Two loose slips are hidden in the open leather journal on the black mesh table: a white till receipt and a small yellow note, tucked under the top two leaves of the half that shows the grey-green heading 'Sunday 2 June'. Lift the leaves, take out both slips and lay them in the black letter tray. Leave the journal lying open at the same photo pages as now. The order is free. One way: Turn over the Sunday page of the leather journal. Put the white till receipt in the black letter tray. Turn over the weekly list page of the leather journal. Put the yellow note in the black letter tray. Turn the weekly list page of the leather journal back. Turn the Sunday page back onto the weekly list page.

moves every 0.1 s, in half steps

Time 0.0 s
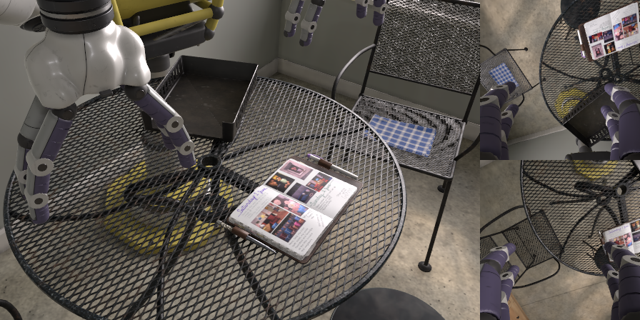C539 R455612381500600500584500554202t529383735i529616735m471616735r471384735e358547445 L562603512500600500416500445202t529617735i529383735m471383735r471617735e602541621

Rt500501500i500499500m500499500r500501500
R506502505500496500500t500512500i500488500m500488500r500512500
R516504510500492500500
R528506517498486499500t500510500i500489500m500489500r500511500
R540508523498480499500t500506499i500490499m500490499r500510499
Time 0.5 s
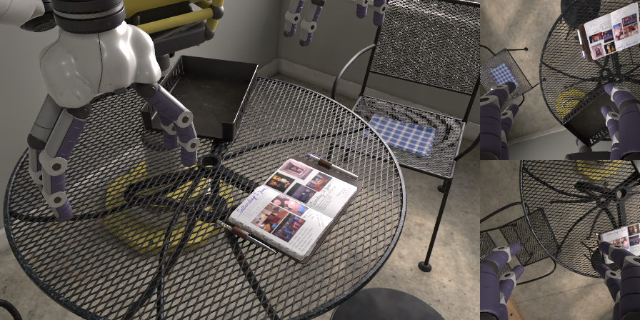C539 R458612383500600499580500559183t529395735i529604735m471604735r471396735e359548445 L562603512500600500416500445202t529617735i529383735m471383735r471617735e602541621

R547510530498474499500t500505500i500489500m500489500r500511500
R552512532498472499500t500506500i500489500m500489500r500511500
R551512530498474499500t500507500i500489500m500489500r500512500
R549512531498474499500t500508500i500489500m500489500r500511500
R549512531497472497500t500508500i500489500m500489500r500511500
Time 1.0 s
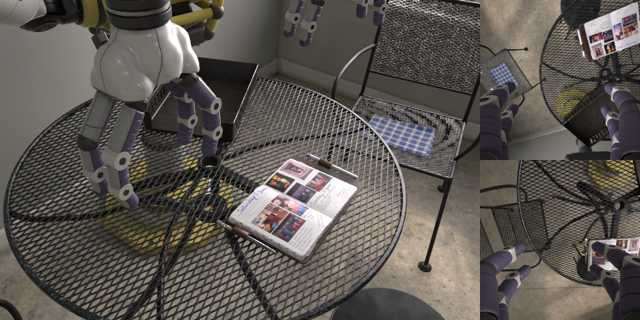C539 R471615391501600497563502578156t529406735i529587735m471587735r471413735e365548444 L562603512500600500416500445202t529617735i529383735m471383735r471617735e602541621

R551512530497472497500t500509500i500489500m500489500r500511500e521498502
R551510530497474497500t500509500i500489500m500489500r500512500
R552510532498474499500t500509500i500489500m500489500r500512500
R551510530498474499500t500509500i500488500m500488500r500512500
R552512532499472496500t500510500i500488500m500488500r500512500
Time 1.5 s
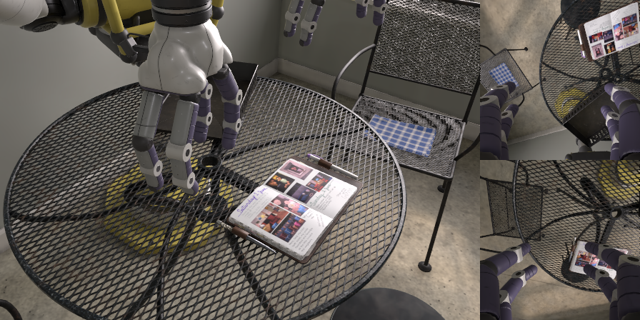C539 R487619400503600494538504593122t529421735i529569735m471569735r471432735e373548445 L562603512500600500416500445202t529617735i529383735m471383735r471617735e602541621

R549514531499472496500t500510500i500488500m500488500r500512500
R549512531497474497500t500510500i500488500m500488500r500512500
R552512532497474497500t500510500i500488500m500488500r500512500
R552512532498474499500t500511500i500488500m500488500r500512500
R551512530498472499500t500512500i500495500m500495500r500505500e530502503
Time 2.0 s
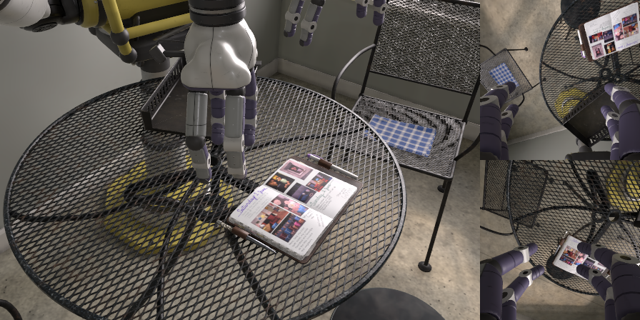C539 R499622408506600493515506599092t529436735i529553735m471553735r471448735e381550445 L562603512500600500416500445202t529617735i529383735m471383735r471617735e602541621

R553512530497472497500t500512500i500495500m500495500r500505500e530500503
R551510530497474497500t500512500i500496500m500496500
R552512532497474497500t500503499i500494499m500494499r500506499
R557514535497472497500t500512497i500478495m500478495r500521495
R560514538497472497500t500505499i500493498m500493498r500507498
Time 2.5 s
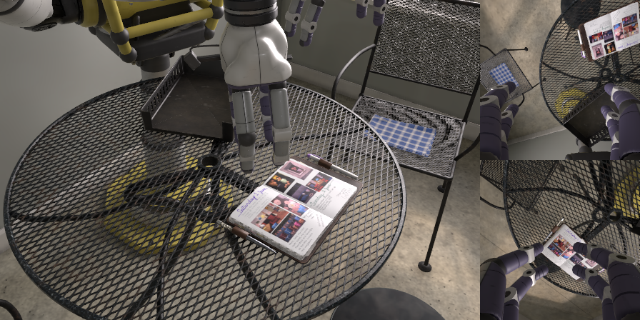C539 R514625417509599492489509599067t529450734i529543734m471543734r471458734e391551446 L562603512500600500416500445202t529617735i529383735m471383735r471617735e602541621

R562514538497472497500t500516498i500482496m500482496r500518496
R561514536497474497500t500498502i500512503m500512503r500488503
R564516537498474499500
R564514537497472497500
R562514538497472497500e543508512
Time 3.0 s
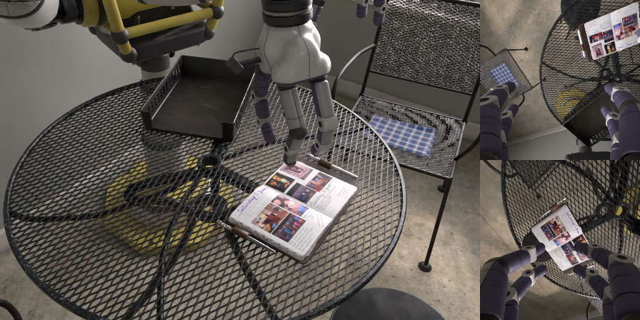C539 R532629428512599493461511591066t529454735i529546735m471546735r471454735e404555448 L562603512500600500416500445202t529617735i529383735m471383735r471617735e602541621

R562514538497472497500e544508514
R562514538497474497500e544510514
R562516538497474497500
R564516537497472497500
R564514539497472497500
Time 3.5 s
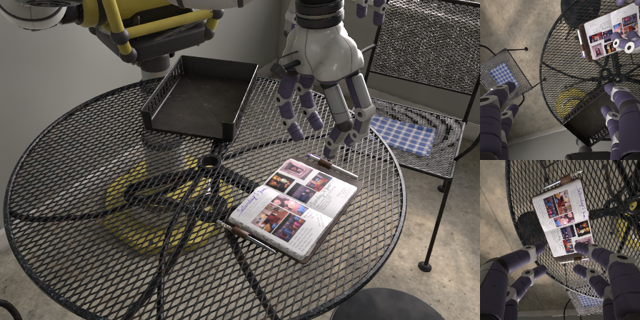C539 R550633439515599495438513578067t529454735i529546735m471546735r471454735e418558453 L562603512500600500416500445202t529617735i529383735m471383735r471617735e602541621

R562514538496474495500
R562516538496474495500
R558518533495474497500
R553524530495474497500
R539544524497480497500
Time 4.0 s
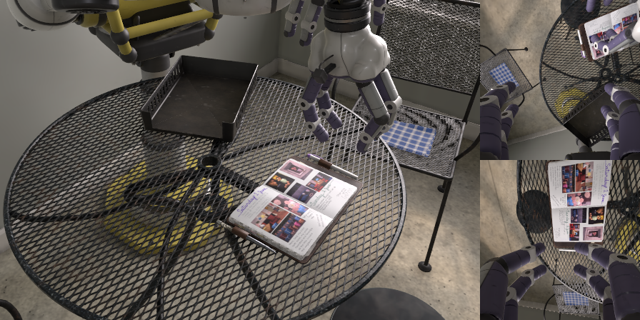C539 R565639449517598496421516559067t529454735i529546735m471546735r471454735e432564459 L562603513500600500416500445202t529617735i529383735m471383735r471617735e602541621

R526562515
R512570507
R505562503
R498544501
R498526499
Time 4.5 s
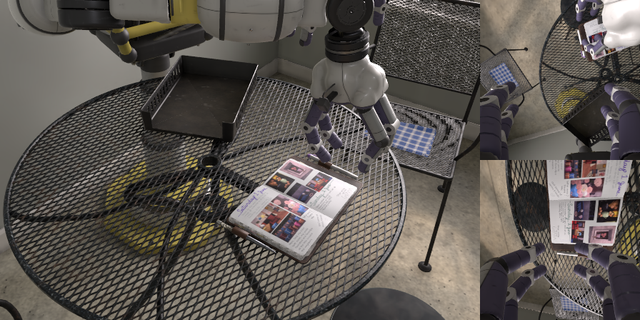C539 R567654450518598496420517558067t529454735i529546735m471546735r471454735e434571457 L562603512500600500416500445202t529617735i529383735m471383735r471617735e602541621

R499510498
R500504500
hold
hold
hold
R499512504
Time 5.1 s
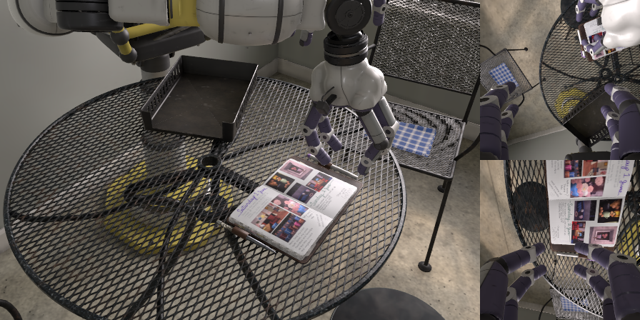C539 R567655450518598496421517558067t529454735i529546735m471546735r471454735e434572457 L562603512500600500416500445202t529617735i529383735m471383735r471617735e602541621

R498524509e498500499
R499536511
R499536511
R498532507
R499526502
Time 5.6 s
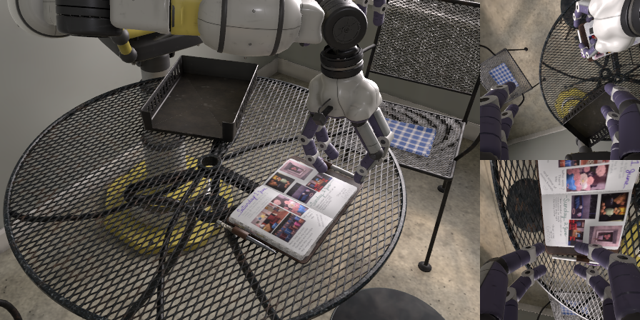C539 R567663452518598496420517558067t529454735i529546735m471546735r471454735e434574456 L562603512500600500416500445202t529617735i529383735m471383735r471617735e602541621

R501516502
R501508502
hold
Ri500502501
hold
hold
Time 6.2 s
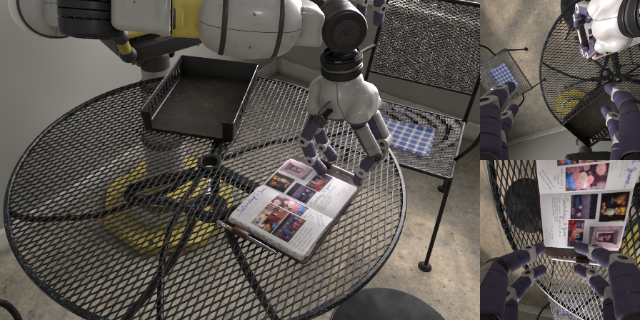C539 R567665452518598496420517558066t529454735i529545734m471546735r471454735e434575456 L562603512500600500416500445202t529617735i529383735m471383735r471617735e602541621

R499502496501500498500i500503501
R496500493
R493500490505500494500i500503501
R493498490506500494500i500503501
R492500488506498494500
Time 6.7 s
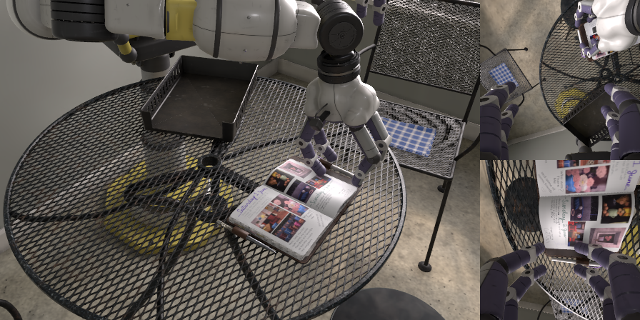C539 R566664451520598498421517559067t529454735i529546735m471546735r471454735e431576454 L562603512500600500416500445202t529617735i529383735m471383735r471617735e602541621

R490500488506498494500i500503501
R487500483
R483500480503500497500
R485498479503500497500
R488498483
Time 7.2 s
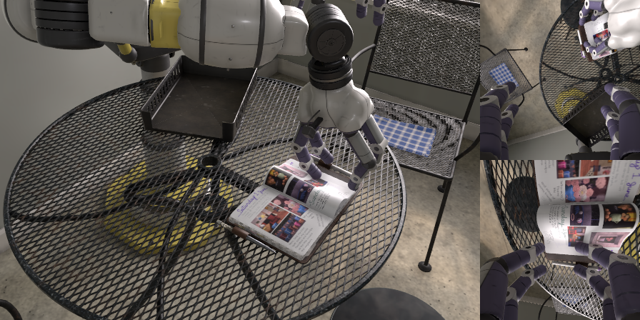C539 R563664447523597502421517559068t529454735i529548735m471546735r471454735e426577449 L562603512500600500416500445202t529617735i529383735m471383735r471617735e602541621

R493498492502498499500i500502500
hold
Ri500500499
Ri500498499
R499500498
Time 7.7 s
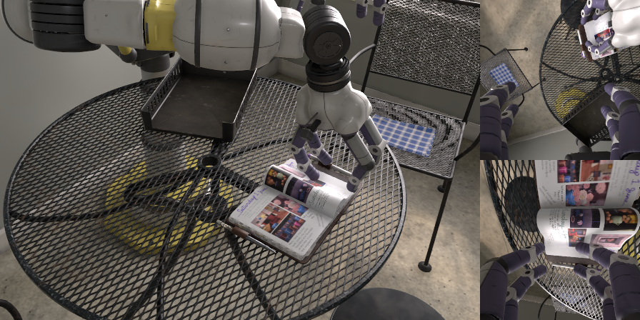C539 R562663446523597503421517558069t529454735i529548735m471546735r471454735e424578449 L562603512500600500416500445202t529617735i529383735m471383735r471617735e602541621

R492498488
R482496476
R475494466
R469492461
R466490458
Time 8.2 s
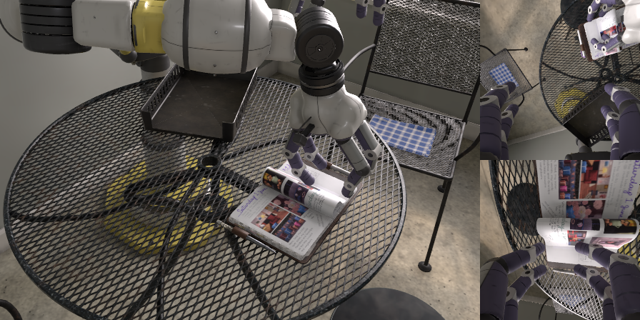C539 R557662439523597503421517558068t529454735i529547734m471546735r471454735e420578446 L562603512500600500416500445202t529617735i529383735m471383735r471617735e602541621

R466488456
R465484454
R468478457
R472464463
R479448471
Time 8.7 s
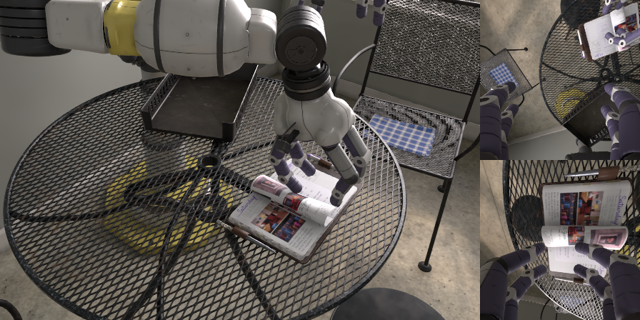C539 R548657428524597503421517558068t529454735i529547734m471546735r471454735e412577443 L562603512500600500416500445202t529617735i529383735m471383735r471617735e602541621

R492432488e499466511
R506426505e512458519
R518432524
R526444532
R521466529
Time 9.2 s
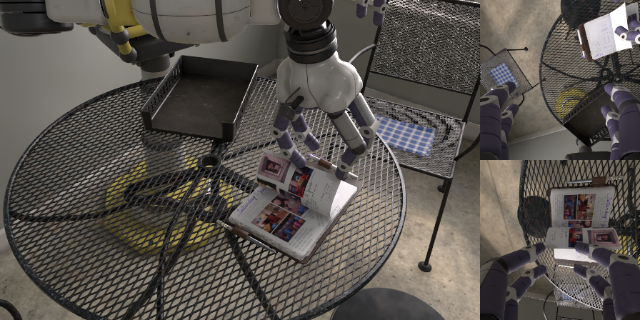C539 R550639430524597503421517558068t529454735i529547734m471546735r471454735e414568447 L562603512500600500416500445202t529617735i529383735m471383735r471617735e602541621

R514484519
R506496506
R502500501
R500500500
hold
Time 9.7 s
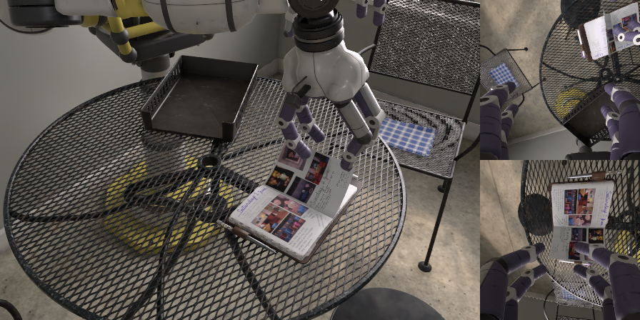C539 R552637432523597503421517558068t529454735i529547734m471546735r471454735e417567448 L562603512500600500416500445202t529617735i529383735m471383735r471617735e602541621

hold
hold
R507506510
R517514522498500501500
R528524536497502503500
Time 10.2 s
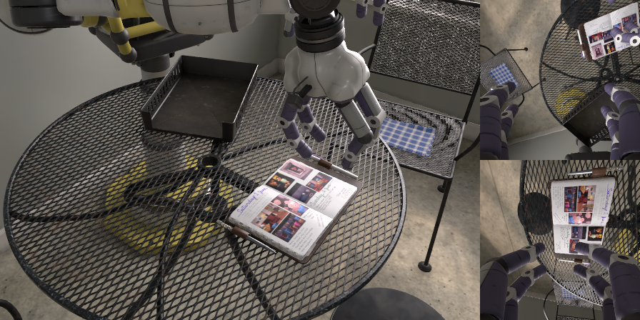C539 R554638434523597503421517558068t529454735i529547734m471546735r471454735e418567449 L562603512500600500416500445202t529617735i529383735m471383735r471617735e602541621

R534528544495502504500
R537528547495500504500
R538528549494500502500
R535528548494502502500
R533532548495502504500
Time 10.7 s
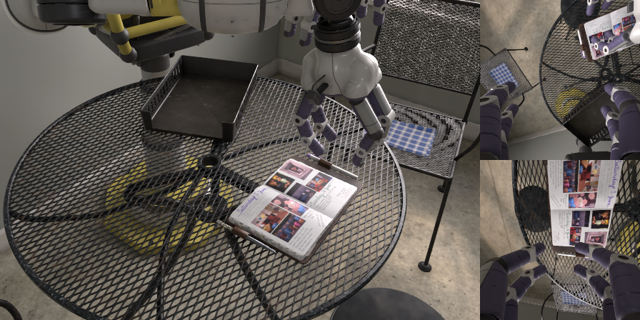C539 R563646447520598498421517559068t529454735i529547734m471546735r471454735e428568454 L562603512500600500416500445202t529617735i529383735m471383735r471617735e602541621

R528542537
R523552527498500501500
R510554514
R504550505
R500534500
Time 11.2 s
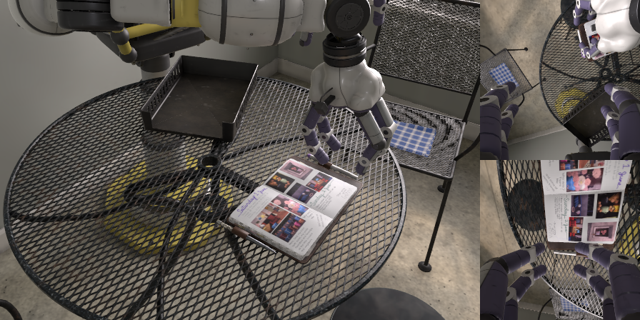C539 R568659453518598496421517559068t529454735i529547734m471546735r471454735e434572457 L562603512500600500416500445202t529617735i529383735m471383735r471617735e602541621

R499518498
R498508501
hold
hold
hold
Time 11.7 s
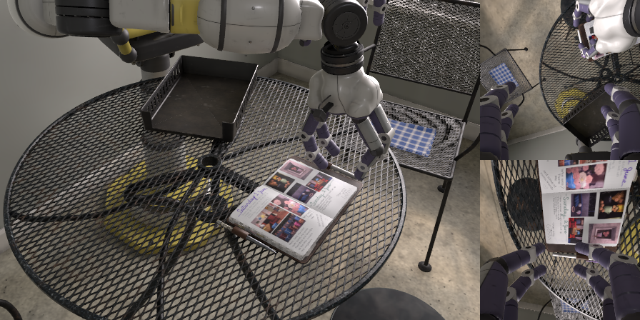C539 R568661453519598496421517559068t529454735i529547734m471546735r471454735e434574456 L562603512500600500416500445202t529617735i529383735m471383735r471617735e602541621

R500506500
R500514500499498502500
R500518500
R502514501500500500500
R500508500
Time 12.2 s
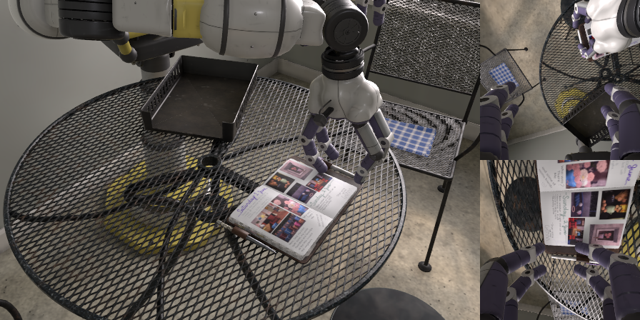C539 R568665453518598496421517558068t529454735i529547734m471546735r471454735e435575456 L562603512500600500416500445202t529617735i529383735m471383735r471617735e602541621

R500504500
hold
hold
Ri500500501
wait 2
R498502494e496494499
R495502491501500498500
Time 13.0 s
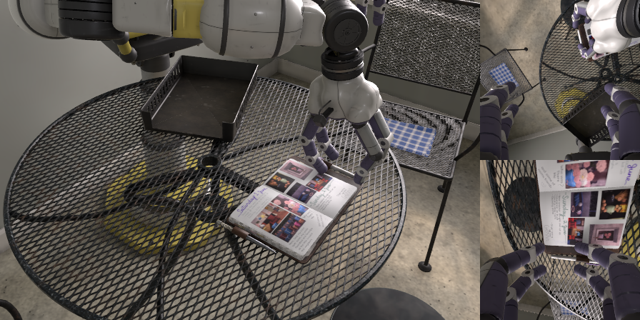C539 R567665453518598496421517558067t529454735i529547735m471546735r471454735e435575456 L562603512500600500416500445202t529617735i529383735m471383735r471617735e602541621

R493500490503500495500
R493500490506498494500
R493500490506498494500
R490500488505498496500
R487500483505498496500
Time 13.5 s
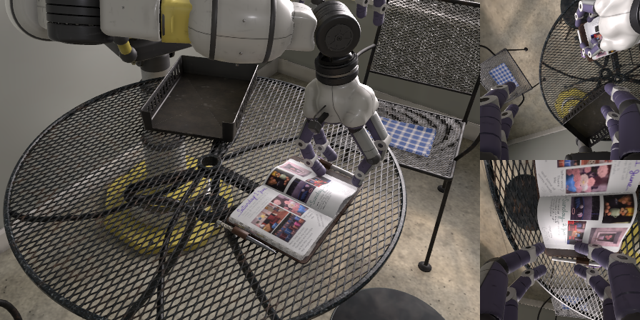C539 R566664451521598500421517558067t529454735i529546735m471546735r471454735e430576452 L562603512500600500416500445202t529617735i529383735m471383735r471617735e602541621

R485500479
R486498481503500497500i500502500
R490496486
R494496494
Ri500500499
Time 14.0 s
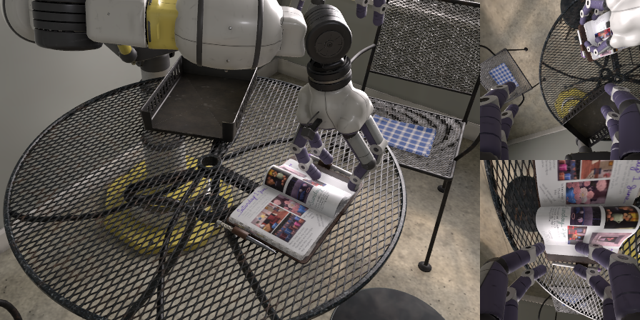C539 R563663447523597503421517559069t529454735i529548735m471546735r471454735e425577449 L562603512500600500416500445202t529617735i529383735m471383735r471617735e602541621

Ri500499500
hold
hold
hold
R490498486
R479496471
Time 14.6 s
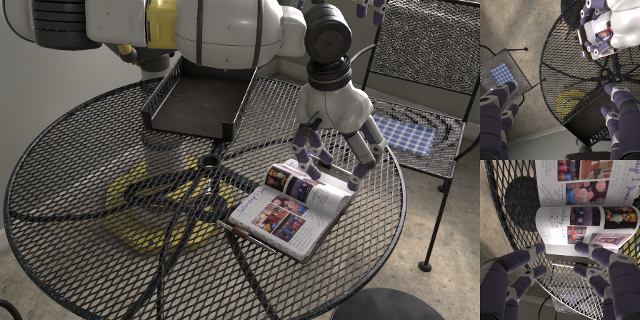C539 R562663446523597502421517558068t529454735i529547735m471546735r471454735e425577449 L562603513500600500416500445202t529617735i529383735m471383735r471617735e602541621

R471494461
R469494459
R468492457
R465488454
R465482454
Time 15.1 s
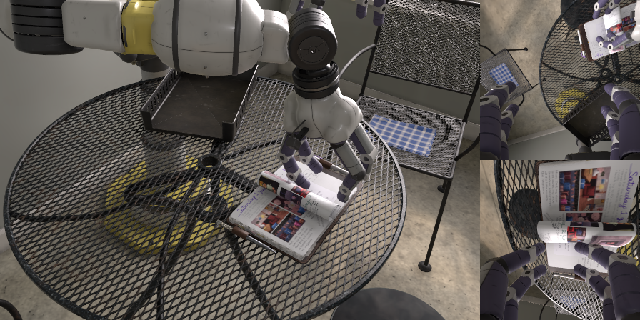C539 R554661434523597503421518558068t529454735i529547735m471546735r471454735e416577445 L562603512500600500416500445202t529617735i529383735m471383735r471617735e602541621

R466478458
R472464464
R479450471
R493434490
R506424505e512460519
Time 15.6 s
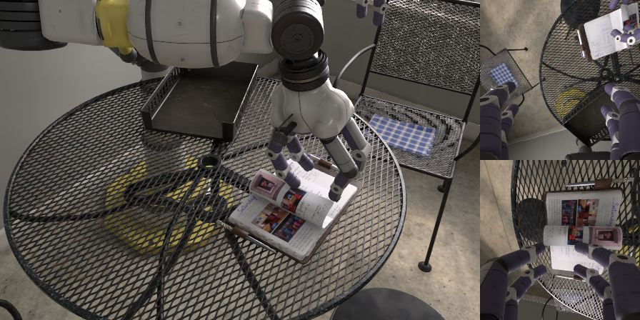C539 R547650426524597503421518559068t529454735i529547735m471546735r471454735e411574443 L562603512500600500416500445202t529617735i529383735m471383735r471617735e602541621

R518430524e525456526
R525444534e528468525
R521468529
R515484516
hold
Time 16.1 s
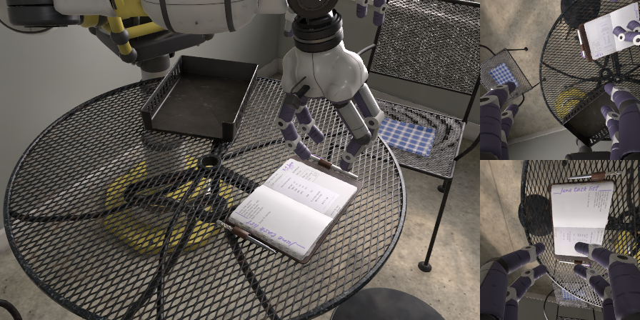C539 R552637432523597502421517559068t529454735i529547735m471546735r471454735e416566448 L562603512500600500416500445202t529617735i529383735m471383735r471617735e602541621

hold
hold
R501500502
R501500502
hold
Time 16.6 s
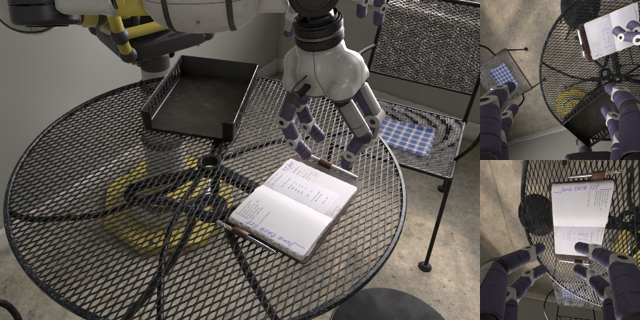C539 R552637432523597503421517559068t529454735i529547735m471546735r471454735e417566448 L562603512500600500416500445202t529617735i529383735m471383735r471617735e602541621

R499506502501500502500t500512500i500488500m500488500r500512500
R497514509501500504500
R493528519502500508500t500512500i500488500m500488500r500512500
R489540526506500513500t500504499i500494499m500494499r500506499
R488546531507500515500t500514496i500480494m500480494r500520494
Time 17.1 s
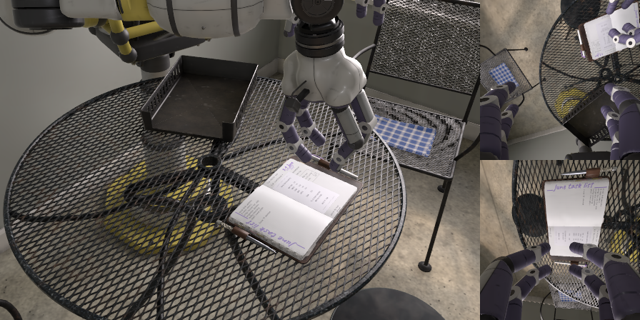C539 R551641435519598504420513559043t529466735i529535735m471534735r471466735e419568449 L562603512500600500416500445202t529617735i529383735m471383735r471617735e602541621

R488548531505500517500t500505499i500493498m500493498r500507498
R487550527505500515500t500512496i500483494m500483494r500517494
R490556524503500511500t500494502i500509503m500509503r500491503
R494556514502500508500
R497548505
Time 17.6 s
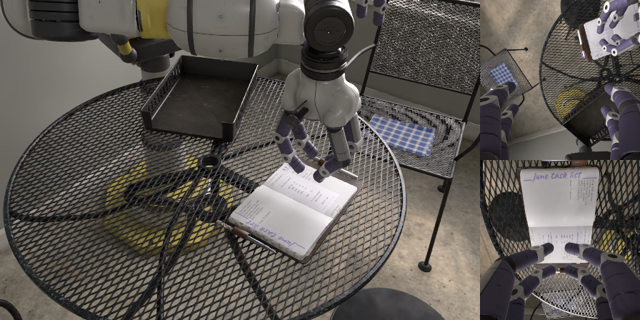C539 R547655443507599508419501559024t529474732i529523732m471523731r471477731e424574450 L562603512500600500416500445202t529617735i529383735m471383735r471617735e602541621

R500536500m500505502r500495502
R500524500
R500510500
hold
R499500498
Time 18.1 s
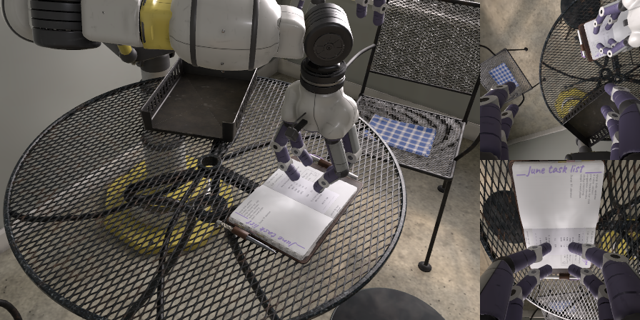C539 R547662443506599509419500559037t529469734i529532734m471532735r471468735e425577449 L562603512500600500416500445202t529617735i529383735m471383735r471617735e602541621

hold
hold
R500508500
R500518500501500498500
R500522500
R500516500
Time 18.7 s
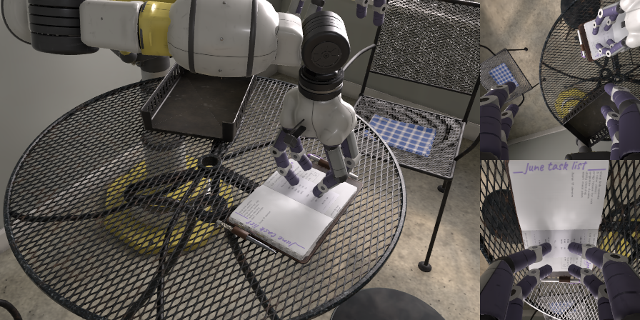C539 R547666443507599509419500559037t529469734i529532734m471532735r471468735e424578448 L562603512500600500416500445202t529617735i529383735m471383735r471617735e602541621

R501508502500500500500
R501504502
hold
R500504500t500499501i500501501
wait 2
Ri500501501
Rt500505500i500496501m500495500r500505500
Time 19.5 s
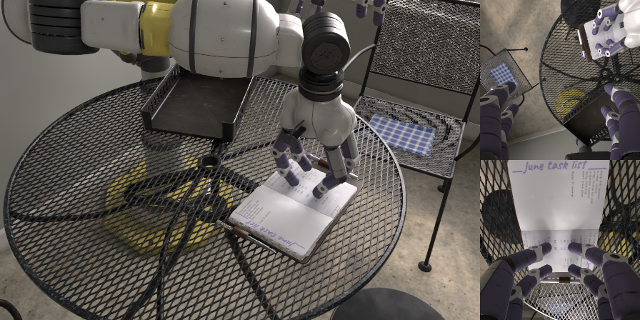C539 R547666443507599509420500559037t529469735i529531734m471532735r471468735e424579448 L562603512500600500416500445202t529617735i529383735m471383735r471617735e602541621

hold
Ri500495500m500494500r500505500
Rt500505500i500494500m500494500r500505500
Rt500505500i500494500m500495500r500505500
Rt500505500i500494500m500494500r500505500
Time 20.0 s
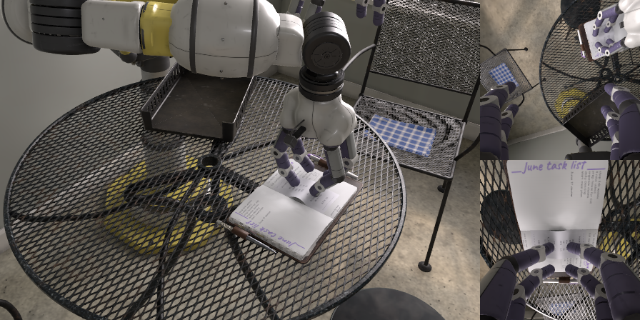C539 R547666443506599509420500560026t529477735i529528735m471524735r471475735e424579448 L562603512500600500416500445202t529617735i529383735m471383735r471617735e602541621

Rt500505500i500493500m500494500r500505500
Rt500505500i500493499m500494500r500505500
Rt500505500i500493499m500494500r500505500
Rt500505500i500493500m500494500r500505500
Rt500505500m500494500r500505500
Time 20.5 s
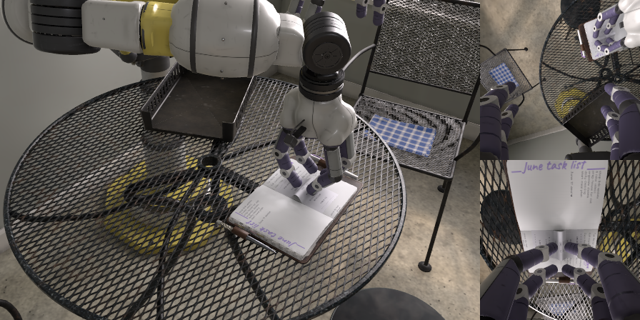C539 R547666443506599509420500560012t529484735i529522735m471516735r471482735e424579448 L562603512500600500416500445202t529617735i529383735m471383735r471617735e602541621

Rt500505500i500494500m500494500r500505500
Rt500505500i500493499m500494500r500506500
Rt500505500i500493499m500494500r500506500
Rt500505500i500494500m500494500r500506500
Rt500505500i500495500m500495499r500507499
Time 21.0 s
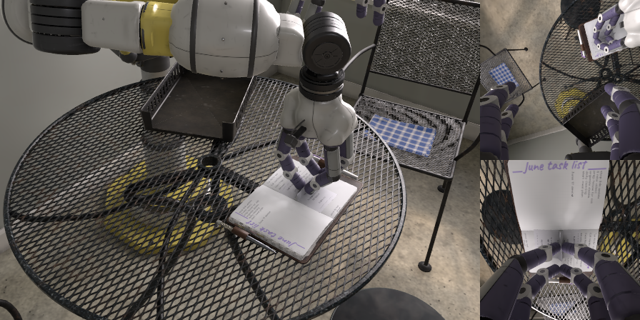C539 R547666443506599509420500559000t529490735i529516735m471510736r471487736e424579448 L562603512500600500416500445202t529617735i529383735m471383735r471617735e602541621

Rt500500499i500494499r500508498
Rt500505498i500494498m500491497r500508497
Rt500508497i500490496m500488495r500512495
hold
Rt500508497
Rr500511495
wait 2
R498504501
R498500501
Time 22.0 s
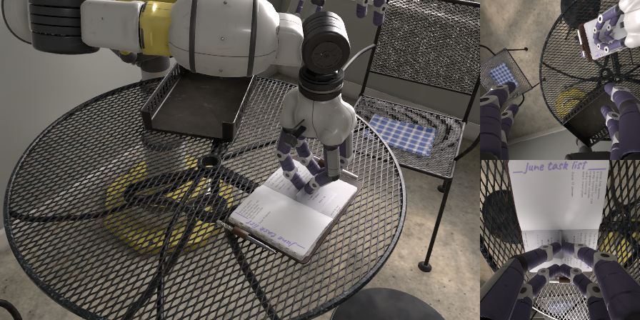C539 R547666443507599508419500559000t529491735i529516735m471509736r471489736e424578448 L562603512500600500416500445202t529617735i529383735m471383735r471617735e602541621

R500494500
R500486500
R501478502e502482506
R501470502t500506498i500491497r500510496
R500460500t500505498i500493498m500491497r500508497
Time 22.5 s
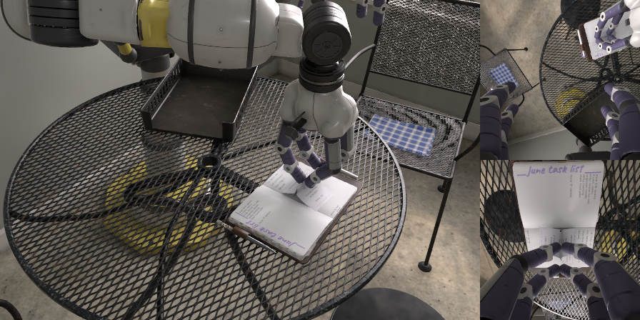C539 R547660443507599509419500559000t529491736i529516736m471509736r471489736e424576449 L562603512500600500416500445202t529617735i529383735m471383735r471617735e602541621

R499454498
R499452498i500493497m500491496
R500454500
R500464500
R500474500
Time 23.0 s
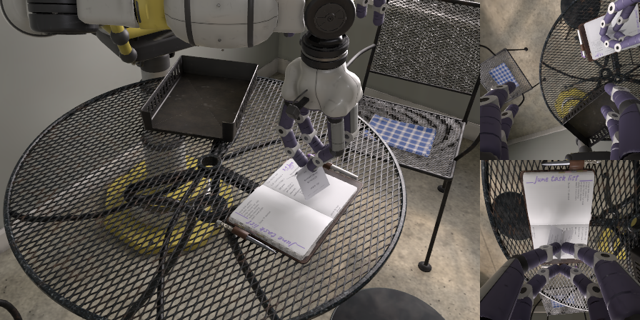C539 R547649443507599509420500559000t529491736i529516735m471509736r471488736e424571451 L562603512500600500416500445202t529617735i529383735m471383735r471617735e602541621

hold
R502498499
hold
hold
hold
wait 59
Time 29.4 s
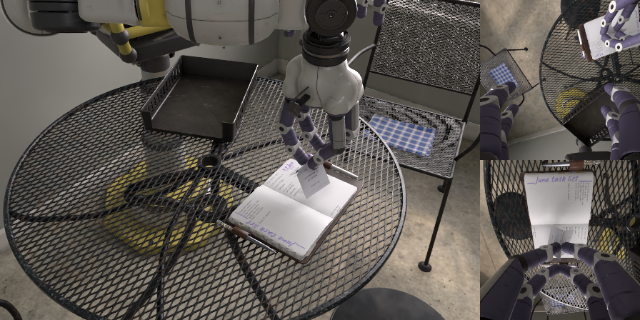C539 R547648443507599509420500559000t529491736i529516735m471509736r471488736e424570451 L562603512500600500416500445202t529617735i529383735m471383735r471617735e602541621

R493490511
R486478521
R479464534498500501500
R474456544499500502500
R465450557
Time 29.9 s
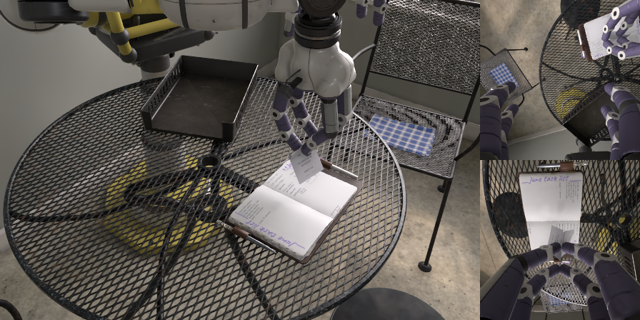C539 R543641450507599508420501559000t529491736i529516735m471509736r471488736e419565451 L562603512500600500416500445202t529617735i529383735m471383735r471617735e602541621

R457450565501500502500i500492497r500509496
R450460576499500502500t500506498m500490496r500510496e459454502
R449474580i500491497
R448490583502498506500t500507497i500490496m500489495r500511495
R447502581m500488495
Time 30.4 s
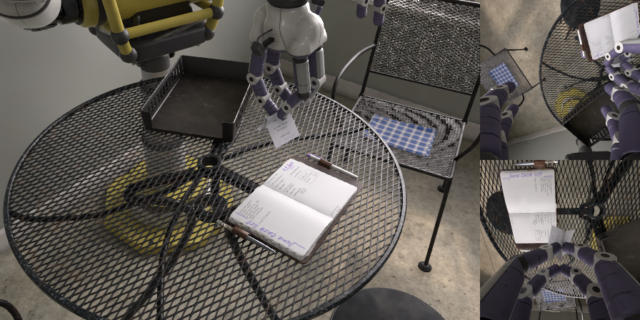C539 R529633470506600504420502559000t529491736i529516736m471509736r471489736e407554450 L562603512500600500416500445202t529617735i529383735m471383735r471617735e602541621

R448506583504500505500
R446506583
R446506583501500504500e476478503
R446506583e481478506
R446504585502498506500e485480507
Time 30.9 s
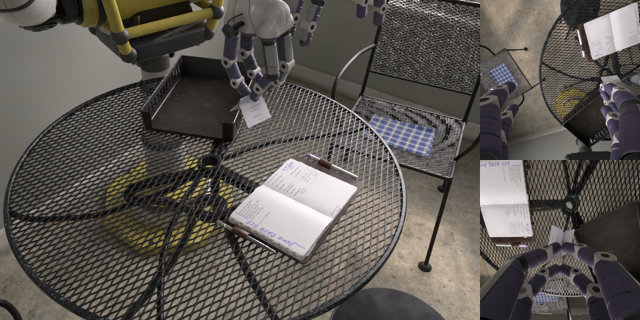C539 R515634492505600503420503560000t529491735i529516735m471509736r471489736e399548450 L562603512500600500416500445202t529617735i529383735m471383735r471617735e602541621

R446506585e490482507
R448506583e490482509
R446506585503500503500
R446506585501500504500
R448506583
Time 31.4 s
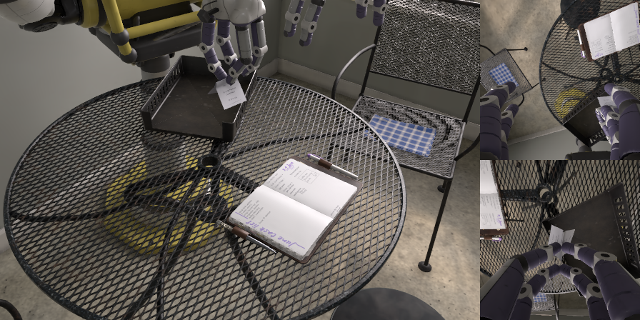C539 R500636514504600501420502560000t529491735i529516735m471509736r471489736e395541454 L562603512500600500416500445202t529617735i529383735m471383735r471617735e602541621

R448506583502500506500
R448506583
R447506587e508474520
R448506583501498504500e509472524
R454504575e511476524
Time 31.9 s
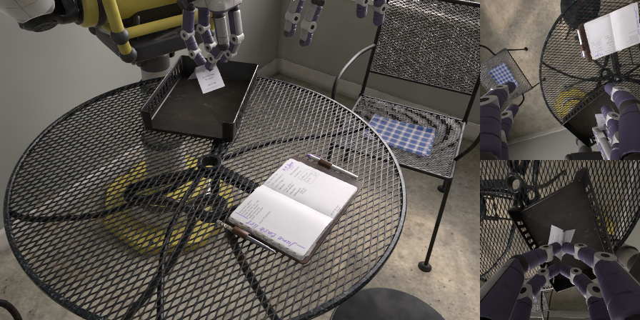C539 R485638536502600499420502560000t529491735i529516735m471509736r471489736e397533460 L562603512500600500416500445202t529617735i529383735m471383735r471617735e602541621

R462504562
R474502544503500503500
R480502531
R491502517
R497502505t500506497i500491497m500490496r500510496
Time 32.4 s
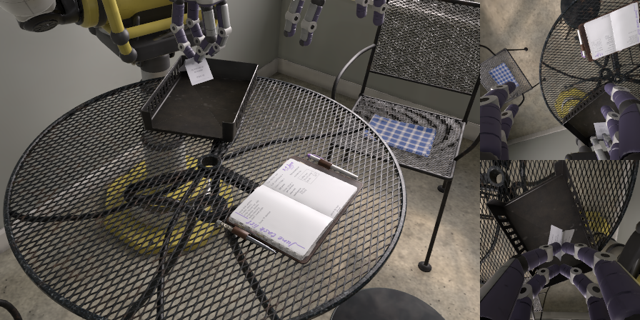C539 R478639547501600499420502559000t529491735i529516735m471509736r471489736e398529464 L562603512500600500416500445202t529617735i529383735m471383735r471617735e602541621

hold
Rt500505498i500493498m500491497r500508497
hold
hold
Rm500491496
Ri500493497
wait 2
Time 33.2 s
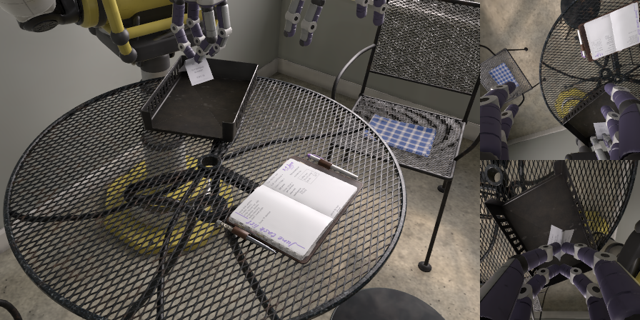C539 R478639547500600500420500559000t529491736i529516735m471509736r471488736e398530463 L562603512500600500416500445202t529617735i529383735m471383735r471617735e602541621

R502510499
R502524499
R502540499
R504548501
R506558500
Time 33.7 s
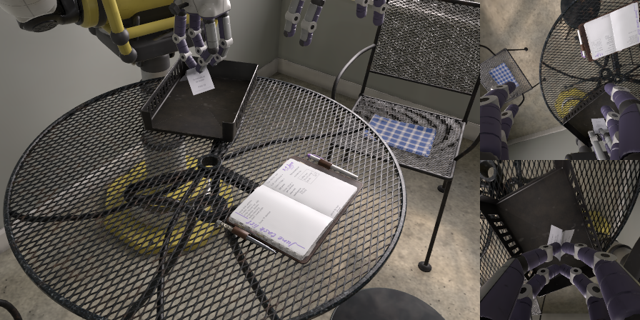C539 R479648547500600500420500559000t529491735i529516735m471509736r471488736e402532463 L562603512500600500416500445202t529617735i529383735m471383735r471617735e602541621

R506564498
R504566499i500492497r500510496e526518496
R504562499t500506498i500491497m500490496e524516497
R504552499t500507497m500489495r500511495e520516498
R504542499i500490496r500512495e516514497
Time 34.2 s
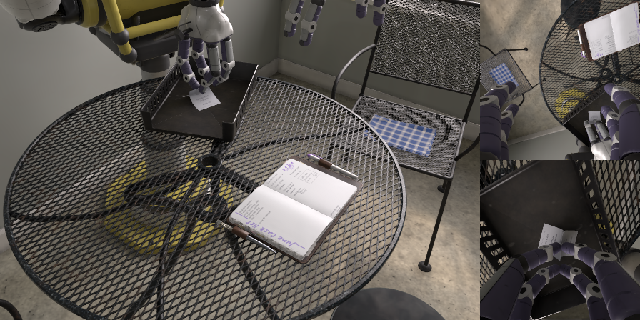C539 R480664547500600500420500559000t529491736i529516736m471509736r471488736e410538462 L562603512500600500416500445202t529617735i529383735m471383735r471617735e602541621

R502528499e510510497
R500516500e506504498
R500506500e502500499
R500502500500500500500t500505497i500492497m500491496r500509496
Rt500505498r500509497
hold
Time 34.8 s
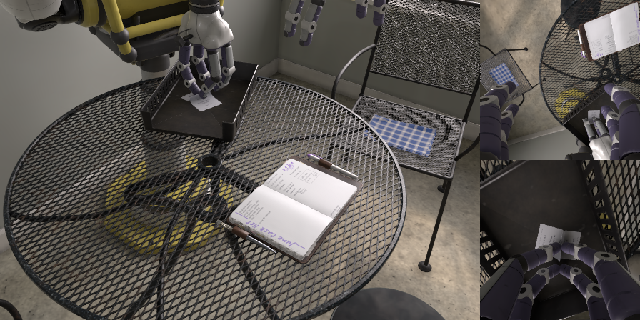C539 R480667547500600500420500559000t529491735i529516735m471509736r471488736e412539461 L562603512500600500416500445202t529617735i529383735m471383735r471617735e602541621

Rt500505498i500493498m500492497r500508497
Rt500496499i500501499m500501498r500500498
Rt500478500i500517500m500521499r500481499
Rt500469500i500529500m500531499r500468499
Rt500471500i500529500m500534500r500468500
Rt500481499
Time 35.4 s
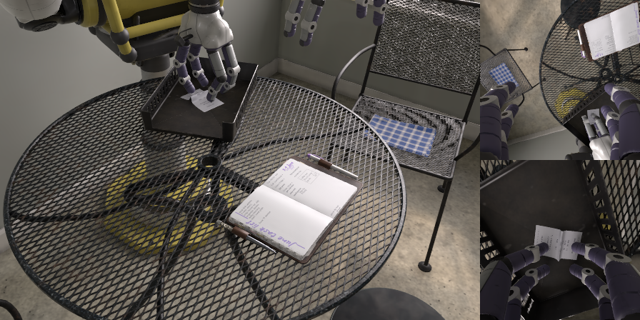C539 R480667547500600500420500559058t529459735i529542735m471540735r471459735e412539461 L562603512500600500416500445202t529617735i529383735m471383735r471617735e602541621

Rm500511499r500491499
hold
hold
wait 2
R500498500
hold
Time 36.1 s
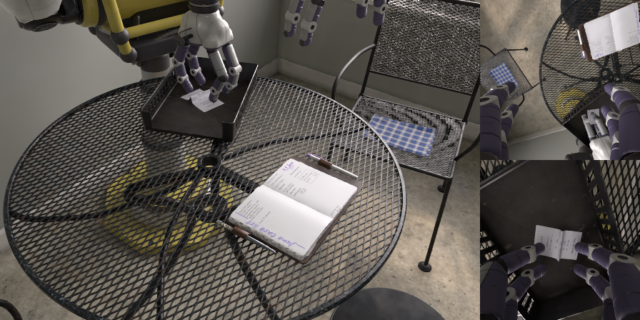C539 R480667547500600500420500559068t529453734i529547735m471547734r471453734e412539461 L562603512500600500416500445202t529617735i529383735m471383735r471617735e602541621

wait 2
R500498500
R500496500
R500494500
R500492500
R500484500
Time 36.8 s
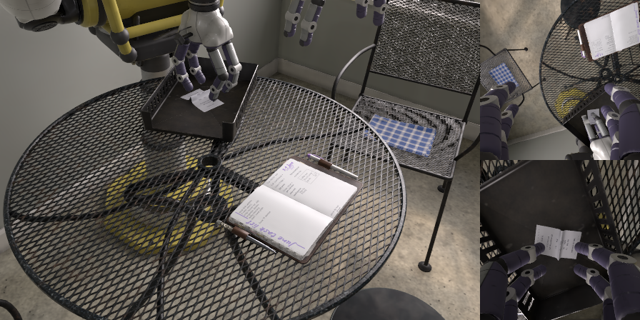C539 R480666547500600500420500559068t529453734i529547735m471547734r471453734e411539462 L562603512500600500416500445202t529617735i529383735m471383735r471617735e602541621

R498476501
R496460501
R496444501
R497426497
R500412494e460472506
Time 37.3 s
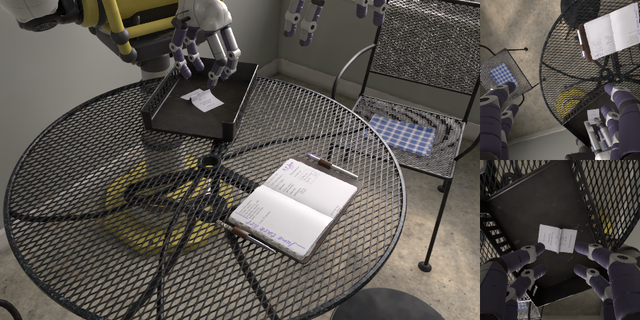C539 R480655547501600500420500559068t529453734i529547735m471547734r471453734e405534462 L562603512500600500416500445202t529617735i529383735m471383735r471617735e602541621

R516422476500500500500e465482502
R537438455e478496496
R555468439500500500500
R566490430499500498500
R566506430497500497500
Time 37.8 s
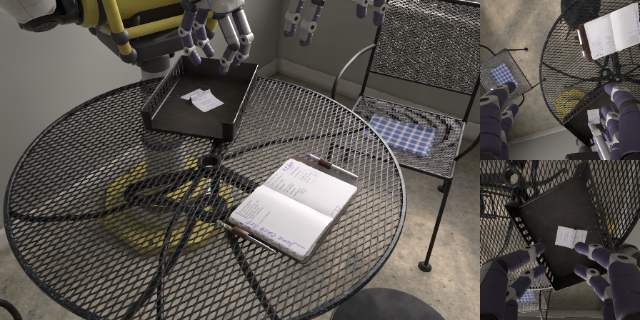C539 R488639537502600501419501559068t529453734i529547735m471547734r471453734e399535459 L562603512500600500416500445202t529617735i529383735m471383735r471617735e602541621

R568508427
R566508428496502495500e512516492
R568506427496502493500
R568506427
R570508427496500493500
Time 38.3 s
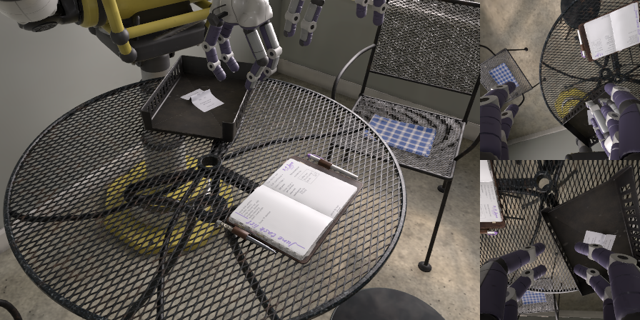C539 R508641516504600500420503559068t529453734i529547735m471547734r471453734e404542456 L562603512500600500416500445202t529617735i529383735m471383735r471617735e602541621

R569508425496500493500
R566506428494500494500e518514499
R569506425494502494500e521514500
R574504419499504496500e526524496
R575502410507506502500e538538493 Lr500503499
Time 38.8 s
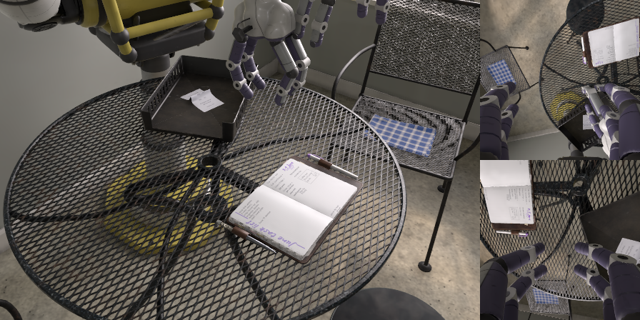C539 R524643501513599493418515556068t529453734i529547735m471547734r471455734e407545455 L565602510500600498422499437202t529617735i529383735m471383735r471614736e602541622

R577502403r500497500e555550494 Lr500505498
R581502396521512521500
R489510520501496504500r500496501e504502501 L494506506504510499500r500501500
Rr500497501 Lr500482509
L476512518507540488500r500482508
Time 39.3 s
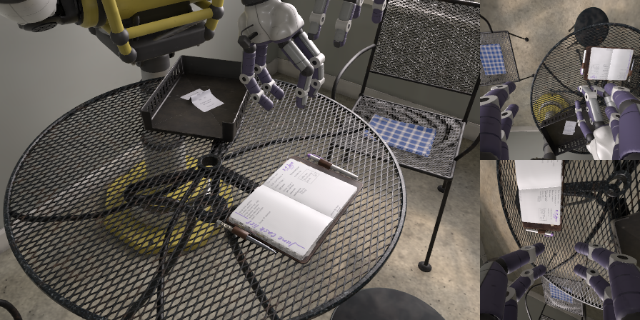C539 R533642493533593482421537549068t529453734i529547735m471547734r471452735e402542455 L567601508497600493441492419202t529617735i529383735m471383735r471622733e603540625

R504498493r500501500 Lr500493502
Lr500498500
R499504498512502511500 L502498501
R499498502 L516492506
L536498508r500501500
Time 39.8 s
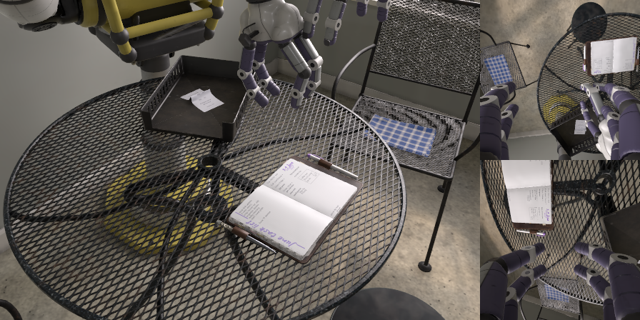C539 R533641493525596488421527554068t529453734i529547735m471547734r471453735e405544455 L569600509500600494432496427202t530617735i529383735m471383735r471617734e603540624

L554500513
L566496524
L574492538
R503502495 L578492550e525512555
R512502486501500502500 L573492555e522508560
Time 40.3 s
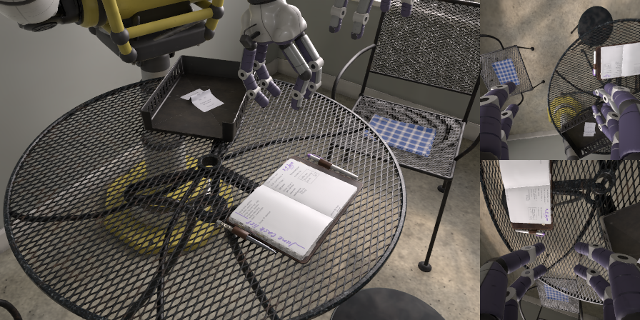C539 R533642492524596489421526555068t529453734i529547735m471547734r471453735e406545455 L587599517499600494431495428202t530617735i529383735m471383735r471617734e609544634

R523504472503502503500 L570490560e523510562
R536506460504502505500 L571492562e522514560
R544510447504502505500 L571492562e519516557
R552508438504502505500 L568492559e516514552
R556508431504502505500 L562492552e511510545
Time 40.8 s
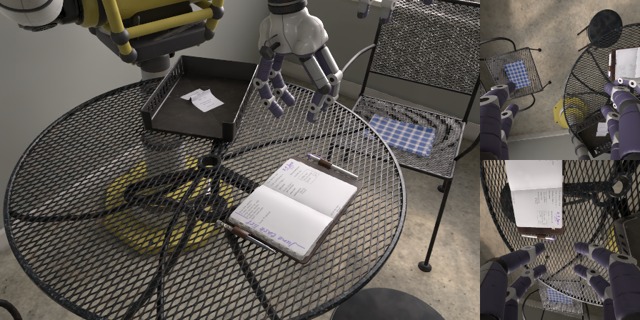C539 R543644481519598493420520557068t529453734i529547735m471547734r471453735e414552454 L606597534499600493431495428202t529617735i529383735m471383735r471617734e615549652

R559508432505502503500 L550494541
R560512430503504503500 L536498531
R560510430503504503500 L523498520
R561510431501502504500 L512498511
R558512430501504504500
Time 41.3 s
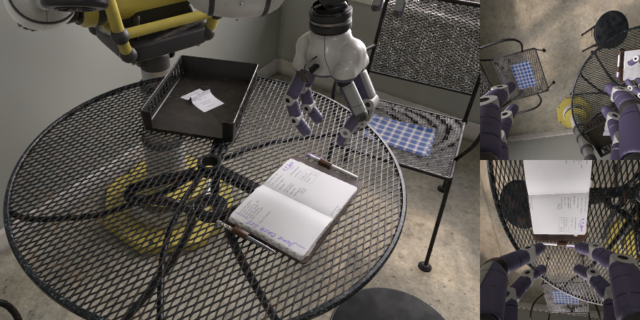C539 R557646464513599499420511559068t529453734i529547735m471547734r471453735e430563458 L615596542500600494431495428202t530617735i529383735m471383735r471617734e617551658

R554528438501504502500
R539550457498502501500
R523566474496502501500
R511564488496502499500
R503548497
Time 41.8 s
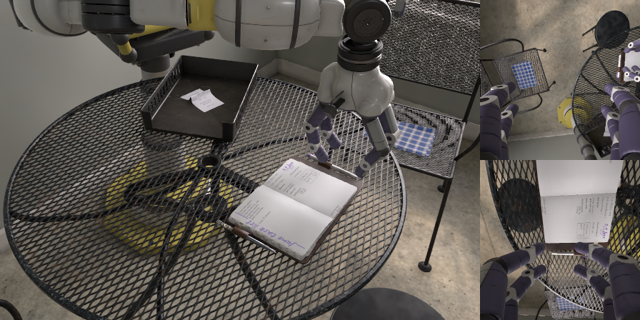C539 R568659452508600503421505561068t529453734i529547735m471547734r471453735e443576462 L615596542500600494431496427202t530617735i529383735m471383735r471617734e617551658

R500530500
R501516502498502499500 L500500500
hold
R500502500500500500500
hold
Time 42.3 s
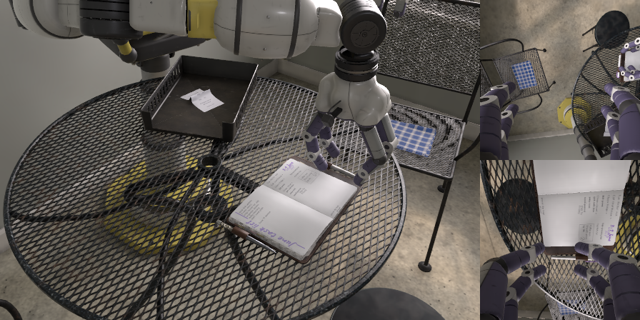C539 R568663452509600502421506561068t529453734i529547735m471547734r471453735e442577461 L615596542500600494431496427202t530617735i529383735m471383735r471617734e617551658

hold
R501502502497500497500
R499504504494498494500
R497504505493498492500
R497504505493498490500e470480484
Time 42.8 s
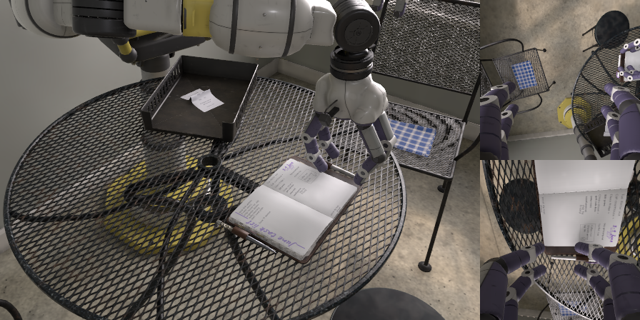C539 R568664453513599498421512560068t529453734i529547735m471547734r471453735e439575459 L615596542500600494431496427202t530617735i529383735m471383735r471617734e617551658

R499504504493498492500
R499504502496498495500
R498506501
R500506500
hold
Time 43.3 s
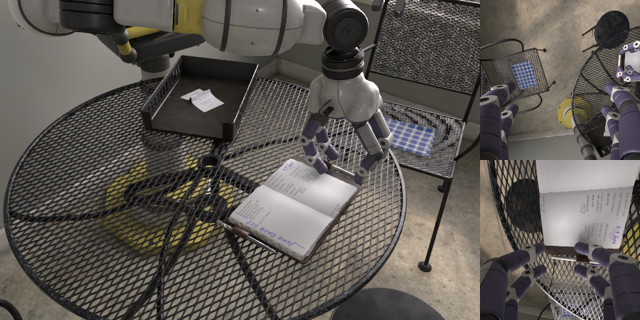C539 R568665453517598495421517559068t529453734i529546734m471547734r471453735e435573457 L615596542500600494431496427202t530617735i529383735m471383735r471617734e617551658

hold
hold
R496504495
R493502492501500498500
R493502490503500495500i500502501
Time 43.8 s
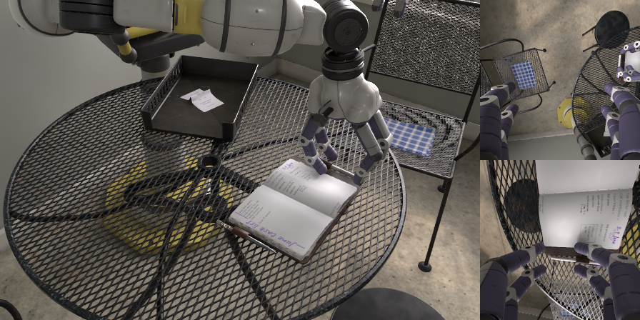C539 R567665453517598495421517559067t529453734i529546734m471547734r471453735e435573457 L615596542500600494431496427202t530617735i529383735m471383735r471617734e617551658

R493500490505498494500
R492502488505498496500
R492502486505498496500i500502501
R487502485505498496500
R483502480505500496500
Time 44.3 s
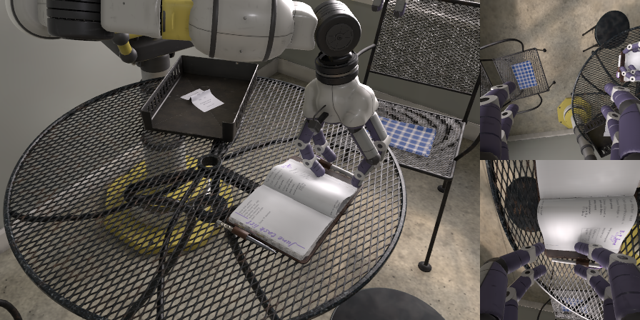C539 R565664450521598499421517558067t529453734i529546735m471547734r471453735e430575453 L615596542500600494431496427202t530617735i529383735m471383735r471617734e617551658

R485500479505500496500
R489498485
R493498490i500503500
hold
hold
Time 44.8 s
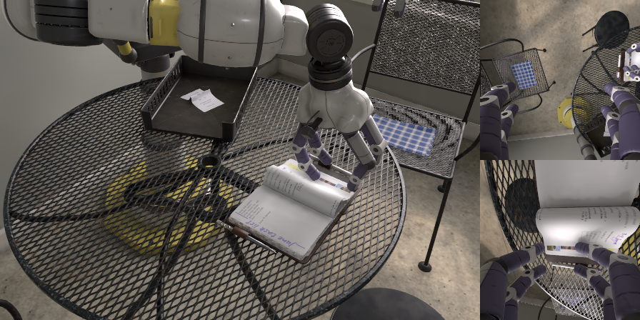C539 R562664447522598501421517559069t529453734i529548735m471547734r471453735e426576450 L615596542500600494431496427202t530617735i529383735m471383735r471617734e617551658

Ri500499500
R499498498
R493498490
R486496481
R482496476
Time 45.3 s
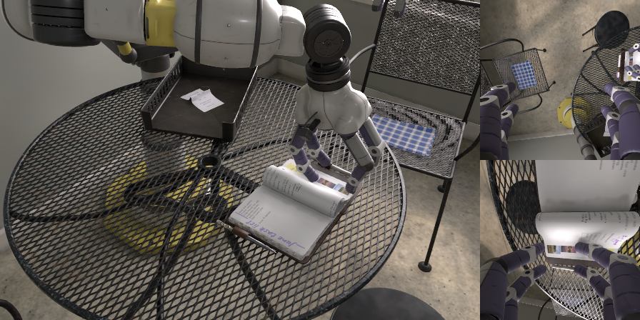C539 R561663444522598501421517559069t529453734i529547735m471547734r471453735e425575450 L615596542500600494431496427202t530617735i529383735m471383735r471617734e617551658

R482496476
R487498483
hold
R500500500500500500500
hold
R500500500
hold
R499500498
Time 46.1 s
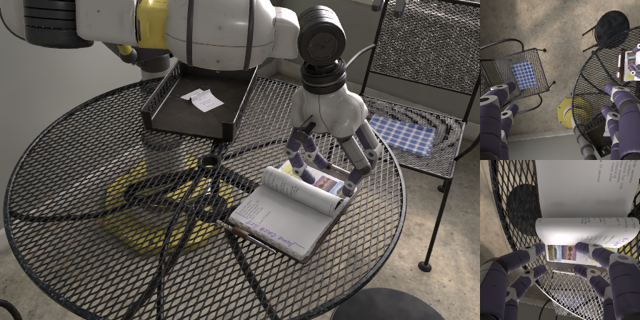C539 R559663441522597501421517559069t529453734i529547735m471547734r471453735e422576448 L615596542500600494431496427202t530617735i529383735m471383735r471617734e617551658

R492498488
R483496478
R473492466
R469490459
R468484457
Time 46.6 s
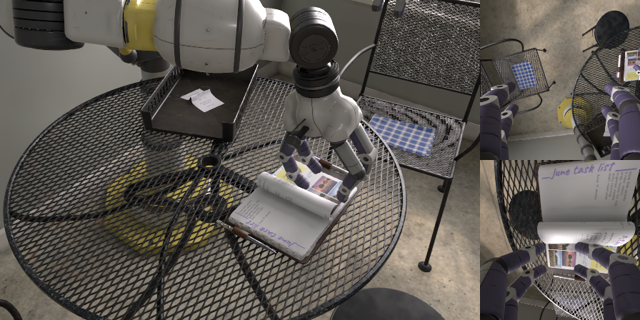C539 R554661434523597501421518559069t529453734i529547735m471547734r471453735e417576445 L615596542500600494431496427202t530617735i529383735m471383735r471617734e617551658

R468478457
R472464463
R479450473e486474502
R490434488
R504424507
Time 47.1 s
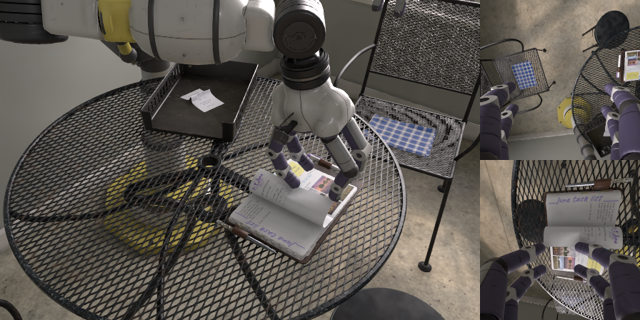C539 R547650426523597502421518559069t529453734i529547735m471547734r471453735e411571444 L615596542500600494431496427202t530617735i529383735m471383735r471617734e617551658

R520432523
R527446534
R521466529
R514484519
R506496506
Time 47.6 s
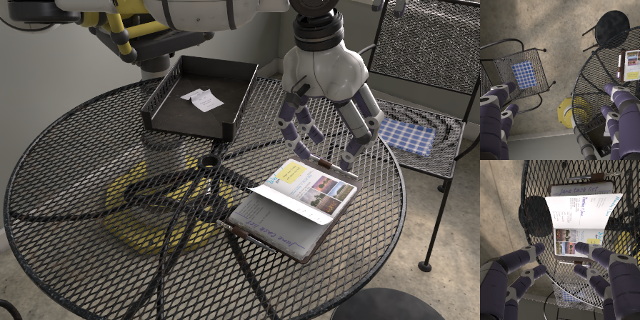C539 R552637432522597501421517559069t529453734i529547735m471547734r471453735e417565449 L615596542500600494431496427202t530617735i529383735m471383735r471617734e617551658

hold
hold
R497502505500494500500t500506500i500494500m500495500r500507500
R495506510501488502500t500512500i500488500m500488500r500513500
R491510517501482504500i500488500r500513500
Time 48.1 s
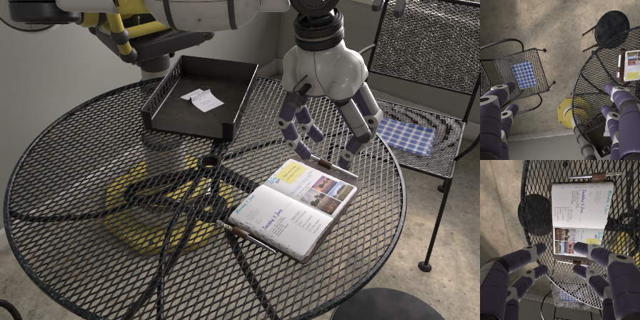C539 R552637433522598502419517556063t529456734i529545735m471545734r471456735e417566449 L615596542500600494431496427202t530617735i529383735m471383735r471617734e617551658

R486514523499478504500t500505500i500489500m500489500r500506500
R485514526499476504500t500505500i500495500m500496500r500505499
R485514526500476506500t500501500i500499499m500499500
R485514526500474506500t500508498i500490496m500490497r500514496
R485514526500474506500t500501500i500499500m500499500r500501500
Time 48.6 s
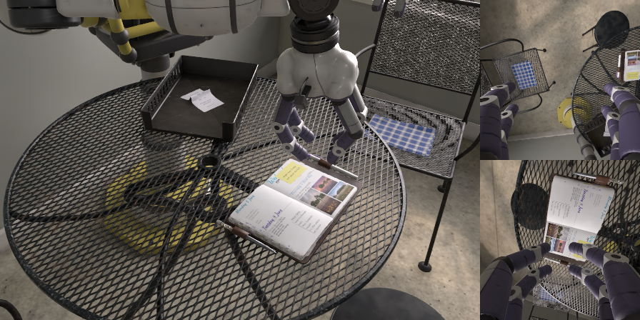C539 R547641441516598505407514535039t529467734i529532734m471532734r471469734e416567448 L615596542500600494431496427202t530617735i529383735m471383735r471617734e617551658

R485514526502476506500t500508498i500487497m500488497r500511497
R485514526502476506500t500498501i500504502m500503502r500494502
R485514526500474506500
R485514526500474506500m500506502e509500503
R485514526500476506500
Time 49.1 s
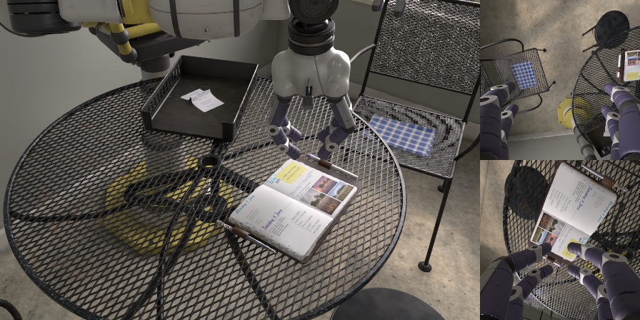C539 R543645448510599508401509511036t529469734i529531734m471530735r471469734e417569447 L615596542500600494431496427202t530617735i529383735m471383735r471617734e617551658

R486514523500476506500
R485514526500474508500
R485514527500476506500
R485516527500476506500
R485514526502474506500
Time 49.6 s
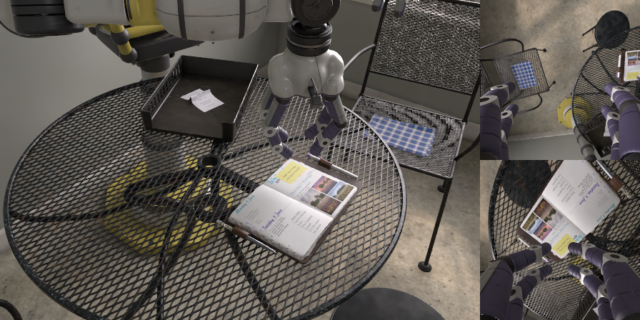C539 R539649454504600509401504491038t529468734i529531734m471531735r471468734e418570448 L615596542500600494431496427202t530617735i529383735m471383735r471617734e617551658

R487514527502474506500
R487516525500476506500
R486522523500478506500
R489530520500480506500
R493542512
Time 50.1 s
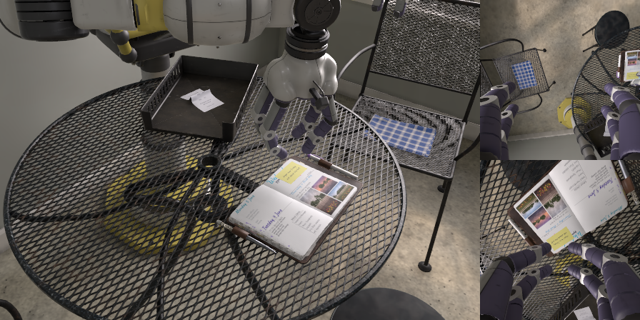C539 R534655461496600508406499466038t529468734i529531734m471531735r471468734e420573448 L615596542500600494431496427202t530617735i529383735m471383735r471617734e617551658

R497546505
R498536501502500499500
R500522500
R500508500
hold
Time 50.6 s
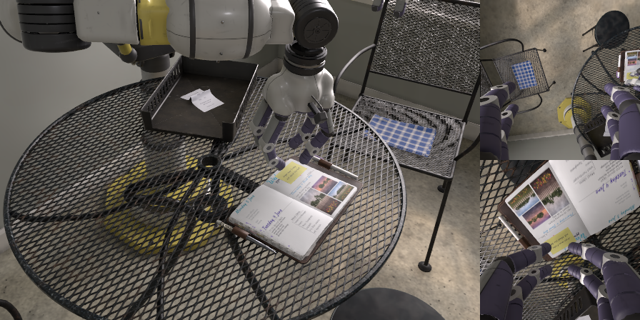C539 R534663462495600509406499465038t529468734i529531734m471531735r471468734e420577446 L615596542500600494431496427202t530617735i529383735m471383735r471617734e617551658

hold
R499508498
R499516496
R499520496e498502499
R499516498
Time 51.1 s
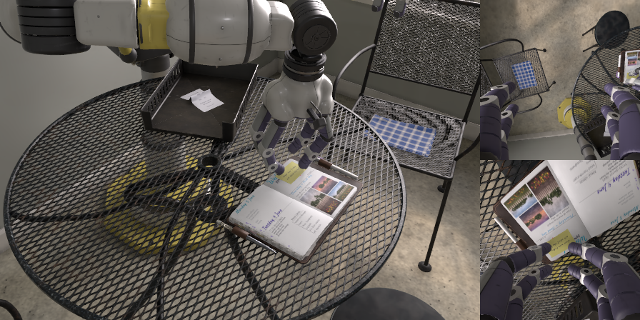C539 R534666461495599509406499465038t529468734i529531734m471532735r471468734e420578446 L615596542500600494431496427202t530617735i529383735m471383735r471617734e617551658

R500508500
R500506500
hold
hold
hold
Rt500504500i500496500m500495500r500505500
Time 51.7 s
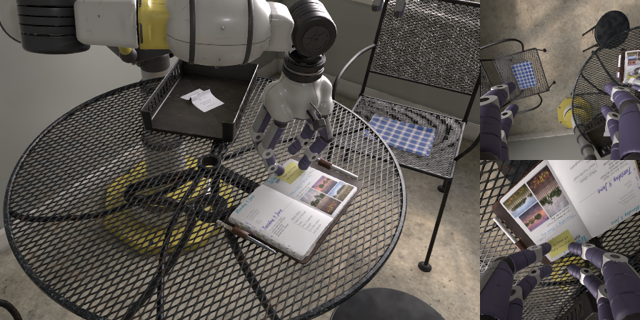C539 R534666461495600508406499465037t529468734i529531734m471532735r471468734e420577446 L615596542500600494431496427202t530617735i529383735m471383735r471617734e617551658

hold
Rm500495500r500505500
Rt500504500i500496500m500495500r500505500
Rt500504500i500496500m500495500r500505500
Rt500504500m500495500r500505500
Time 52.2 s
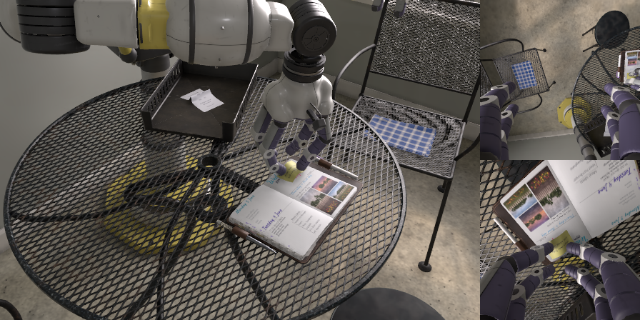C539 R534666461496600508406499465027t529474734i529527734m471524735r471476735e420577446 L615596542500600494431496427202t530617735i529383735m471383735r471617734e617551658

Rt500504500i500496500m500495500r500505500
Rt500504500i500496500m500495500r500505500
Rt500504500m500495500r500505500
Rt500504500i500496500m500495500r500505500
Rt500504500i500496500m500495500r500505500
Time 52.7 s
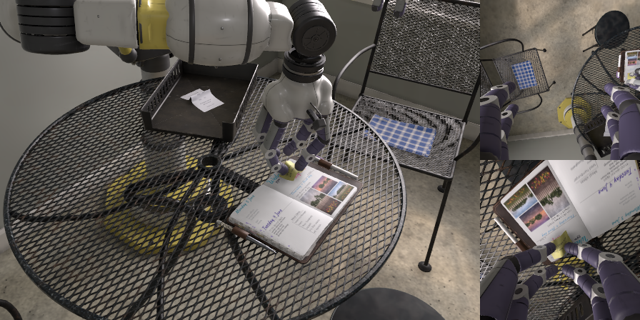C539 R534666461496600508406499465018t529479734i529523734m471517735r471483735e420578446 L615596542500600494431496427202t530617735i529383735m471383735r471617734e617551658

Rt500504500m500495500r500505500
Rt500505500i500496500m500495500r500505500
Rt500505500i500496500m500495500r500505500
Rt500505500i500496500m500495500r500505500
Rt500505500i500496501m500494500r500506500
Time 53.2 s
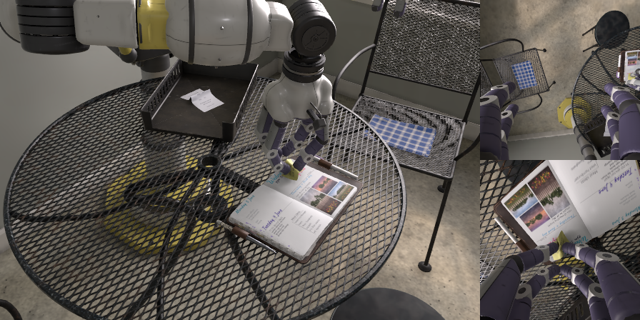C539 R534666461496600508406499465006t529485735i529517734m471511736r471489735e420578446 L615596542500600494431496427202t530617735i529383735m471383735r471617734e617551658

Rt500505500i500496500m500493499r500507499
Rt500505500i500495500
Rt500505500i500495500
Rt500506500i500494500
Rt500506499i500494499
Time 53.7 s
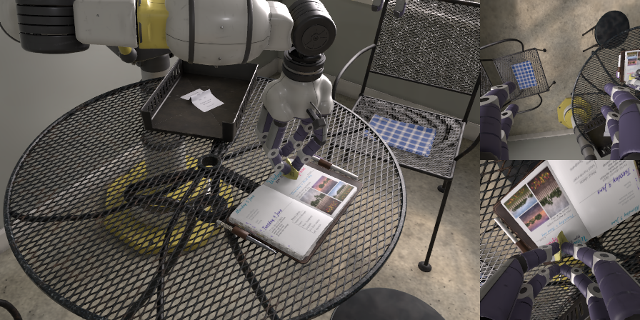C539 R534666461496600508406499465000t529490736i529515736m471511737r471489736e420577446 L615596542500600494431496427202t530617735i529383735m471383735r471617734e617551658

Rt500504498i500495498m500492497r500508497
Rt500507497i500490496m500488495r500513495
Ri500489496m500487495
Rt500507497
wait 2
R500502500
R500500500
R500494500
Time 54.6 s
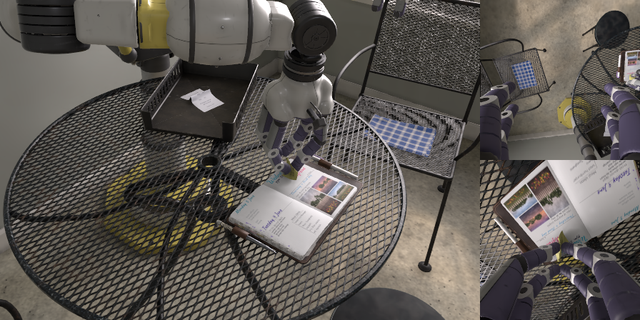C539 R534666461495600508406499465000t529490735i529515736m471510737r471490736e420577446 L615596542500600494431496427202t530617735i529383735m471383735r471617734e617551658

R500486500
R500476500
R500468500
R500460500
R500456500i500491496m500488495r500511495
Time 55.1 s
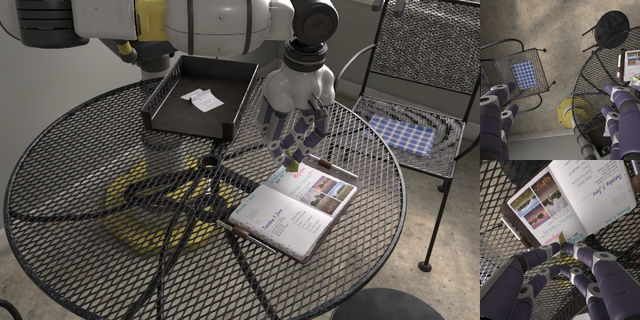C539 R534659461496600509406499465000t529490735i529515736m471510737r471490736e419574447 L615596542500600494431496427202t530617735i529383735m471383735r471617734e617551658

R500452500t500505498i500492497m500490496r500510496
R500452500
R500464500
R500478500
R500490500
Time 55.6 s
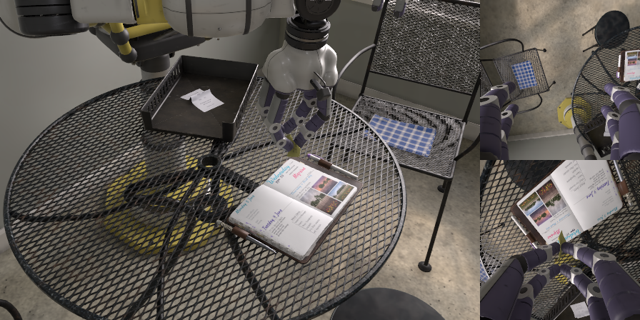C539 R534649461496600509406499465000t529490735i529515736m471510737r471490736e419570448 L615596542500600494431496427202t530617735i529383735m471383735r471617734e617551658

hold
hold
hold
hold
R494488506
R486476515
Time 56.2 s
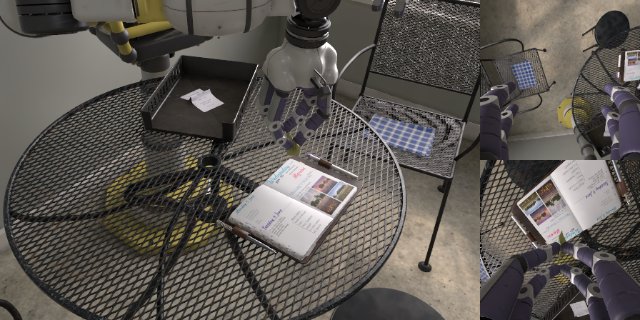C539 R533648461495599509406499465000t529490735i529515736m471510737r471490736e419569449 L615596542500600494431496427202t530617735i529383735m471383735r471617734e617551658

R478460523498500499500
R471450534
R460444546e463454503
R450448555500500500500e458456500
R442466564498500501500t500506498
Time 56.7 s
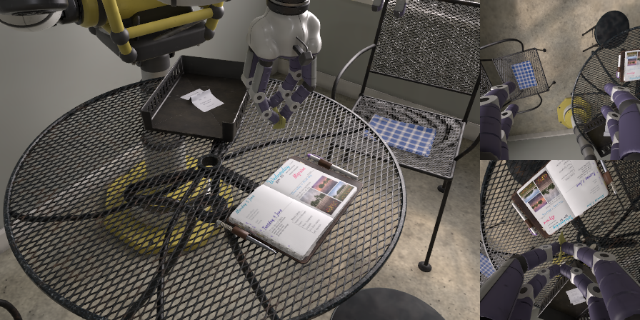C539 R524635471497600506406499465000t529490735i529515736m471510737r471490736e410560448 L615596542500600494431496427202t530617735i529383735m471383735r471617734e617551658

R435486570i500491497m500489496r500511496
R432502573501500502500t500507497i500490496m500488495r500512495
R434506572500500500500m500487495r500513495
R435508574i500489496e459484496
R436508572
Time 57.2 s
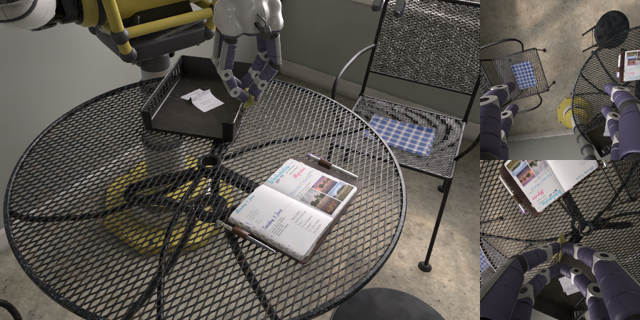C539 R506634490500600502406500465000t529490736i529515736m471510737r471490736e397554446 L615596542500600494431496427202t530617735i529383735m471383735r471617734e617551658

R434510572503500503500
R434508572501500502500
R434508572e473484502
R434508572502500501500e476484503
R436510572502500501500e480486504
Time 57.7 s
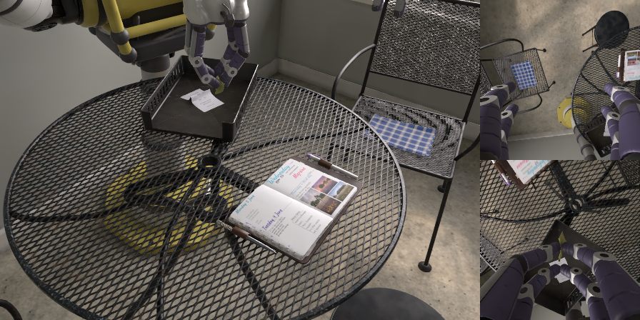C539 R488636510501600500406501466000t529490736i529515736m471510737r471490737e388549446 L615596542500600494431496427202t530617735i529383735m471383735r471617734e617551658

R435508570e483486505
R444506563503500503500
R453506552501500504500
R466506540
R477504528
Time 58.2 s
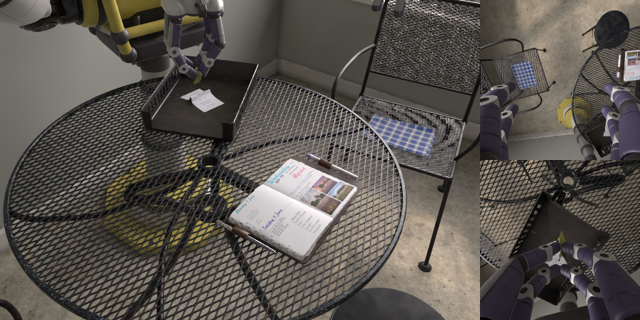C539 R474638525501600498406500466000t529490736i529515736m471510737r471490737e385544449 L615596542500600494431496427202t530617735i529383735m471383735r471617734e617551658

R490502514
hold
R500500500t500506497i500490496m500488495r500511495
Rt500505498i500492497m500490496r500510496
R500504500
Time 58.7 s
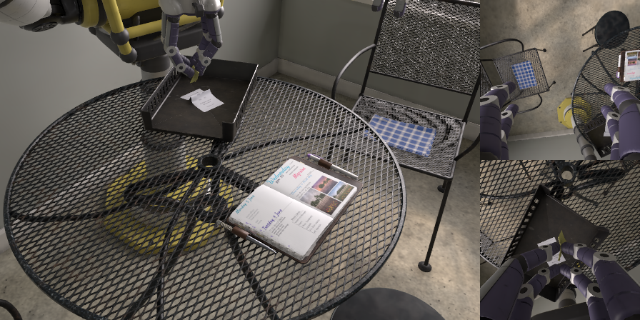C539 R472638526500600500406500466000t529490735i529515736m471510737r471490737e385545448 L615596542500600494431496427202t530617735i529383735m471383735r471617734e617551658

R502514499
R502526499
R504538499e509510495
R504548499e511514495
R504558501e516522491
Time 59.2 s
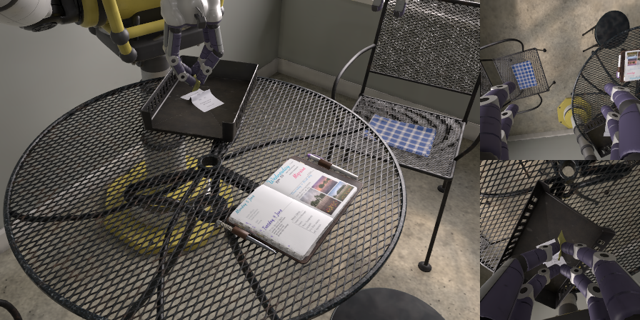C539 R473646526499600500406499466000t529490735i529515736m471510737r471490737e387547447 L615596542500600494431496427202t530617735i529383735m471383735r471617734e617551658

R506566498e517526488
R506564498t500506498
R504560499i500491496m500489495r500511495
R504552501t500507497i500490496m500488495r500512495
R504542499m500487495
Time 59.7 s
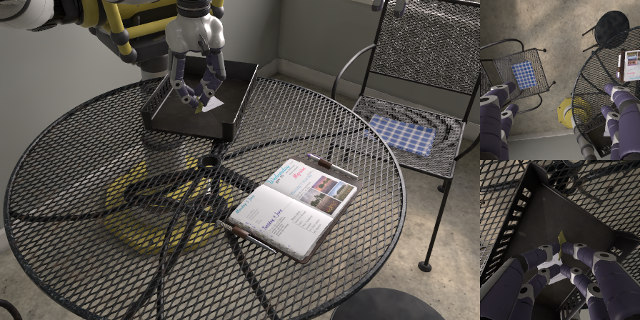C539 R475663526499600500406499466000t529490736i529515736m471510737r471490736e393555445 L615596542500600494431496427202t530617735i529383735m471383735r471617734e617551658

R502526499i500489496
R500514500
R500506500t500506497i500490496m500488495
Rt500505498i500492497m500490496r500510496
hold
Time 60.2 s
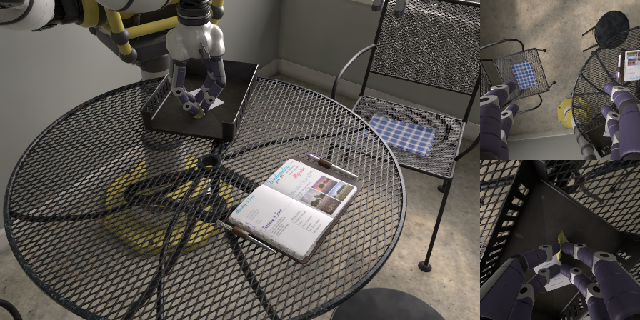C539 R475667526499600500406499466000t529490735i529515736m471510737r471490737e394557444 L615596542500600494431496427202t530617735i529383735m471383735r471617734e617551658

hold
Rt500501499i500496498m500494497r500506497
Rt500486500i500510500m500511499r500489499
Rt500473500i500526500m500530499r500470499
Rt500466500i500532500m500531499r500468499
Rt500475499m500528499r500472499
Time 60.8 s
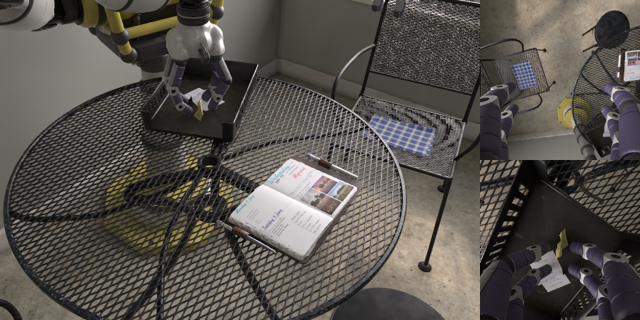C539 R475667526500600500406500466054t529460735i529540735m471537735r471463735e394557444 L615596542500600494431496427202t530617735i529383735m471383735r471617734e617551658

Ri500512499r500486499
hold
hold
hold
hold
R500498500
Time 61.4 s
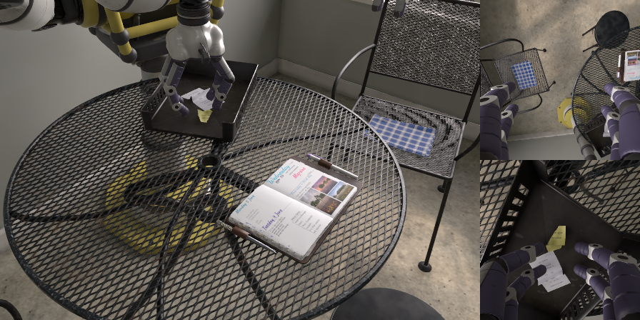C539 R475667526500600500406500466068t529453734i529547735m471547735r471453735e394557444 L615596542500600494431496427202t530617735i529383735m471383735r471617734e617551658

hold
R500498500
R500498500
R500494500
R500492500
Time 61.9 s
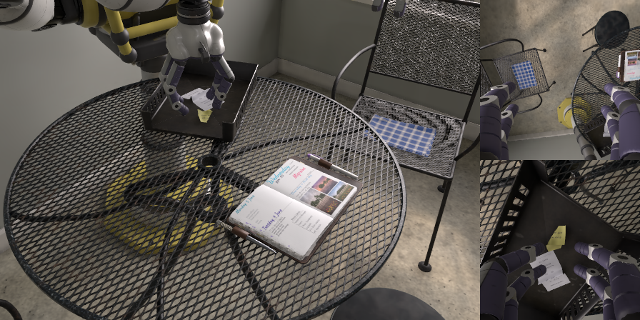C539 R475666526500600500406500466068t529453734i529547735m471547735r471453735e394557444 L615596542500600494431496427202t530617735i529383735m471383735r471617734e617551658

R500488500
R500482500e493486504
R498466501e487478506
R496450501e481474508
R496432499e476470509
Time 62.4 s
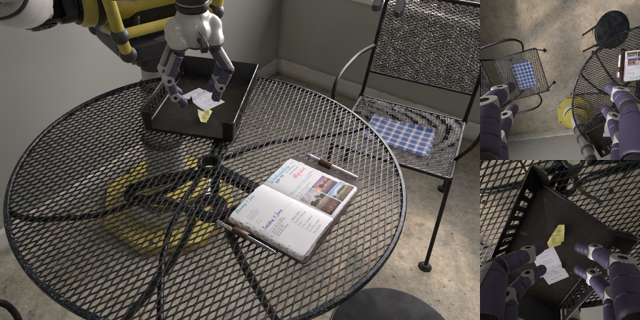C539 R474659526500600500406500466068t529453734i529547735m471547735r471453735e391552445 L615596542500600494431496427202t530617735i529383735m471383735r471617734e617551658

R493418498e469468509
R501414481500502500500e465472509
R511430453500508500500e463484503
R522458428500514500500
R532482413499518498500
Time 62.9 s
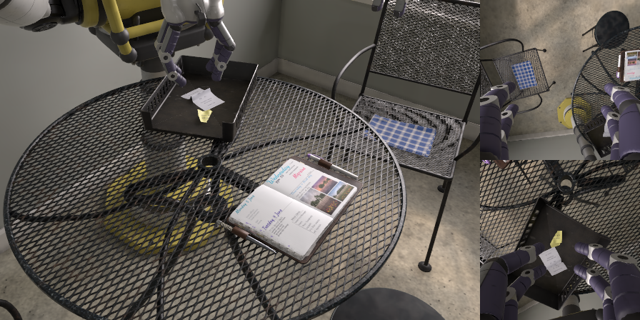C539 R476640517502600500404502471068t529453734i529547735m471547735r471453735e381547446 L615596542500600494431496427202t530617735i529383735m471383735r471617734e617551658

R533500410498520499500
R537506407497520497500e484514490
R535508408497518497500e485512492
R535506408496518495500e488512493
R536506405494518495500e491514492
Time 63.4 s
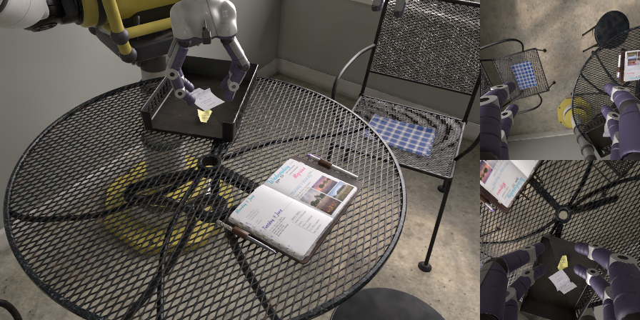C539 R485640495503600501401503486068t529453734i529547735m471547735r471453735e376553443 L615596542500600494431496427202t530617735i529383735m471383735r471617734e617551658

R536506405494518495500e496512493
R534508406494518495500e498510494
R535508408494518495500e501510496
R537506407494518495500e503512495
R537506409496518495500e505510496
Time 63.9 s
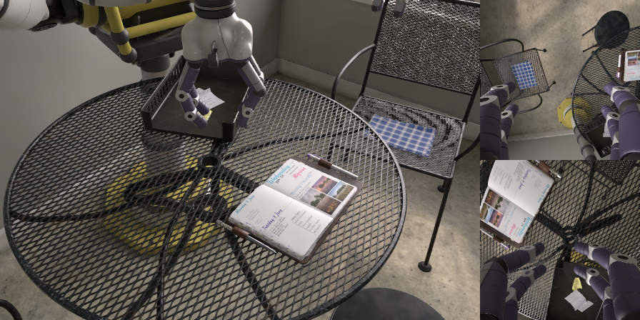C539 R496642468506600499400506504068t529453734i529547735m471547735r471453735e377557441 L615596542500600494431496427202t530617735i529383735m471383735r471617734e617551658

R535506410496518495500
R537506407494520495500
R535508408494518495500
R536508405494518494500
R536508405494518494500e518508499
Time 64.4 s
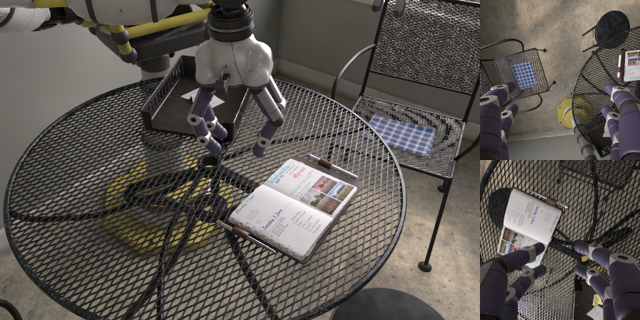C539 R506643443508600497403508521068t529453734i529547735m471547735r471453735e381561439 L615596542500600494431496427202t530617735i529383735m471383735r471617734e617551658

R537508407494518495500
R537506409494518495500
R535506408494520495500
R535508408494520494500
R537508407494518494500
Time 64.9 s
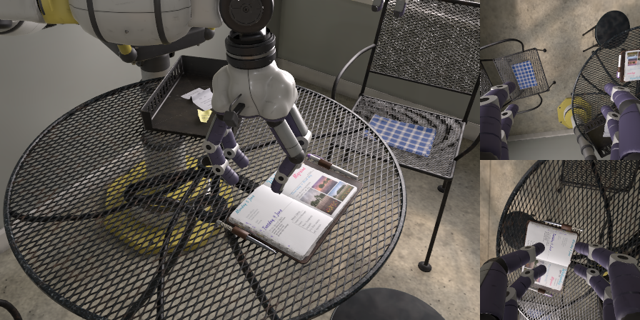C539 R516644418510599495408511538068t529453734i529547735m471547735r471453735e390565439 L615596542500600494431496427202t530617735i529383735m471383735r471617734e617550658

R537508409493518496500e540508509
R536510405493520496500
R531524424492520494500
R521552444492520494500
R513570467494518495500
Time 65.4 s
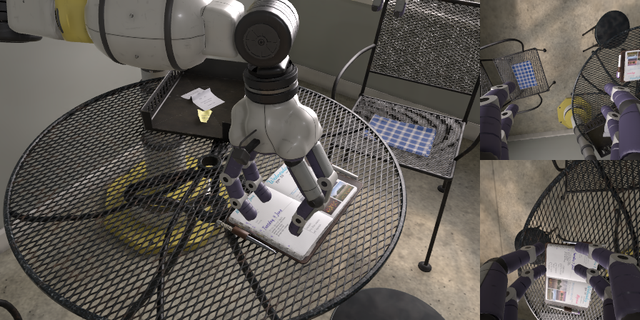C539 R524650397512599492416514553068t529453734i529547735m471547735r471453735e402571441 L615596542500600494431496427202t530617735i529383735m471383735r471617734e617551658

R506566486494514495500
R501548498494508495500
R501528502495504497500
R501514502498502499500
R501508502
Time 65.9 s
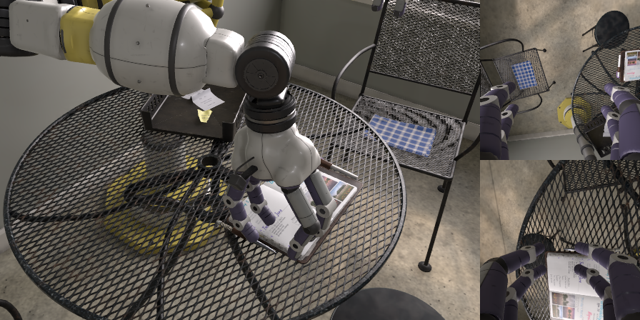C539 R525661395513598488421517559068t529453734i529547735m471547735r471453735e401575439 L615596542500600494431496427202t530617735i529383735m471383735r471617734e617551658

hold
hold
hold
R500510500
R501516502
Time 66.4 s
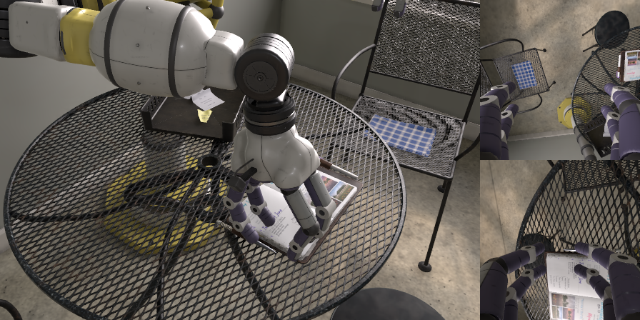C539 R525662395513598488421517559068t529453734i529547735m471547735r471453735e401576439 L615596542500600494431496427202t530617735i529383735m471383735r471617734e617551658

R501520502
R500514500
R500508500
R500506500
hold
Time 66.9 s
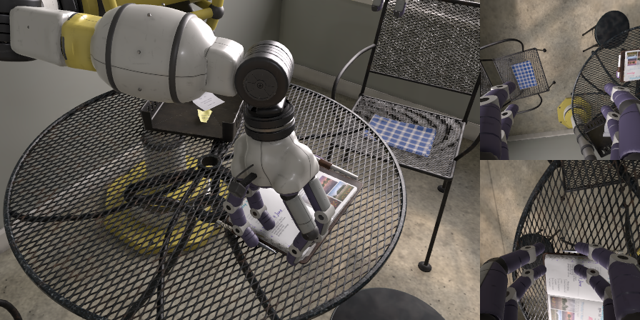C539 R525665396513599489421517559068t529453734i529547735m471546734r471453735e401577438 L615596542500600494431496427202t530617735i529383735m471383735r471617734e617551658

R500504500500500500500
hold
hold
R503502503498500501500m500501501
R506502506496502501500
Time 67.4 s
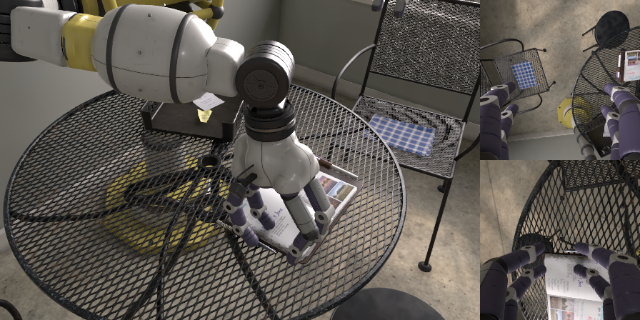C539 R525665396513599489421517559068t529453734i529547735m471546734r471453735e401577438 L615596542500600494431496427202t530617735i529383735m471383735r471617734e617551658

R509500510493502504500m500502501
R507498510490502507500
R508498512490502507500
R510500514491502505500m500503501
R513500517493502504500e521484513
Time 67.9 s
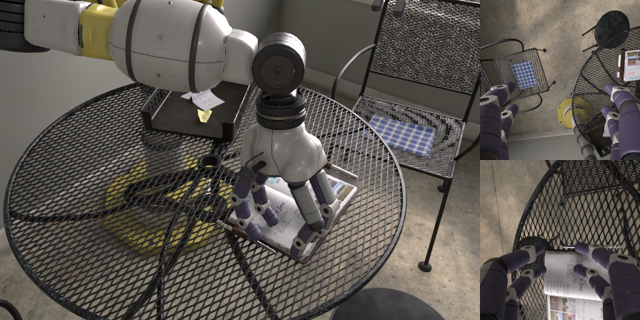C539 R527664399508598482421517559068t529453734i529547735m471546734r471453735e406574441 L615596542500600494431496427202t530617735i529383735m471383735r471617734e617551658

R514500519493502504500e523482514
R514500519493502504500m500503501
R513500517493500504500
R513498517495500504500m500504501
R515498521
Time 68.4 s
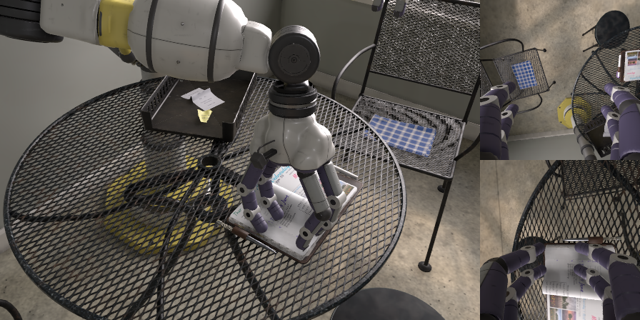C539 R530663403504597477421517559068t529453734i529547735m471547735r471453735e411571444 L615596542500600494431496427202t530617735i529383735m471383735r471617734e617551658

R518496526
R518496524
R513498515
Rm500501500
R500500500m500499500
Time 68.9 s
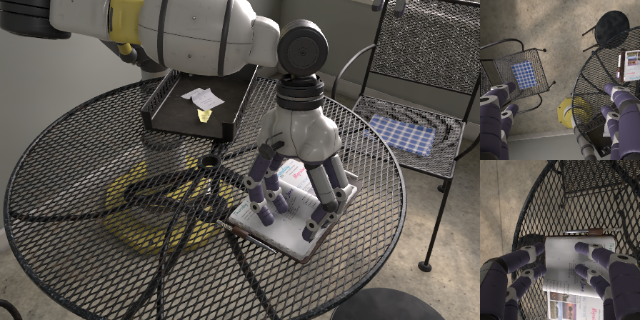C539 R533662407504597477421517559068t529453734i529547735m471549735r471453735e414570446 L615596542500600494431496427202t530617735i529383735m471383735r471617734e617551658

hold
Rm500498500
R497496497m500498499
R493492492
R488486483
R482484476
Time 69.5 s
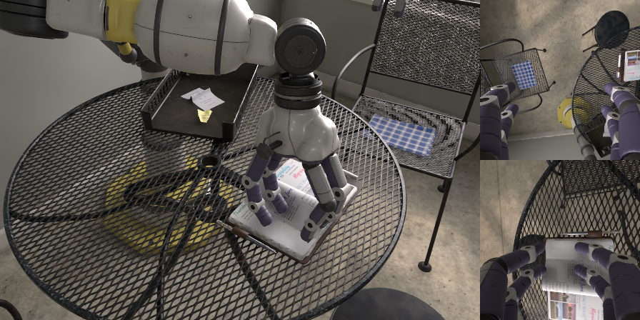C539 R532661406504597477421517559068t529453734i529547735m471547734r471453735e413570445 L615596542500600494431496427202t530617735i529383735m471383735r471617734e617551658

R479484471505500496500
R479488471510498493500
R478492469512498490500
R479498471510498493500
R482506476508498493500
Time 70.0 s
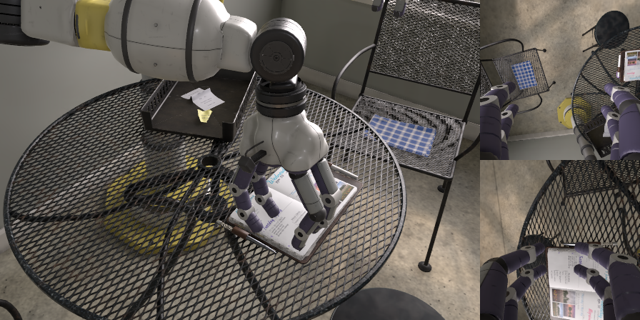C539 R526658398509598484421517559068t529453734i529547735m471547734r471453735e405572441 L615596542500600494431496427202t530617735i529383735m471383735r471617734e617551658

R488516483
R493518492503500497500
R498514499
hold
hold
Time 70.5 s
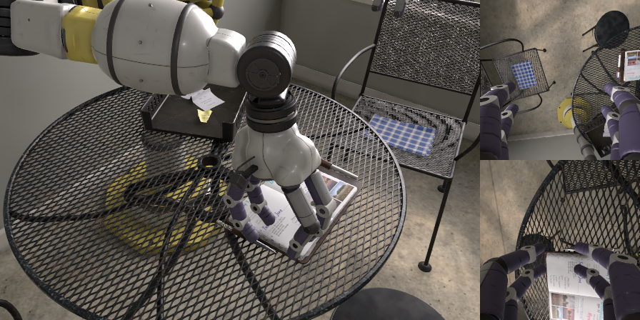C539 R525661396512598488421517559068t529453734i529547735m471547734r471453735e401575439 L615596542500600494431496427202t530617735i529383735m471383735r471617734e617551658

hold
R500508500498500501500
R499516498
R499518498498500501500
R499514498
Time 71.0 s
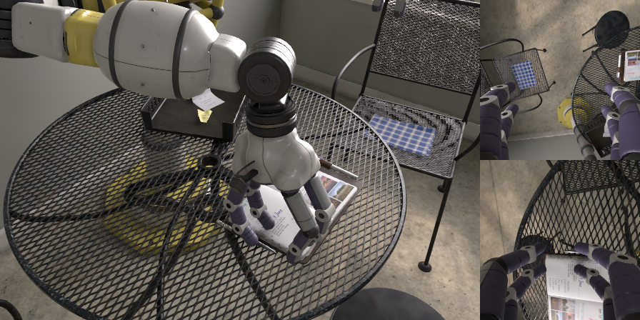C539 R525664395512598486421518559068t529453734i529547735m471547734r471453735e402576439 L615596542500600494431496427202t530617735i529383735m471383735r471617734e617551658

R500508500
R500506500
hold
hold
Rm500501501
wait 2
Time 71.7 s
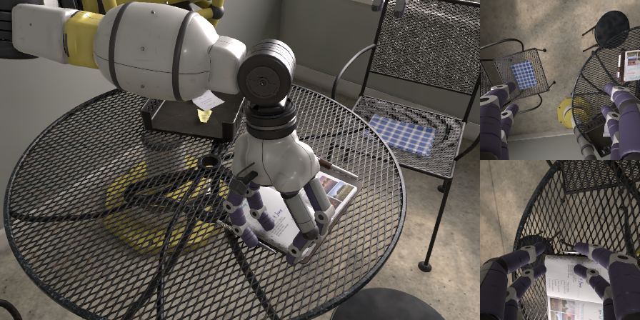C539 R525665395512598487421517559068t529453734i529547735m471546734r471453735e402576439 L615596542500600494431496427202t530617735i529383735m471383735r471617734e617551658

R506502505498500501500
R507502508497500503500
R509500510491502505500m500502501
R509500510488504508500
R510500514490502507500
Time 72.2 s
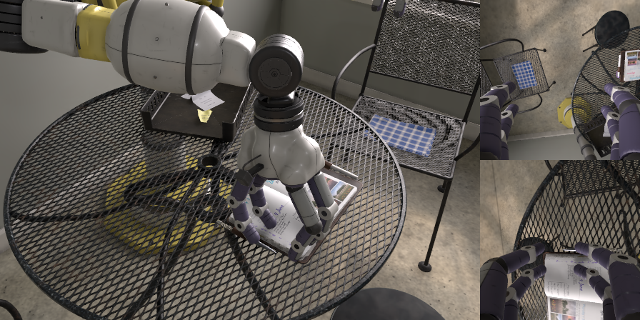C539 R526664397507598481421517559068t529453734i529547735m471546734r471453735e405574441 L615596542500600494431496427202t530617735i529383735m471383735r471617734e617551658

R510500514491502505500
R511500515493502504500e519482513
R515500521493502504500m500503501
R515502521493502504500
R512502517495502504500
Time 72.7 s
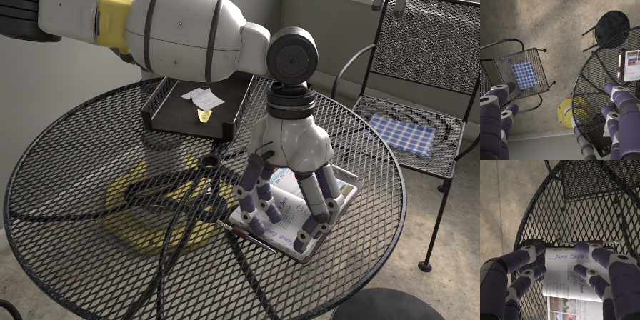C539 R529663401503597476421517559068t529453734i529547735m471546734r471453735e410571444 L615596542500600494431496427202t530617735i529383735m471383735r471617734e617551658

R514500519497500503500
R517498522496500501500
R520496523m500504501
R520496523
R513498517
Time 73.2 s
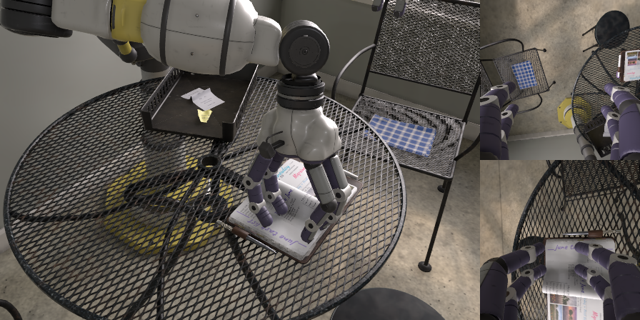C539 R533662407502597474421518559068t529453734i529547735m471549735r471453735e415569446 L615596542500600494431496427202t530617735i529383735m471383735r471617734e617551658

hold
R500500500500500500500m500500501
R499500498
Rm500499500
R501500502
R514498519m500499499
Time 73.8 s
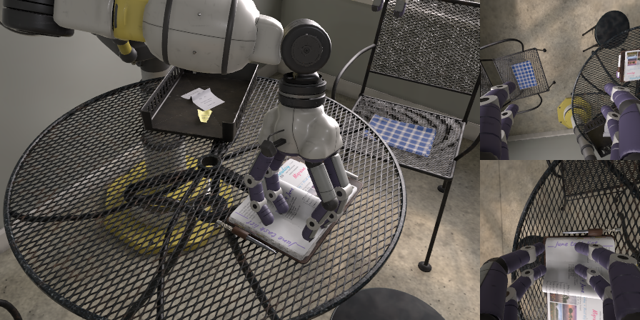C539 R533662407502597474421517559068t529453734i529547735m471548736r471453735e416569447 L615596542500600494431496427202t530617735i529383735m471383735r471617734e617551658

R528496537m500499499
R535492546
R534490544
R531484539
R528476537
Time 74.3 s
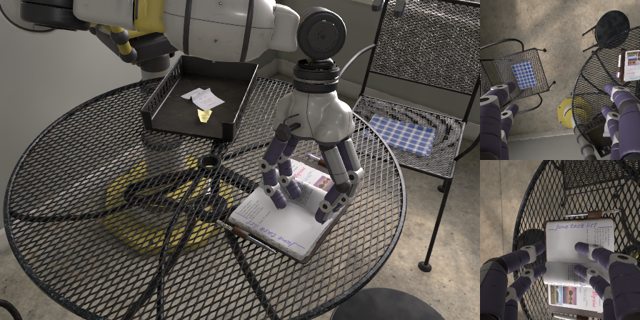C539 R541660417502596474421518559068t529453734i529547735m471547735r471453735e423568451 L615596542500600494431496427202t530617735i529383735m471383735r471617734e617551658

R524462530
R517450522
R504438505
R490428486
R473434466e482470501
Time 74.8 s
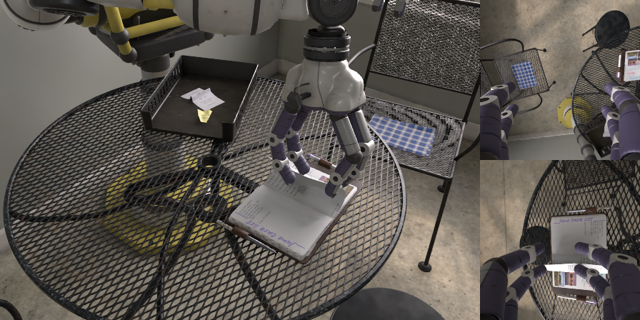C539 R544647422502596473421518558068t529453734i529547735m471547735r471453735e425562455 L615596542500600494431496427202t530617735i529383735m471383735r471617734e617551658

R462454451502500499500
R451486435509498495500
R443512421515498489500
R438534414519498486500
R442546419520496483500
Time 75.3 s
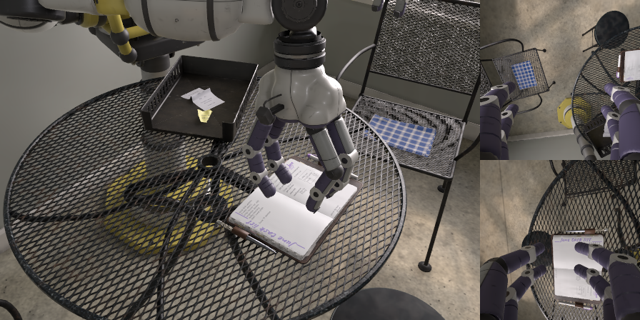C539 R533641406507598481421517559068t529453734i529547735m471547735r471453735e410565446 L615596542500600494431496427202t530617735i529383735m471383735r471617734e617551658

R455560441515496487500
R468570457510498491500
R486570481
R496556495e491518492
R501538502
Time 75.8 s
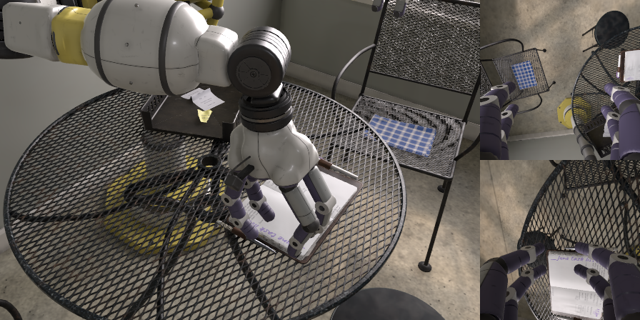C539 R525659394515598492421517558068t529453734i529547735m471547735r471453735e399576438 L615596542500600494431496427202t530617735i529383735m471383735r471617734e617551658

R501520502
R500508500
hold
hold
R500506500502500499500
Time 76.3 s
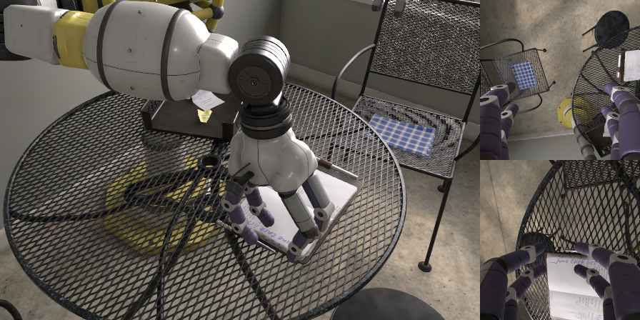C539 R525662395515598491421518559068t529453734i529547735m471547735r471453735e399577438 L615596542500600494431496427202t530617735i529383735m471383735r471617734e617551658

R500514500
R498518501
R501514502
R500508500
hold
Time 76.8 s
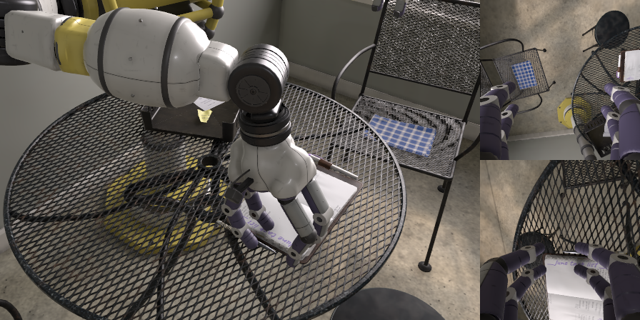C539 R524665395515598492421517559068t529453734i529547735m471547734r471453735e399579438 L615596542500600494431496427202t530617735i529383735m471383735r471617734e617551658

hold
hold
R500504500
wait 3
R503500503498500501500
R506500506494500502500
R507498510490502507500
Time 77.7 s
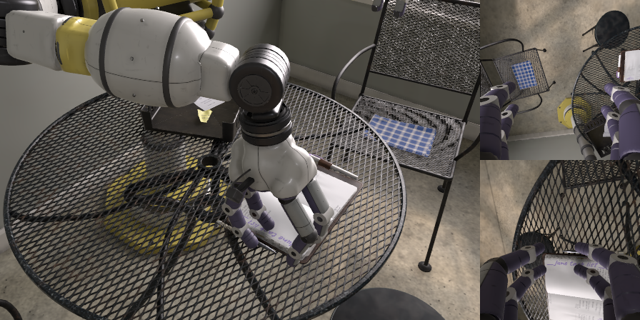C539 R525665395515599491421517559068t529453734i529547735m471546734r471453735e400578438 L615596542500600494431496427202t530617735i529383735m471383735r471617734e617551658

R508496512486504510500
R510496514488502508500m500501501
R510498514490502507500
R511498515494502506500
R517498520493502504500
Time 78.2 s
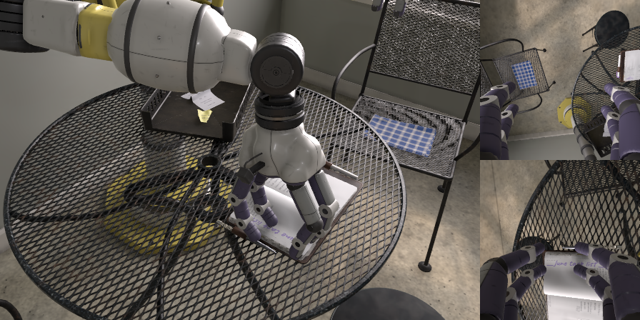C539 R527664398508598482421517559068t529453734i529547735m471546734r471453735e406574441 L615596542500600494431496428202t530617735i529383735m471383735r471617734e617551658

R514498519493500504500
R514498519495500504500m500502501
R517498520497500503500
R517496522497502503500
R518494526
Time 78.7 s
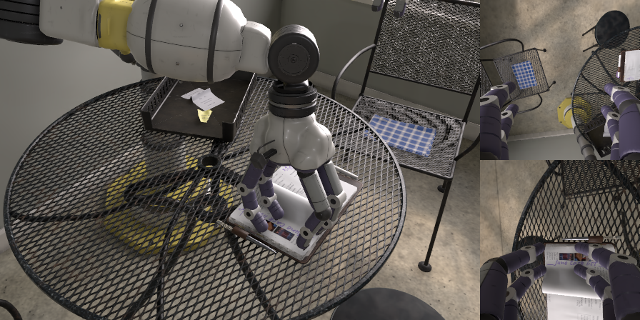C539 R530663403505597478421517559068t529453734i529547735m471547735r471453735e411572444 L615596542500600494431496427202t530617735i529383735m471383735r471617734e617551658

R520496525m500501500
R513498515m500500499
hold
Rm500499499
hold
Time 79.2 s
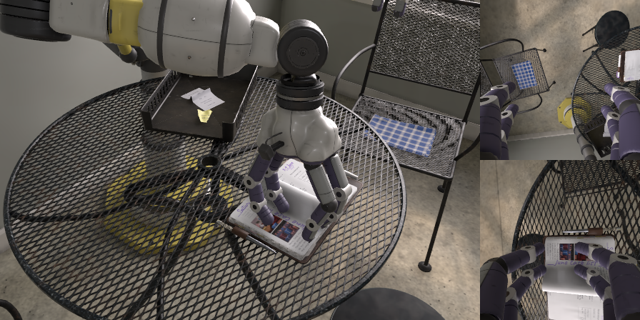C539 R533662407504597477421517559068t529453734i529547735m471547734r471453735e414571445 L615596542500600494431496427202t530617735i529383735m471383735r471617734e617551658

hold
hold
R514498519
R528494537
R535492548e531486520
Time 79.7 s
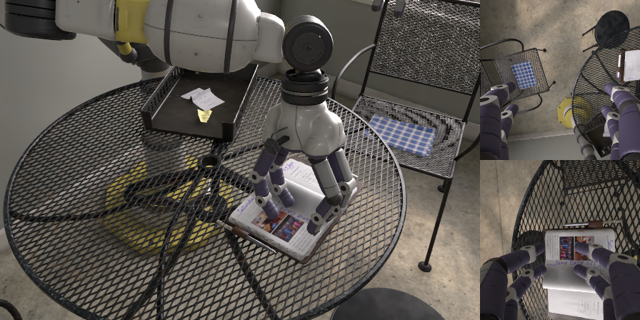C539 R536662411504597478421517559068t529453734i529547735m471547734r471453735e416571446 L615596541500600494431496427202t530617735i529383735m471383735r471617734e617551658

R532490545
R529484539
R528476536
R524462530
R517450522
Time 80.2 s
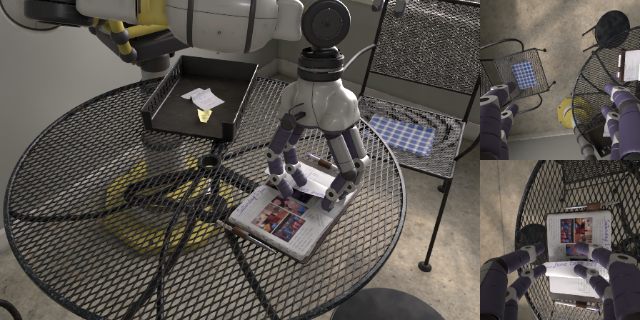C539 R544654422504597477421517559068t529453734i529547735m471547734r471453735e423567452 L615596542500600495431496427202t530617735i529383735m471383735r471617734e617551658

R503436503
R493428490
R485430477
R482440476
R485456479
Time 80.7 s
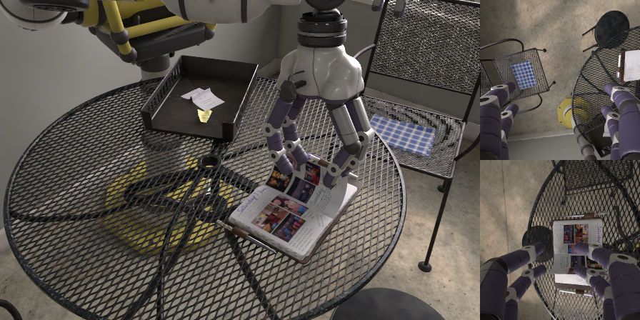C539 R542637418504597477421517559068t529453734i529547735m471547734r471453735e421560454 L615596542500600494431496427202t530617735i529383735m471383735r471617734e617551658

R490466486
R496482495
hold
R500502500
hold
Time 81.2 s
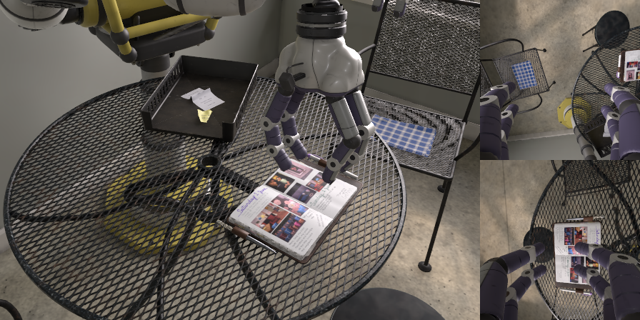C539 R541634417504597477421517559068t529453734i529547735m471547734r471453735e421559454 L615596542500600494431496427202t530617735i529383735m471383735r471617734e617551658

R498498499t500494500i500506500m500507500r500494500
R491490497t500482500i500518500m500518500r500482500
R481480491t500471500i500529500m500529500r500471500
R469466488t500465500i500536500m500536500r500463500
R462458484t500468500i500539500m500539500r500461500
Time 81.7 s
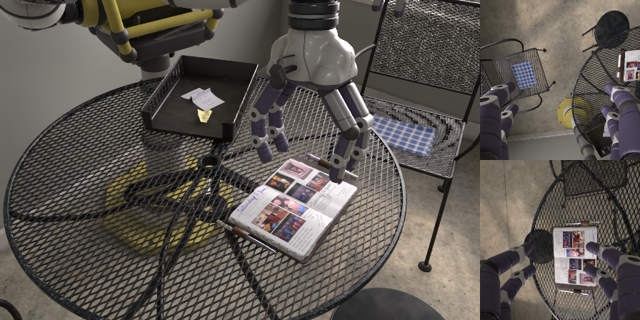C539 R536629415504597477421517559136t529418735i529580735m471580735r471420735e417557453 L615596542500600494431496427202t530617735i529383735m471383735r471617734e617551658

R459454483t500464500i500535500m500539500r500465500e461474497
R457454482t500472500i500531499m500526500r500470499
R457454484t500482500m500518499
R457454484t500493499
R457454482t500496500r500498500
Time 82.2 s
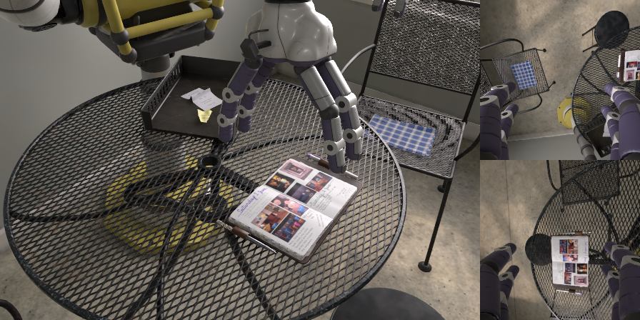C539 R524616410505597477421518559202t529385735i529617734m471617734r471383734e406551452 L615596542500600494431496427202t530617735i529383735m471383735r471617734e617551658

R459454481
R462460484t500499500
R467466487t500501500
R476476490
R486486494
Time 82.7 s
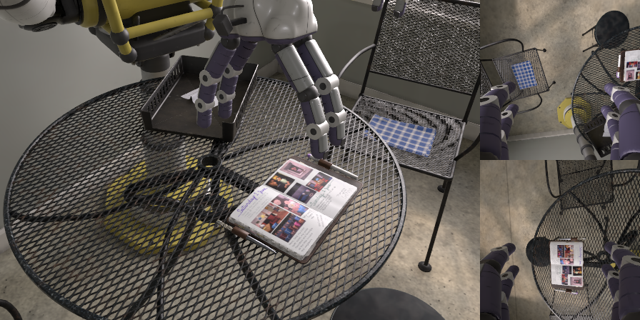C539 R516607407505597477421518559202t529383735i529617734m471617734r471383734e399547451 L615596542500600494431496427202t530617735i529383735m471383735r471617734e617551658

hold
R499498498
hold
hold
hold
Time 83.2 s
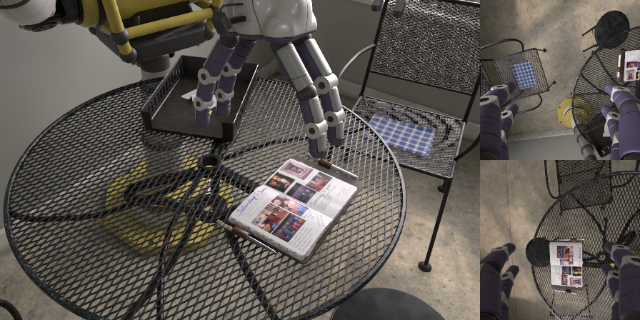C539 R515606406504597477421517559202t529383735i529617734m471617734r471383734e399547451 L615596542500600494431496427202t530617735i529383735m471383735r471617734e617551658

hold
hold
hold
hold
hold
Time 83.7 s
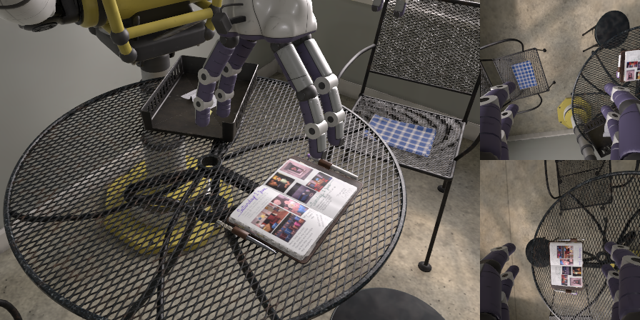C539 R515606406504597477421517559202t529383735i529617734m471617734r471383734e399547451 L615596542500600494431496427202t530617735i529383735m471383735r471617734e617551658

done
